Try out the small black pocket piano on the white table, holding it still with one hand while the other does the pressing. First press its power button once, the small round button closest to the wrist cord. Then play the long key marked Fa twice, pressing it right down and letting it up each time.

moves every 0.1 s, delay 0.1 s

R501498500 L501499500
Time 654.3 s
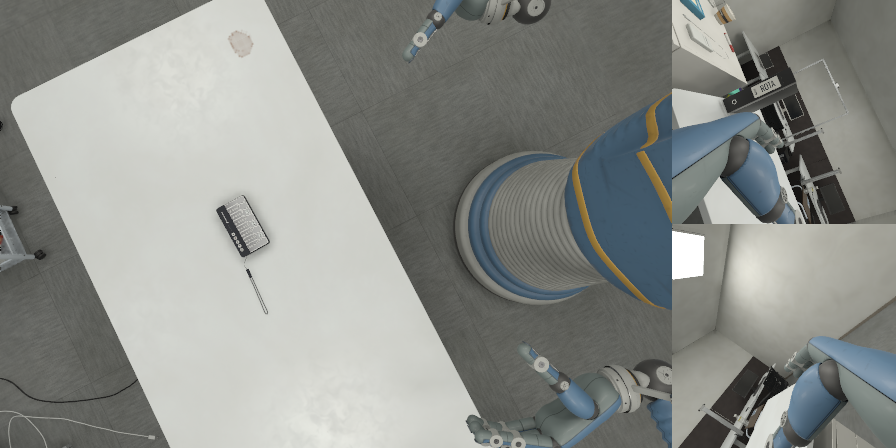C586 R526726373417505445444497583154t526483696i537667699m507668700r478668694e647662447 L580717181410490541543484589154t526517696i537333699m507332700r478331694e682668102

Lt511494502i500495498m500498500
Lt559458501i503476489m500486498r499494498
L502498499t592411479i506455473m500464493r498481493
R502498499 Lt580372447i509447461m501446481r494454477
Lt516365426i507464471m501443468r494454474
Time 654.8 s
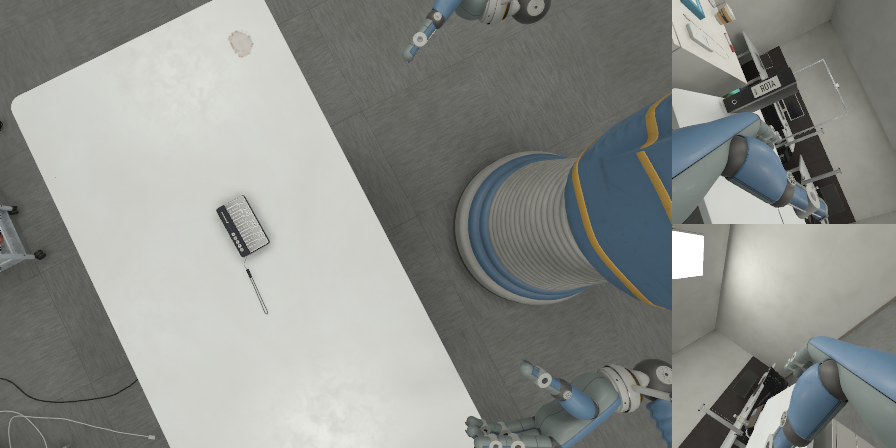C586 R526726373417505445444497583154t526483696i537667699m507668700r478668694e647662447 L580717181409490541542484589127t607456689i541302683m507305696r476318689e682668102

Lt472403442i504481482m501469479r494463473
L501499500t471455473i501492491m500484485r497486487
Lt485489495i501495494m500496495
Lt495507512i502508507m500543526r501520516
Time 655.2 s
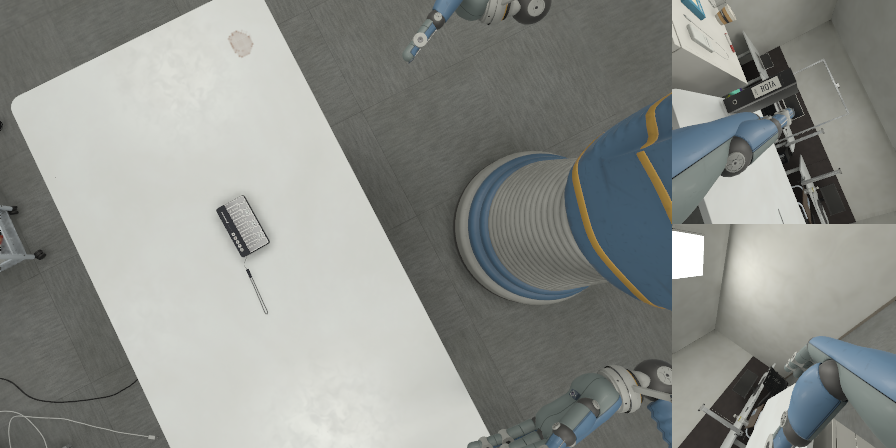C586 R526726372417505445444497583154t526483696i537667699m507668700r478668694e647662447 L580717181409490541542484589044t600339621i546278663m508260668r470274660e682668102

Lt487519522i504527521m501632524r505588533
Lt474528525i505530522m501668460r510652492
Lt462524517i502531517m501620412r510638426
Lt471517507m501542418r506571405
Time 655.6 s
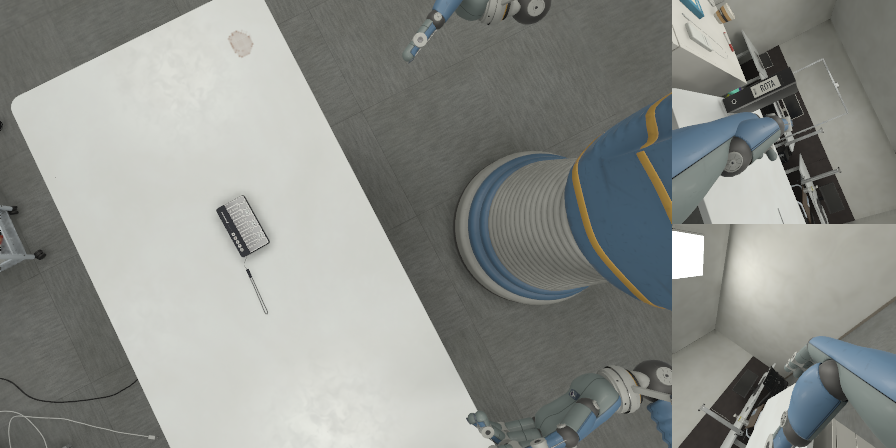C586 R526726372417505445444497583154t526483696i537667699m507668700r478668694e647662447 L580717181410490542543484589000t577362647i550311689m509421663r479404678e682667102

Lt487509503
Lt498504501i500503500m500499488
Lt500504501r500499495
Lt499503500
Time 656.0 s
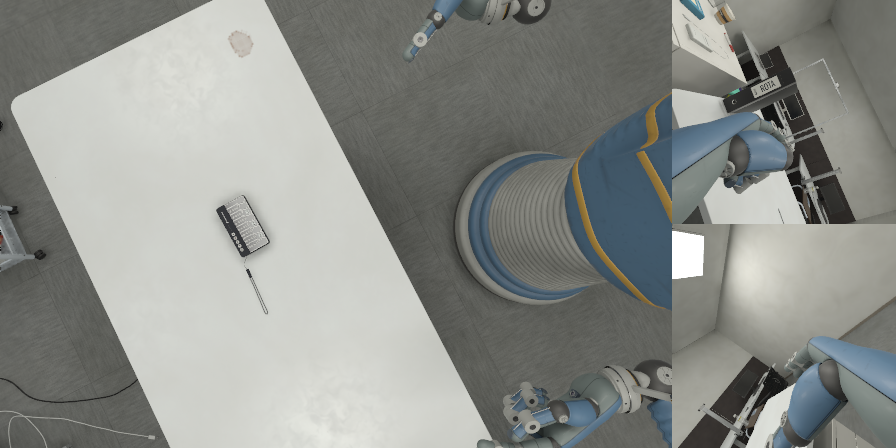C586 R526726373417505445444497583154t526483696i537667699m507668700r478668694e647662447 L580717181410490541543484589000t557373651i550323693m510436605r482440597e682668102

hold
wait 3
Ri499500500m500498500
Ri497500500m500477499r500487502
Ri493500499m501436480r500441493
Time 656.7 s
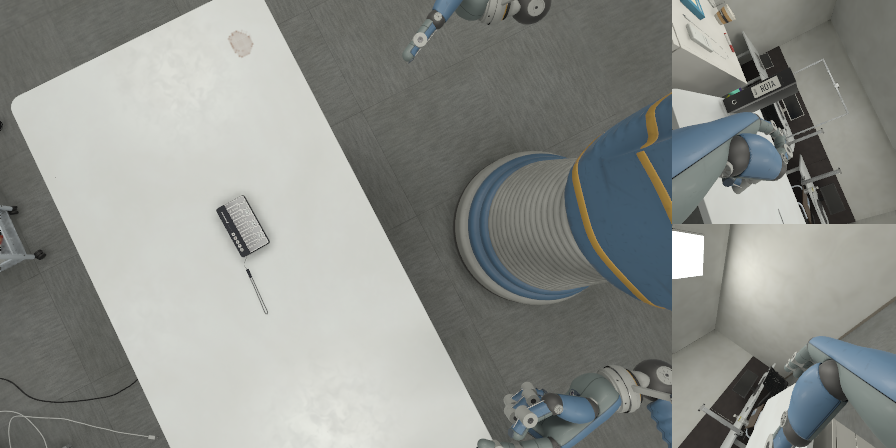C586 R526726373417505445444497583154t526483696i537667698m507666700r478668694e647662447 L580717181410490541542484589000t556376651i550325693m509436603r482440595e682668102

Ri491500499m502415444r502402452
Rm503433427r503418421
Rm502469445r503461430
Rr502495462
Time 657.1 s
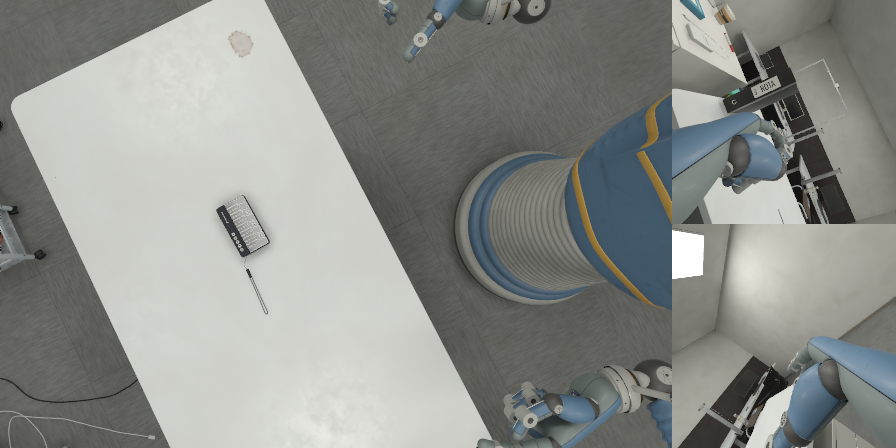C586 R526726372417505444444498583112t526482696i527667697m509574634r480565631e647662447 L580717181410490541543484589000t556376651i550325693m509436603r482440595e682668102

Rm501498492r501500487
Rr500500493
hold
R500498499t500503501i499489502 L501499500
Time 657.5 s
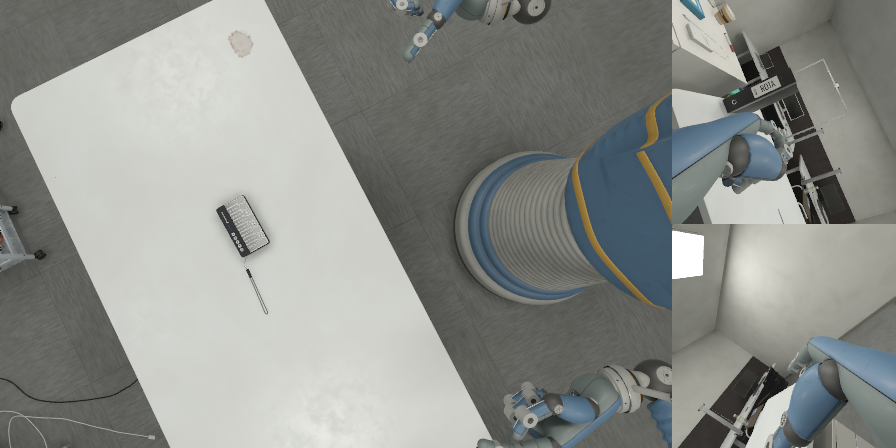C586 R526726373417505445444497583110t526482696i527667697m511570620r482565607e647662447 L580717181410490541543484589000t556376651i550325693m509436603r482440595e682668102

R494497494502497501500t500511502i499481502 L495498503501503500500
R485496488504494502500t500512501i500483501 L486497506502507499500
R473493480507490502500t500511500i500488500 L474495511502512497500
R463491473509488503500t500511500 L465494515502515495500
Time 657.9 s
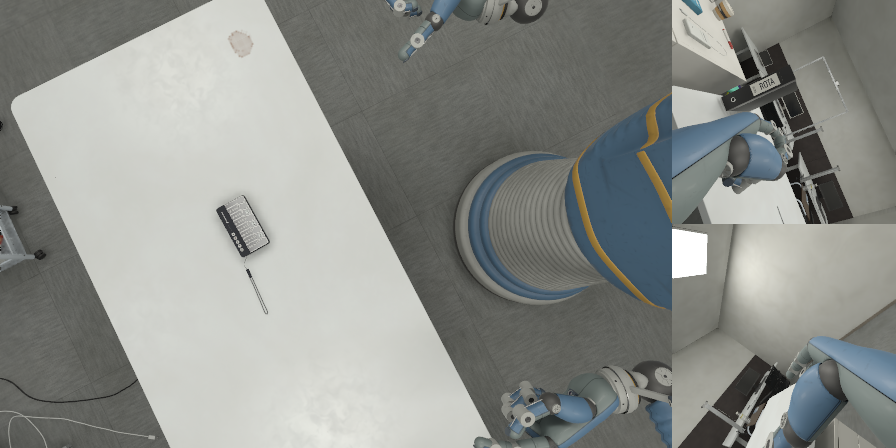C586 R523726370420505441441494580089t527494698i526647699m511570620r481564606e644662447 L576716183412489546547482587000t556376651i550325693m509436603r482440595e682664102

R456490467512485503500t500512500i500494500 L456492520502519494500
R452489464514484502500t500504500i500498500 L450492524501520494500
R450488462515484501500t500503500i500494500m500500499r500500499 L446491526500521494500
R450486462515484501500t500502500i500497500m500501500r501500500 L445491527499520493500
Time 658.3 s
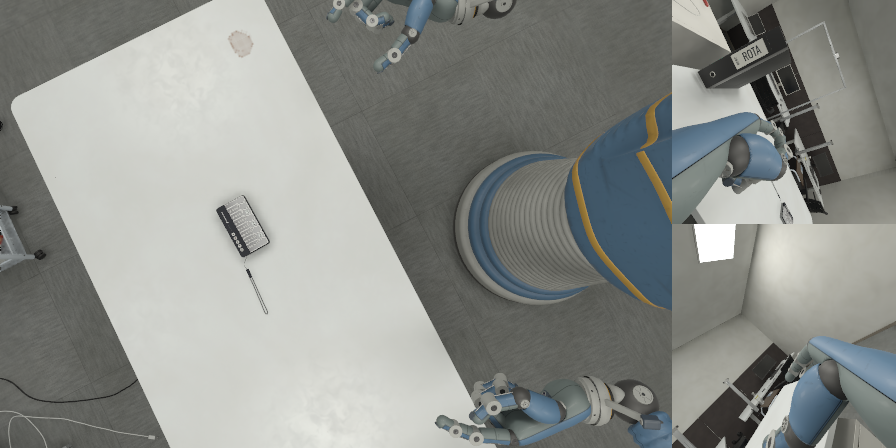C586 R507724357432512428427481566076t527504698i526642699m511570619r481564606e633663445 L560715192424492565565477573000t556376651i550325693m509436603r482440595e677654104

R450486461515485500500t500505500r500500501 L444490527497519493500
R450485460516485500500t500505500m500500501r500500501 L443490528496518493500
R450486460516486499500t500502500i500498500 L443489528494516494500
R449485459517486498500t500503500i500501500 L444489529494515494500
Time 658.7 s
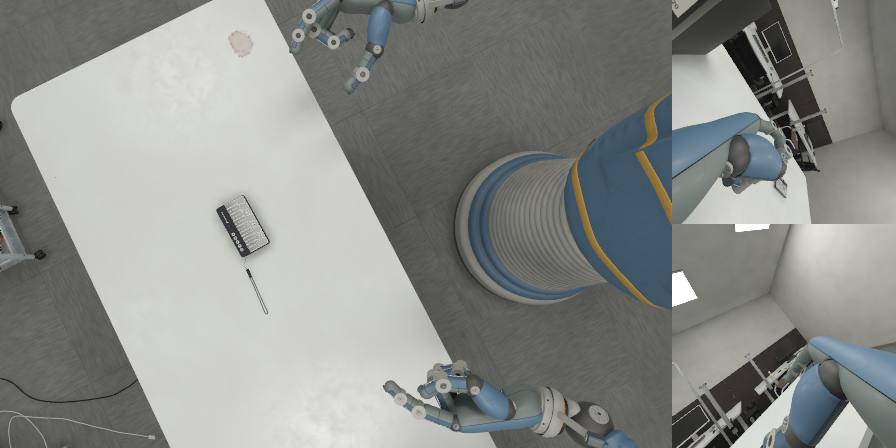C586 R489721342449526418415471544070t527509698i526638700m511570620r482564607e621664442 L540713203443497582580473554000t556376651i550325693m509436603r482440595e667647109

R450485459517486497500t500502500i500501500 L444488530493513494500
R451484459516487497500 L446489530492511494500
R461486467513490498500 L456490525492507495500
R472489475510493498500 L468493519494504496500
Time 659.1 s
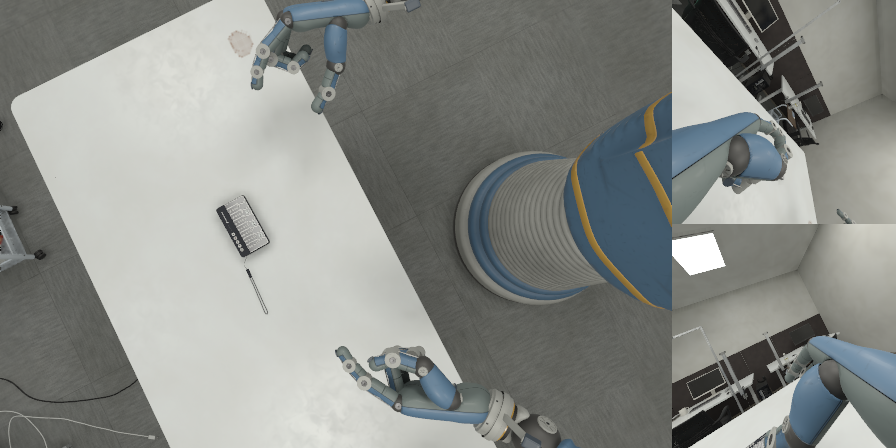C586 R471718327467544417407468520068t527510698i526639699m511570620r482564607e605664435 L521710215460507591587471541000t556376651i550325693m509436603r482440595e656647117

R481492483507495499500 L478493514495502497500
R483492485506496499500 L481494512496501498500
R482493485506496499500 L481494513496502499500
R482494487506497499500e475501485 L482496511496502499500e486506510
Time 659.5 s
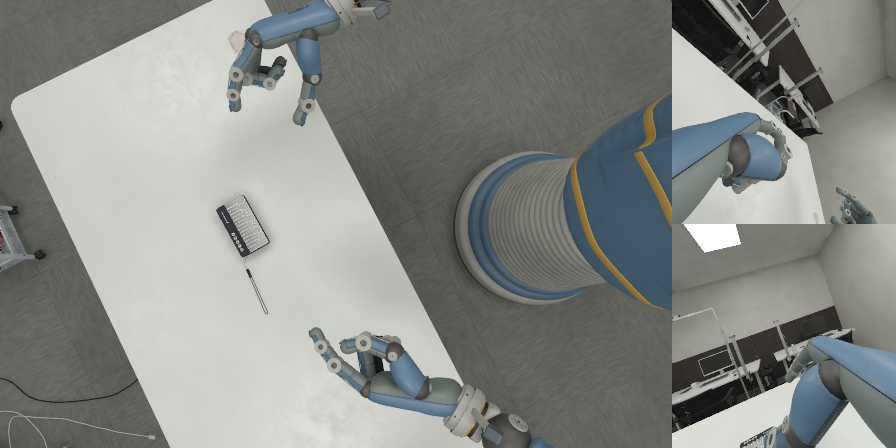C586 R464716320475552419405470510068t527511698i526639699m511570620r482564607e597663431 L512709220464514592587470538000t556376651i550325693m509436603r482440595e650647121

R485497491505498499500e480505487 L486496509497501499500e484505512
R490498493503498499500e484508489 L490496506498500499500e486501512
R493496492502498500500e485508489 L492496506498500499500e486502512
R493495491502497500500 L492497506498500499500e487505511
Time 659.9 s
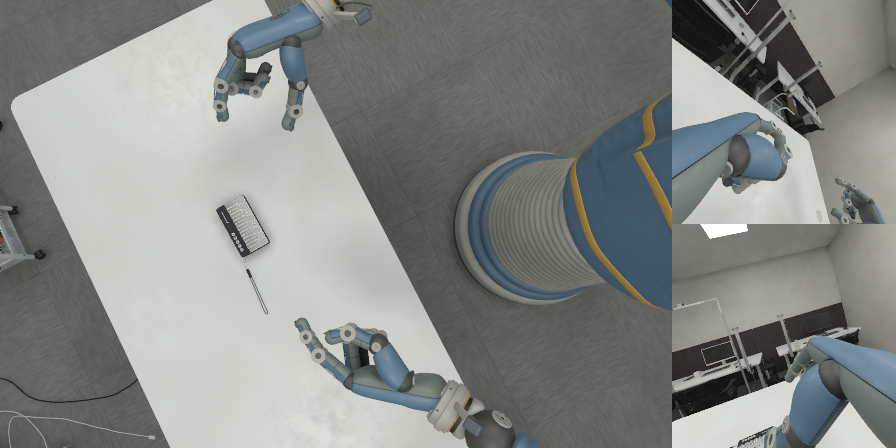C586 R459716316479557421404471504068t527511698i526639699m511570620r482564607e592664428 L506708224467517593588470537000t556376651i550325693m509436603r482440595e646648124

R493495490503498499500 L491497505498500499500e490507509
R493495491503498499500 L492497505498501499500e490508509
R493494491503498499500 L492496506498501499500e489509509
R494495493503498499500 L492496505498501500500
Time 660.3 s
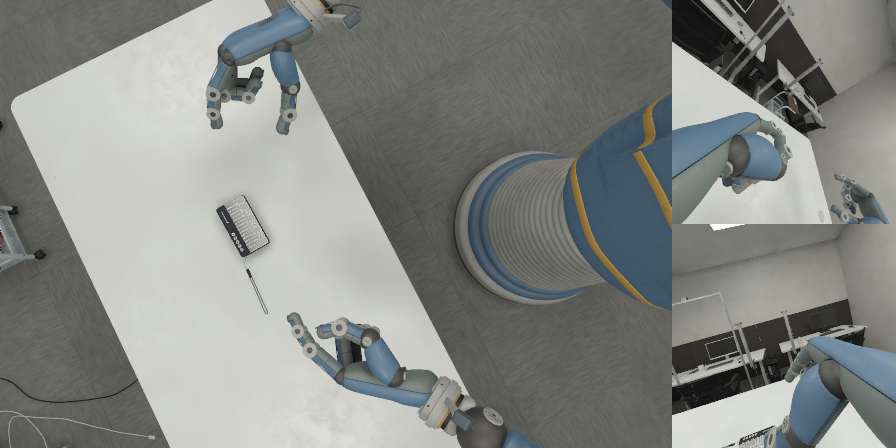C586 R456715313483560422404472500068t527511698i526639699m511570620r482564607e588665425 L503708226469520593588469536000t556376651i550325693m509436603r482440595e644649127

R494495491502498500500 L492496506498501499500
R493495491502498500500 L492497506
R489495487504497499500 L488496510497501499500
R477492475508493496500 L474493520494502497500
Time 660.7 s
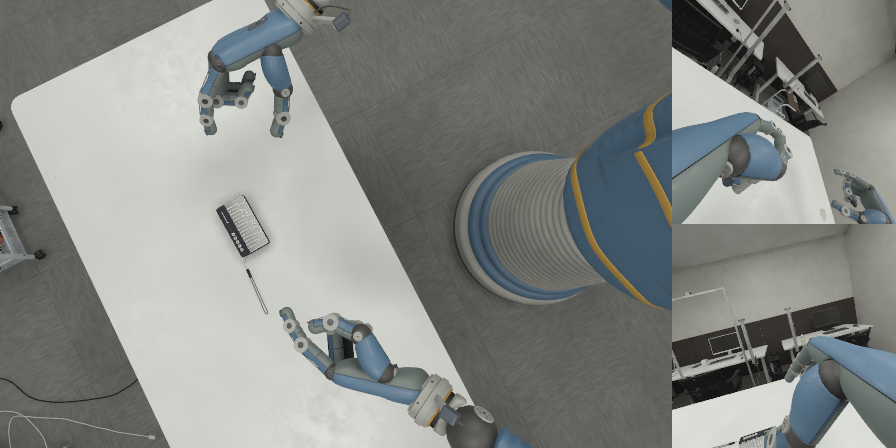C586 R453715311486563423404474496068t527511698i526639699m511570620r482564607e584666422 L499708228471523593588468535000t556376651i550325693m509436603r482440595e641652129

R465490465512489494500 L460490530490503495500
R459489459513487492500 L454490536488502493500
R461491459513488492500e440499424 L455491536487500493500
R468490462512490493500e447497422 L462489535488499494500
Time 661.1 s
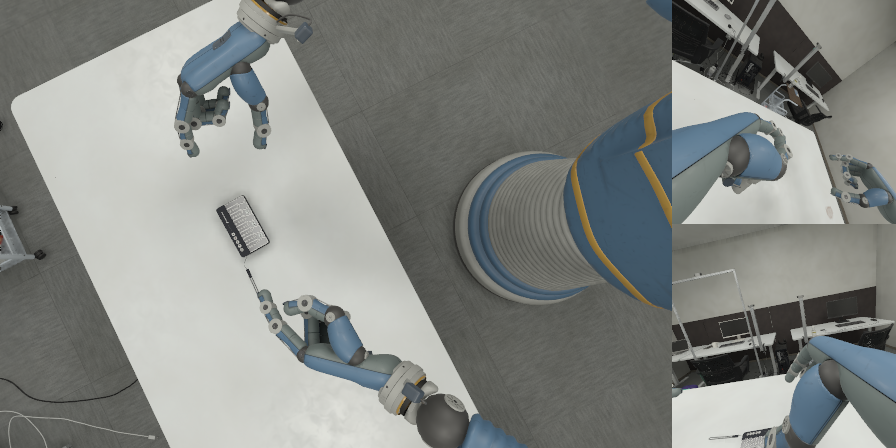C586 R443713301501571430403482481068t527511698i526639699m511570620r482564607e570666408 L488706236477533591588466535000t556376651i550325693m509436603r482440595e631653140

R474489463511491494500 L467489534488498494500
R481490467509493496500 L475490530490497495500
R489493472508495497500 L483492526491496497500e477492556
R496496482506498499500 L491495518494496498500
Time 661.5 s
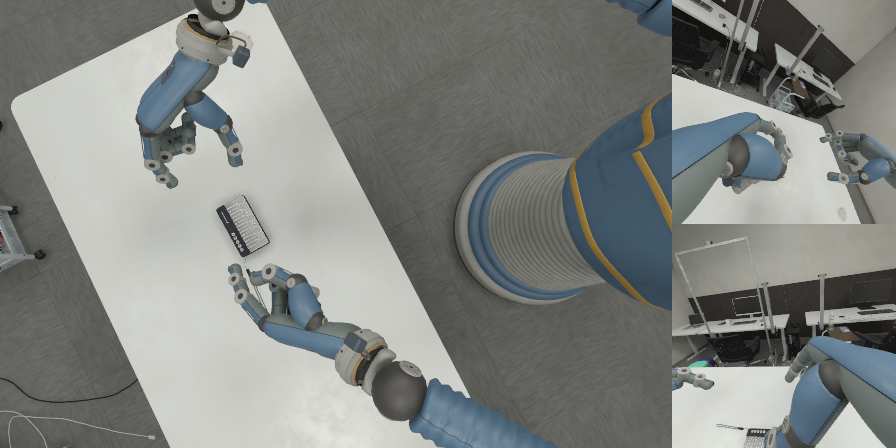C586 R433711287519579442407496465068t527511698i526639699m511570620r482564607e551662376 L474704250482548586584463539000t556376651i550325693m509436603r482440595e618646166

R500496490
hold
hold
hold
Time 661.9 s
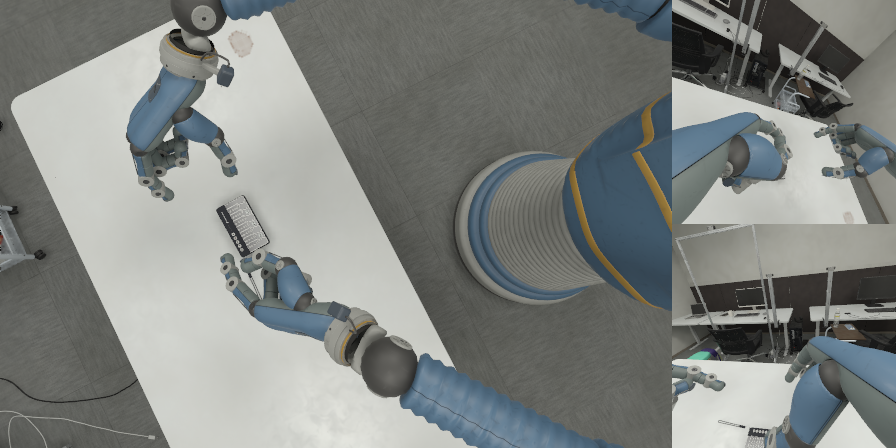C586 R432711284520581445407499463068t527511698i526639699m511570620r482564607e550661373 L472704253480552583582463543000t556376651i550325693m509436603r482440595e617644170

R502498500500500500500
hold
L503497500
L504496500
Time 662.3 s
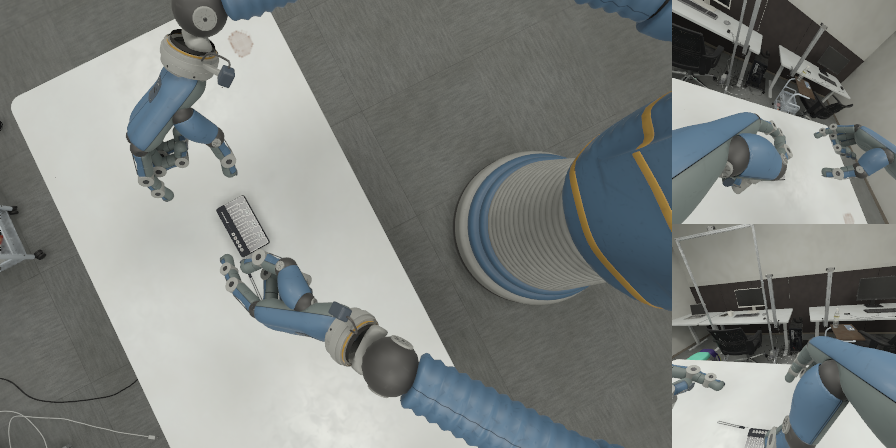C586 R432711284520581445407499463068t527511698i526639699m511570620r482564607e550661373 L471704253480552583582463543000t556376651i550325693m509436603r482440595e617644170

L505496500
hold
hold
hold
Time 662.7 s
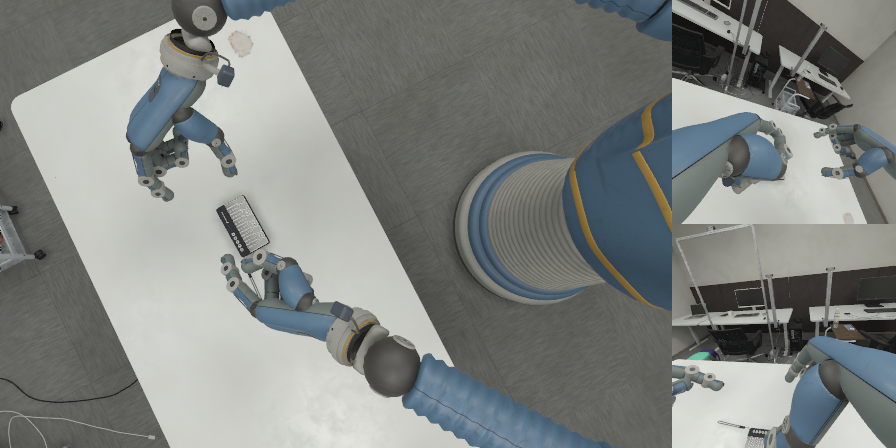C586 R432711284520581445407499463068t527511698i526639699m511570620r482564607e550661373 L472704253480552583582463543000t556376651i550325693m509436603r482440595e617643169

hold
R502499499 L502499500
R503503499e495511485 L503503500e494517510
R503509500e495517485 L503509500e495524509
R503517500e495524486 L503516500e495531509
R502522500e495528485 L502522500e495537509
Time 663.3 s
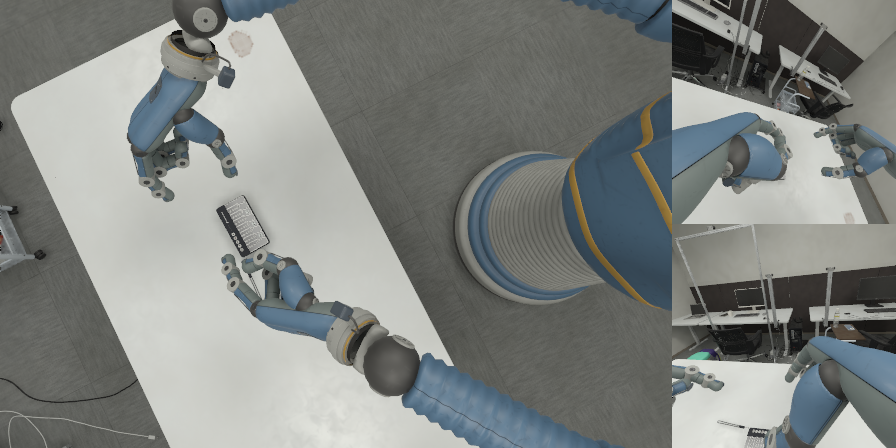C586 R432714284520581445407499463068t527511698i526639699m511570620r482564607e550665373 L472706253480552583582463543000t556376651i550325693m509436603r482440595e617646169

R502527500e495532485 L502527500e495540509
R503530499e495533486 L502530500e495542509
R503529499e495533486 L503529500e495541509
R503526499e495532486 L503526500e495539508
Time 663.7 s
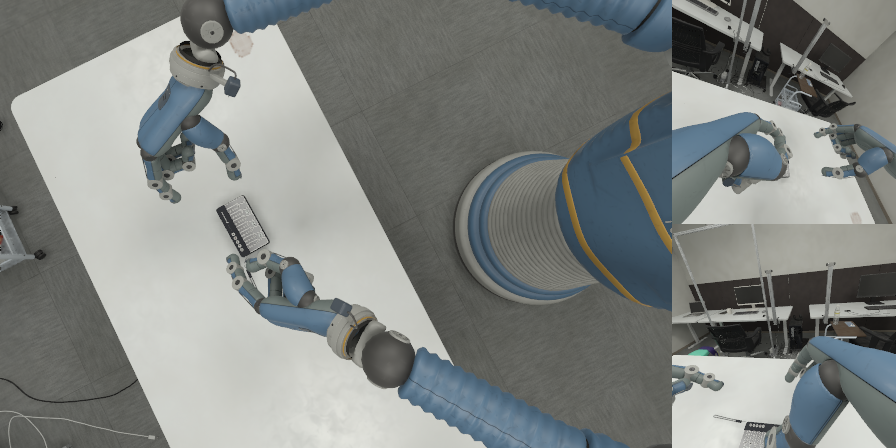C586 R432724284520581445407499463068t527511698i526639699m511570620r482564607e550675373 L472717253480552583583463543000t556376651i550325693m509436603r482440595e617657169

R502522500e495528486 L503522500e495536508
R502518500e495525486 L502518500e495533509
R502517500e495524486 L502518499e495531510
R503518499e495525486 L503519499e495532509
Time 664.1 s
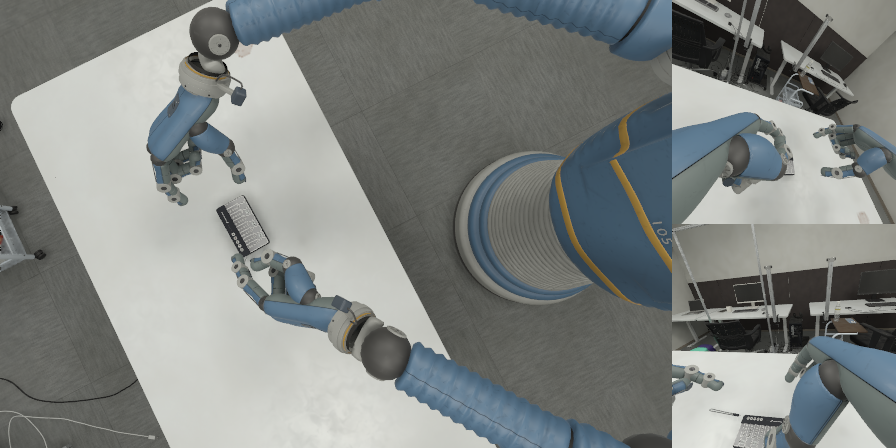C586 R432733284520581445407498463068t527511698i526639699m511570620r482564607e550683373 L472726253480552583583463543000t556376651i550325693m509436603r482440595e617665169

R503520499e495526486 L503520500e496534509
R502522499e495529486 L502522500e495537509
R502523500e495530486 L502523500e495537509
R502523500e495530486 L502523500e495537509
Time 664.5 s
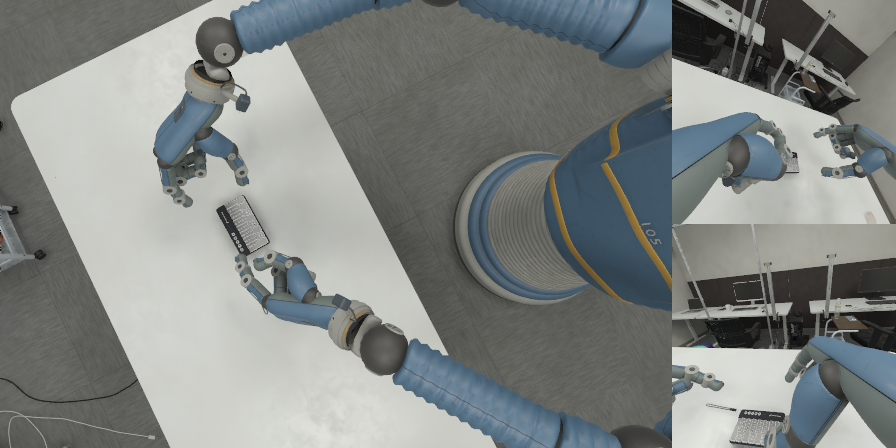C586 R432741284520581445407498463068t527511698i526639699m511570620r482564607e550692373 L472734253480552583582463543000t556376651i550325693m509436603r482440595e617674170

R503523499e496529487 L503523500e496537508
R503523499e496530487 L503523500e496537508
R503524499e496531487 L503524500e496538508
R502525500e496532487 L502525500e496538508
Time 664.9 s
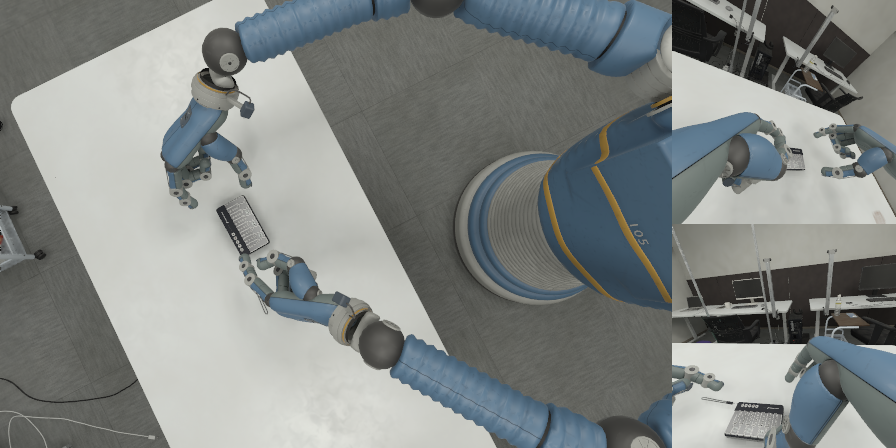C586 R432751284520581445407498463068t527511698i526639699m511570620r482564607e550702373 L472743253480552583583463543000t556376651i550325693m509436603r482440595e617683169

R502523500e496530487 L502523500e495537508
R502518500e496526487 L502518500e496533508
R502511499e496521487 L502511500e496528508
L502505499
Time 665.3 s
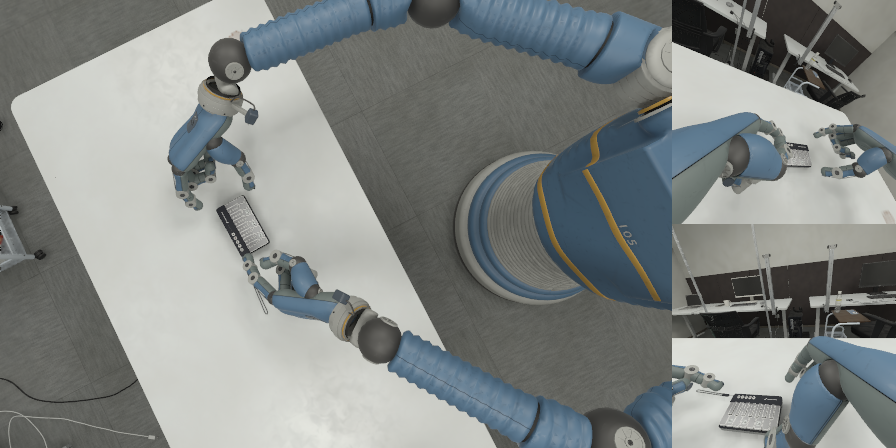C586 R432759284520581445407499463068t527511698i526639699m511570620r482564607e550708373 L472751253480552583583463543000t556376651i550325693m509436603r482440595e617690169

hold
hold
R503499500 L503499500
hold
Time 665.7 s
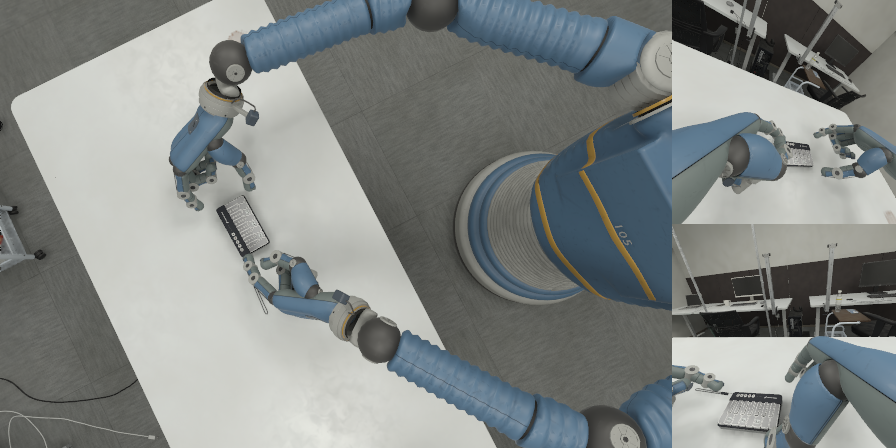C586 R432760284520581445407498463068t527511698i526639699m511570620r482564607e550711372 L472753253480552583583463543000t556376651i550325693m509436603r482440595e617693169

hold
R504502496 L501499501
R506506493 L499500503
R507513488 L497502505
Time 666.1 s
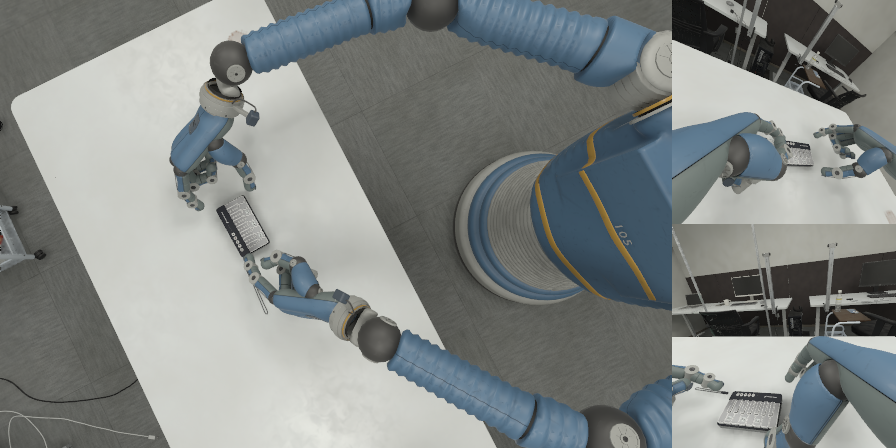C586 R432761283520581445407499463068t527511698i526639699m511570620r482564607e550711373 L472753253480552583583463543000t556376651i550325693m509436603r482440595e616693170

R507516487 L495504507
R507516487 L495505507
R507513489t500504500i500495500 L495505506500500501500
R505509492t500512500i500487500 L496505506
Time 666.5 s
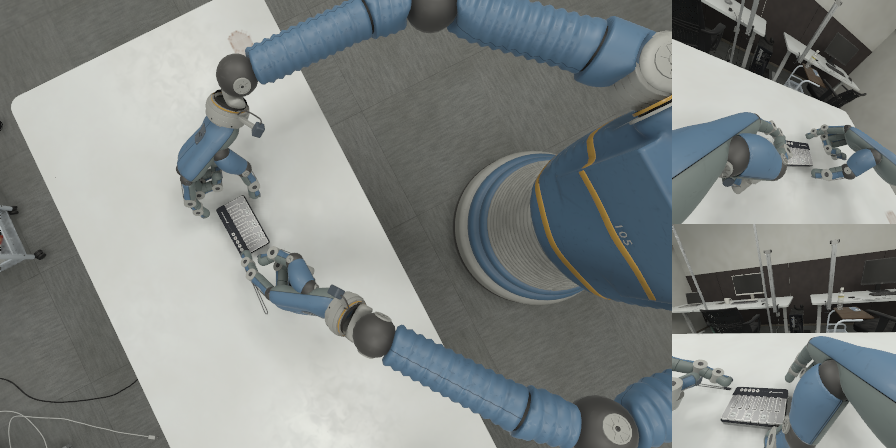C586 R434767279520581445407499463068t527511698i526639699m511570620r482564607e550713373 L470755255480552583583463543000t556376651i550325693m509436603r482440595e615696174

R504505495t500512500i500487500 L497506505
R503502497t500511500i500488500 L498507504
Rt500510500i500490500 L499507502
R502498499500499500500t500497500i500500501 L501505501
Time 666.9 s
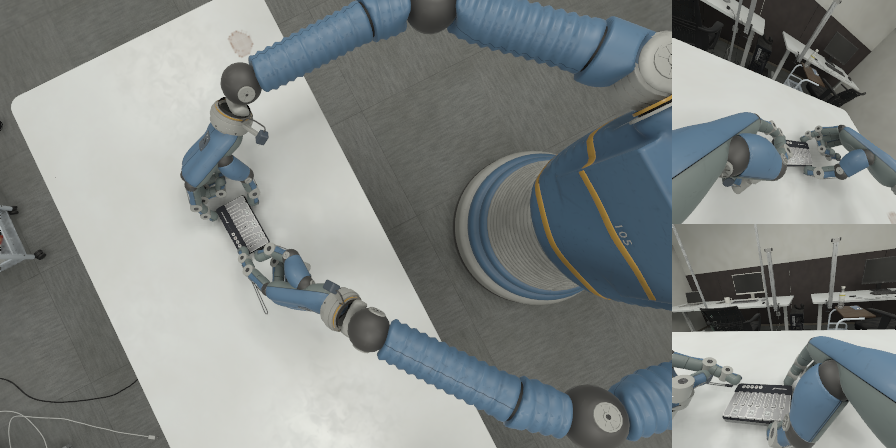C586 R435770277520581445407498463048t527523698i526625700m511570620r482564607e550714373 L468758257480552583583463542000t556376651i550325693m509436603r482440595e613700177

Rt500501500i501496500m500500498r500500498 L502503500
Rt499507499i501491499m500499495r500500495
Rt500512499i501487498m500499495
Ri501489499m500499495r500500495
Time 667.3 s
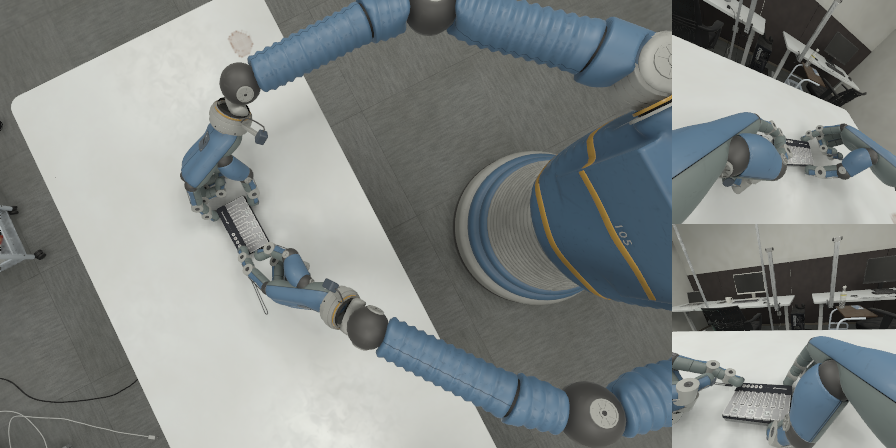C586 R435770277521581445407499463048t527523698i527623700m511569616r482565603e550714372 L467760257480552583583464543000t556376651i550325693m509436603r482440595e613700177

Rt500515499i501486499m500500495r500500495
Rm500500495
Rm500500495r500501496 L502498500
Ri502486498m500500495r500501496 L502500499500501500500
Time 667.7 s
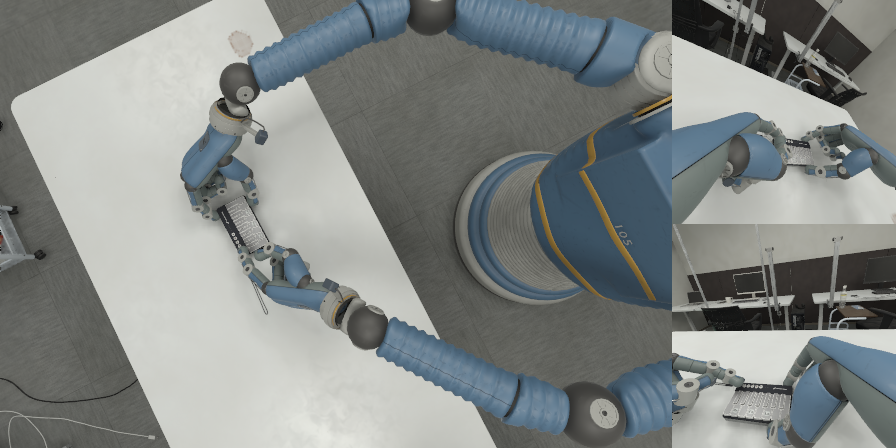C586 R435770277521581445407499463046t527523698i526622700m511569610r482565598e550714372 L467760257480552583583464543000t556376651i550325693m509436603r482440595e613700177

Rm500500495r500501496 L502502498
Rm500500495r500501496 L502504498500501500500
L503504499
Rm500502497r500502497 L503503500
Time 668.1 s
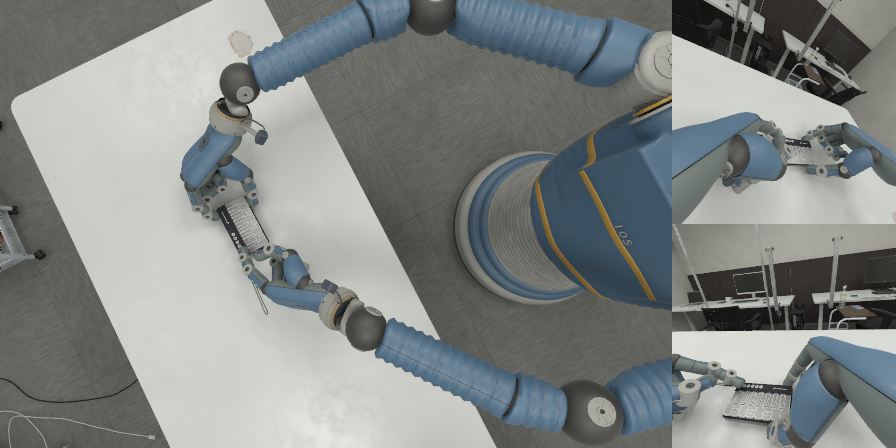C586 R435770277521581445407499463046t527523698i526622700m511569604r482566593e550714372 L467762257481552583583463542000t556376651i550325693m509436603r482440595e613702178

L503501500
hold
hold
Li499499501
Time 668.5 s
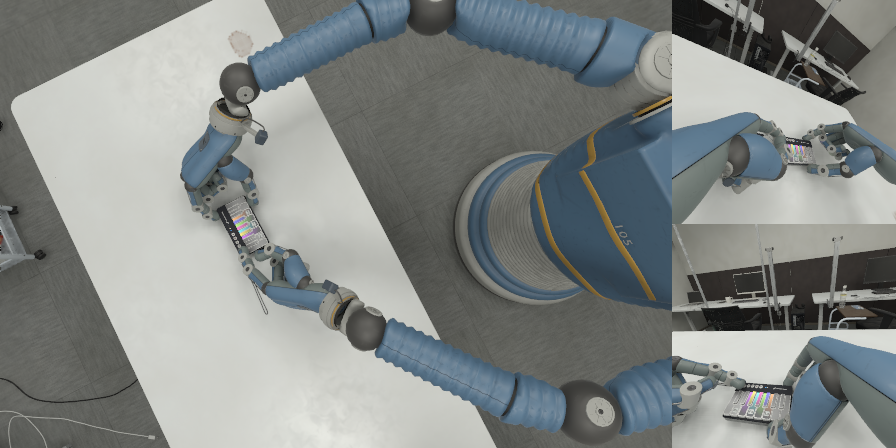C586 R435770277521581445407499463047t527523698i526622700m511571602r482568590e550714372 L467762257481552583584464542000t556376651i551325693m509436603r482440595e613702177

hold
hold
Li499498499
Li499497499
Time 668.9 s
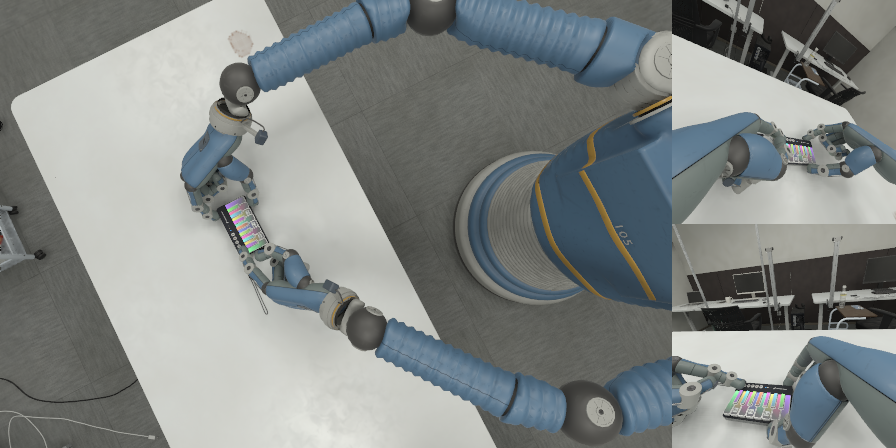C586 R435770277521581445407499463047t527523698i526622700m511571602r482568590e550714372 L467762257480552583584464542000t556376651i551325694m509436603r482440595e613702177

L502494500i499497498
L503489501i498498499
L505484506i498498499
L509482514i500501500
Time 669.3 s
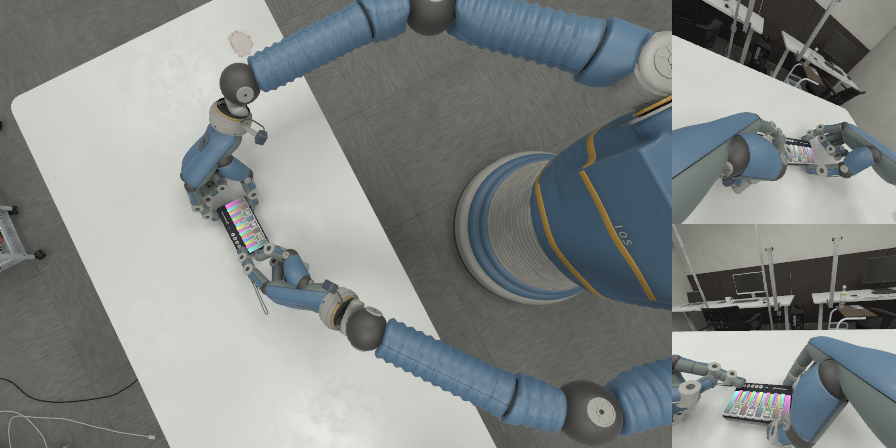C586 R435770277521581445407499463047t527523698i526622700m511571602r482568590e550714372 L467760257481552583583464542000t556376651i549322693m509436603r482440595e613701178

L513485523i501502501
L516489529e497495512
L517497531e497497514
L516502530i500501500e496501515
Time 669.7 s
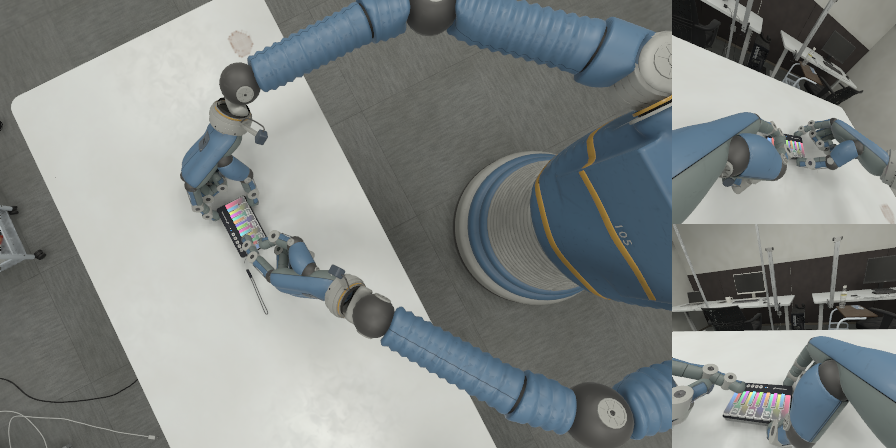C586 R435770277521581445407499463047t527523698i526622700m511571602r482568590e550715372 L472757267481552583583464542000t556376651i550324694m509436603r482440595e614694179

L513508523
L510509516
L506511508
L504509503
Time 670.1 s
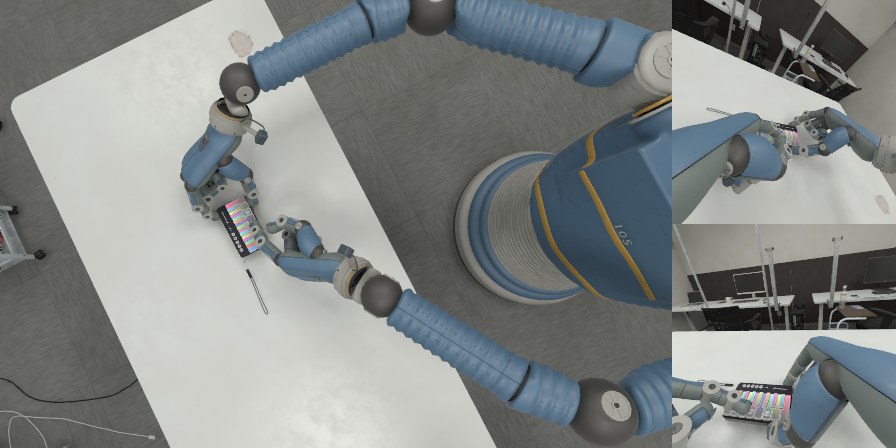C586 R435770277521581445407499463047t527523698i526622700m511571602r482568590e550715372 L475760273481552583583464542000t556376651i550325693m509436603r482440595e613692181

L502507500
L502505499
hold
hold
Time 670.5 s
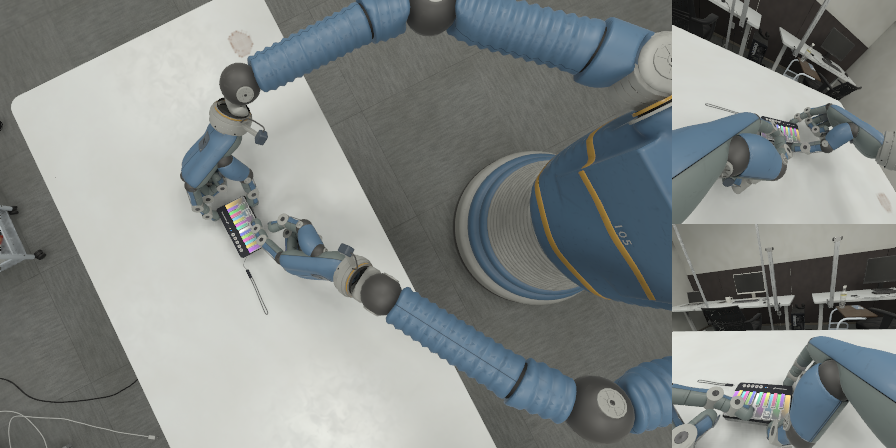C586 R435770277521581445407499463047t527523698i526622700m511571602r482568590e550715372 L475763273481552583584464542000t556376651i551325694m509436603r482440595e613694182

hold
L503494500
L503489500i498499499
L503486500i498499499
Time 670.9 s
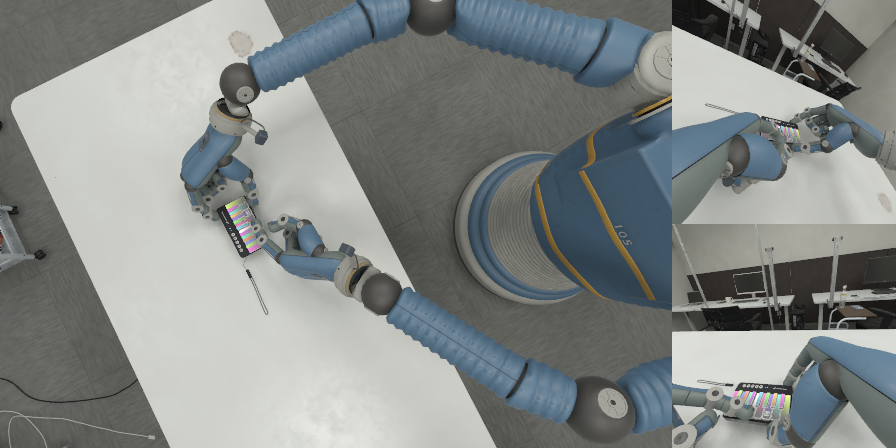C586 R435770277521581445407499463047t527523698i526622700m511571602r482568590e550715372 L475762274481552583584464542000t556376651i550325693m509436603r482440595e613693181

L502487500i499499500
L502493500i501500500
L502499500
L502505500
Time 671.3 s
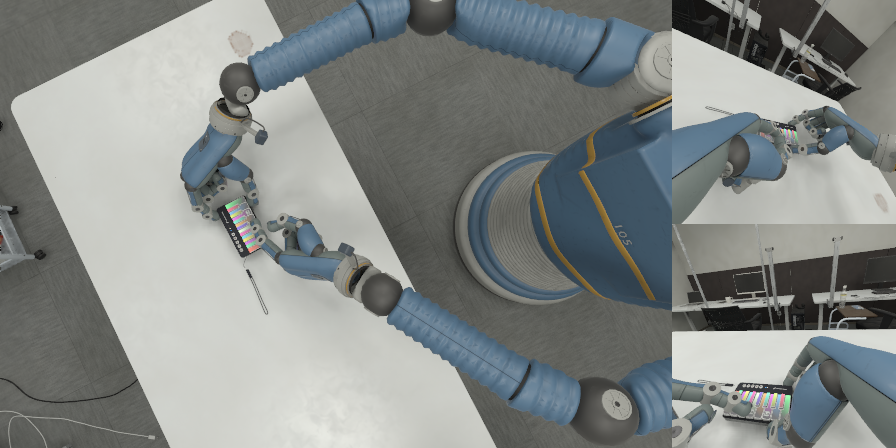C586 R435770277521581445407499463047t527523698i526622700m511571602r482568590e550715372 L475760274481552583583464542000t556376651i550325693m509436603r482440595e613692182

L502508500
L502507500
L503505500
L503502500
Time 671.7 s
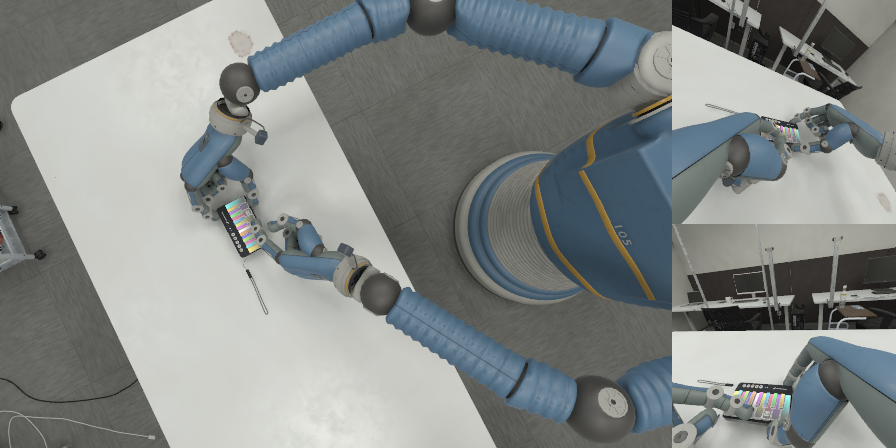C586 R435770277521581445407499463047t527523698i526622700m511571602r482568590e550715372 L475763274481552584583464541000t556376651i551325693m509436603r482440595e613694182

hold
hold
Li498499501
hold
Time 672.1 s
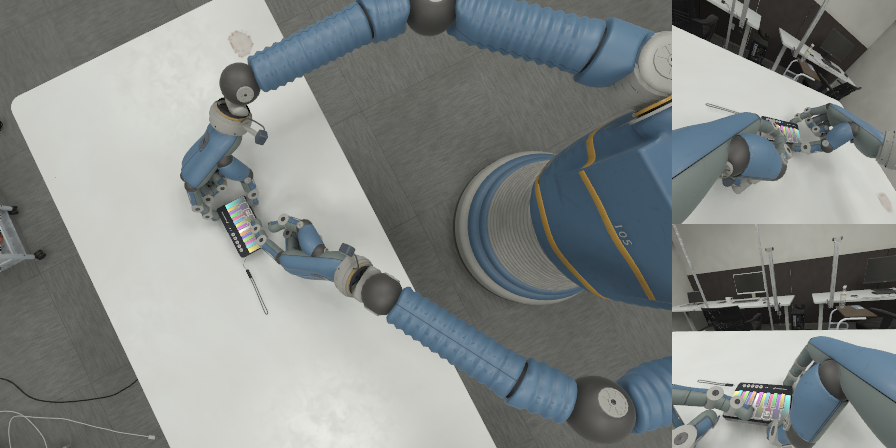C586 R435770277521581445407499463047t527523698i526622700m511571602r482568590e550715372 L475763274481552583584464542000t556376651i551325693m509436603r482440595e613693182

L502498500
L502495500i498498499
L502490500i498497499
L503484500i498497498
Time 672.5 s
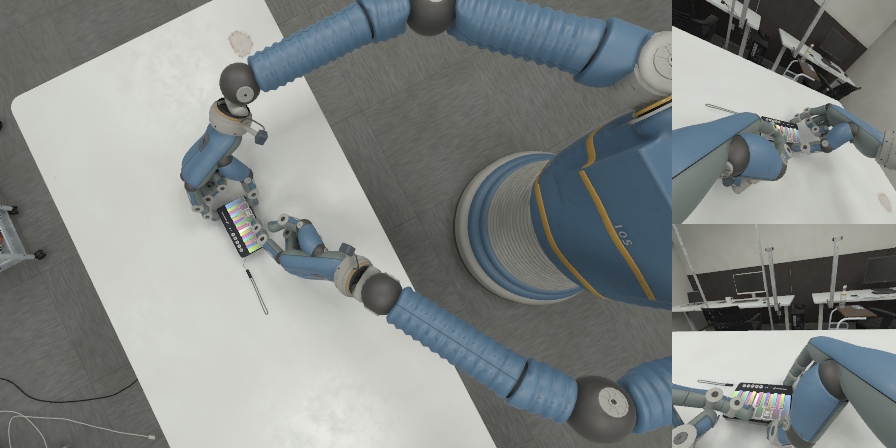C586 R435770277521581445407499463047t527523698i526622700m511571602r482568590e550715372 L475763274481552583584464542000t556376651i550324694m509436603r482440595e613693182

Rt500511499i501490499m500501500r500501500 L503480500i499498499
Rt500504500i500497500 L503480499i500501500
Rt500499500i500501500m500499500r500499500 L503481499i501502501e498508502
Rt500498500i500502500m500499500r500499500 L504480497e500504500
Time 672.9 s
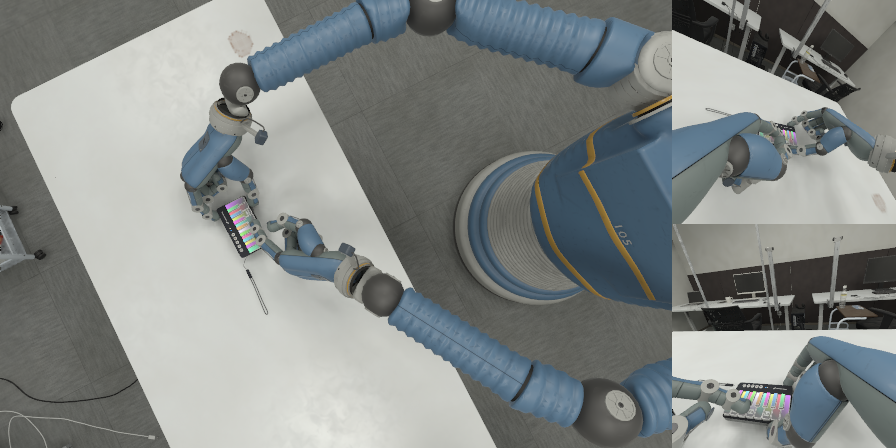C586 R435770277521581445407499463049t527522698i526623700m511572602r482568590e550715372 L475756273481552583583464542000t556376651i549323693m509436603r482440595e614689181

R502497500t500497500i500503500 L506477495i501501500e500501498
R503491500t500496500i500504500 L509472491
R504482501t499489500i500512500m500499508r500498507 L512470488
R506470505t499484500i500518500m500498511r500497510 L515471483
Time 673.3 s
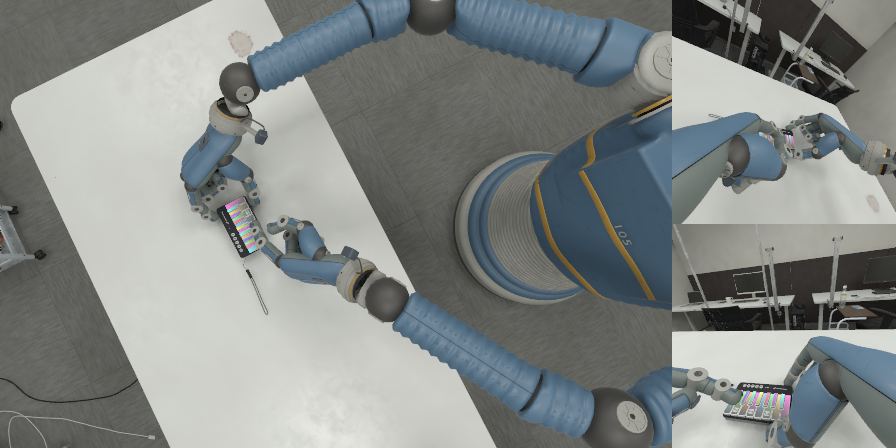C586 R435769277521581445407499463054t527519698i526627700m511571602r482568591e550714372 L477749271480552583583464542000t556376651i550324693m509436603r482440595e615686179

R508463511i500517500m500500513r500497510 L517473481
R512458519m500501509r500499509e504489511 L518476479
R516458525m500501506 L518478479
R517462527m500500504 L517482480
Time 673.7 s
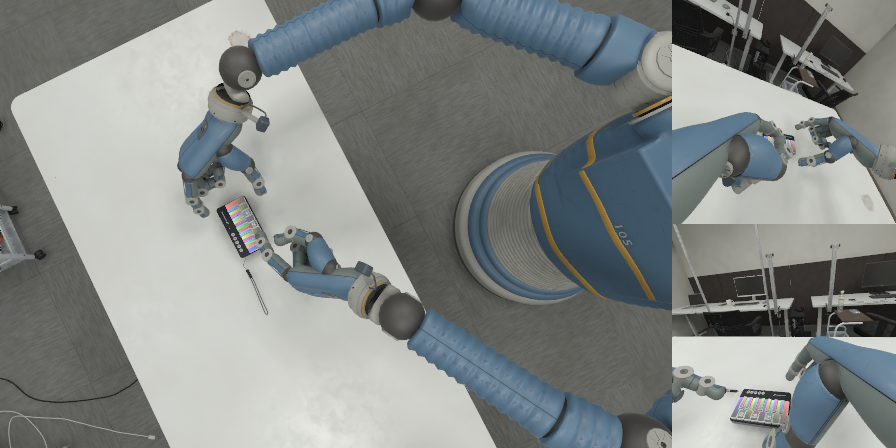C586 R438755283520581445407498463078t526504698i526646700m511570617r482564605e553708380 L483740263480552583583464542000t556376651i550324693m509436603r482440595e621675170

R517468526r500500502 L516484482e506502482
R514476521 L513488486e503506486
R511483516 L510491489
R507491509 L506495494
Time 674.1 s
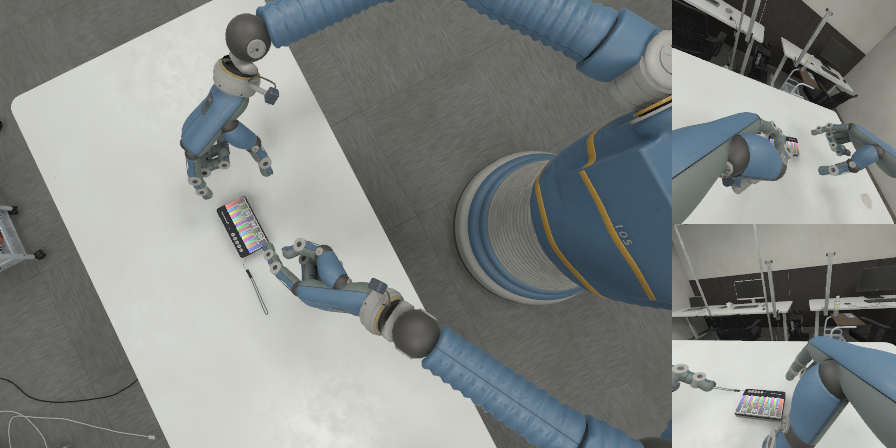C586 R443746291520581445407498463079t526503698i526646700m511570619r482564606e557705388 L487735258480552583583464542000t556376651i550324693m509436603r482440595e625671163

hold
hold
R502497499500499500500
hold
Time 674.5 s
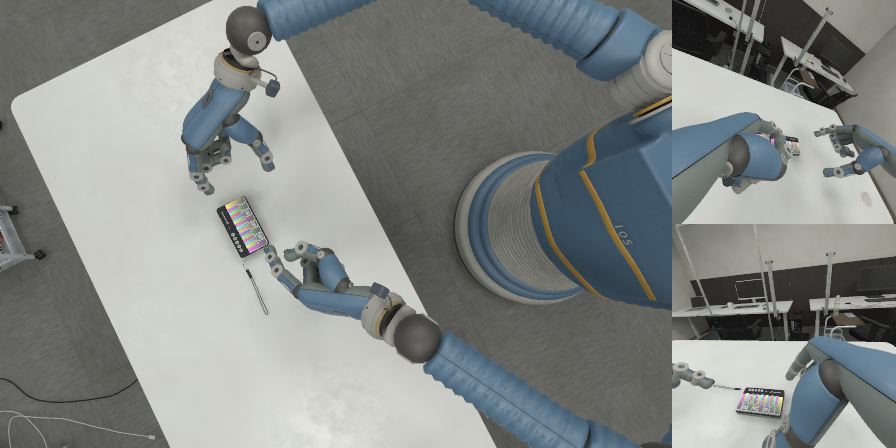C586 R443745292521581445407498463079t526503698i526646700m511570619r482564606e557704389 L487735257481552583583464542000t556376651i550324693m509436603r482440595e625672162

hold
hold
hold
hold
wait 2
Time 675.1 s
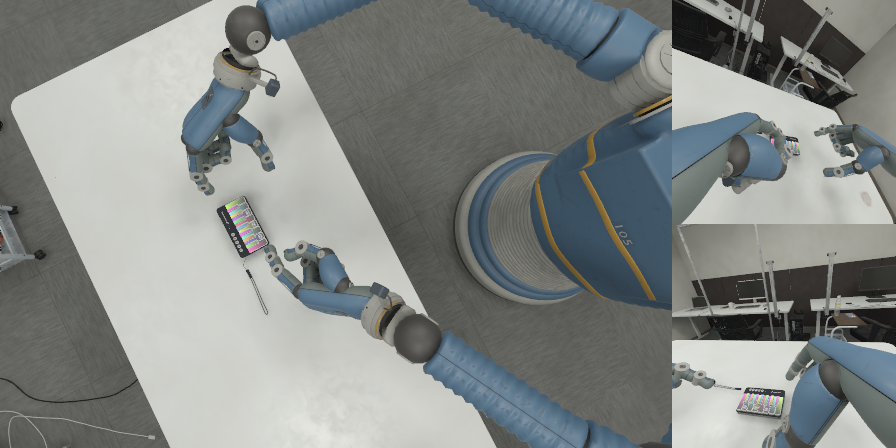C586 R443745292521581445407498462079t526503698i526646700m511570619r482564606e557704389 L487735257481552583583464542000t556376651i550324693m509436603r482440595e625672162

hold
hold
hold
hold
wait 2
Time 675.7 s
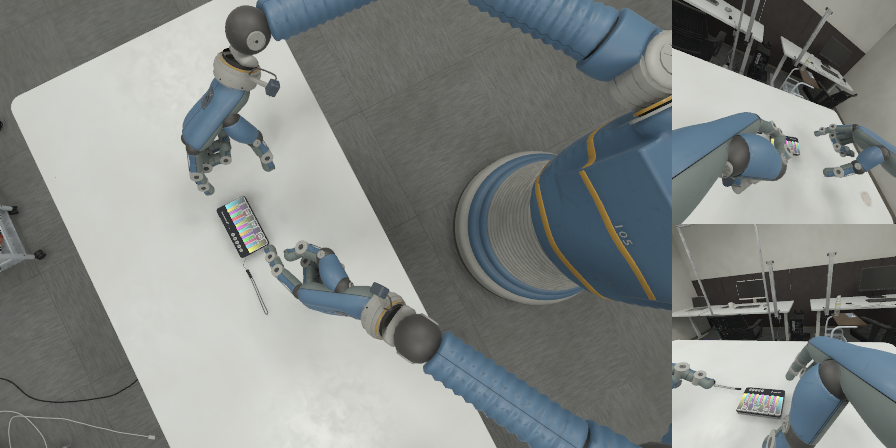C586 R443745292521581445407498462079t526503698i526646700m511570619r482564606e557704389 L487735257481552583583464542000t556376651i550324693m509436603r482440595e625672162

hold
hold
hold
hold
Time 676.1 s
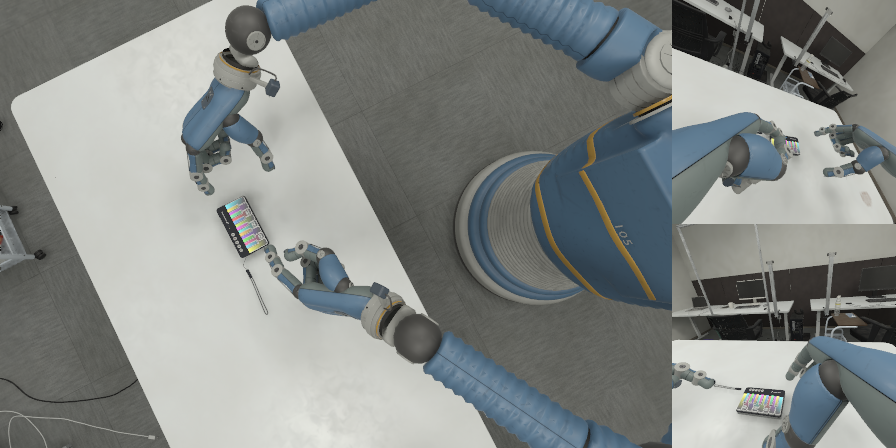C586 R443745292521581445407498462079t526503698i526646700m511570619r482564606e557704389 L487735257481552583583464542000t556376651i550324693m509436603r482440595e625672162

done
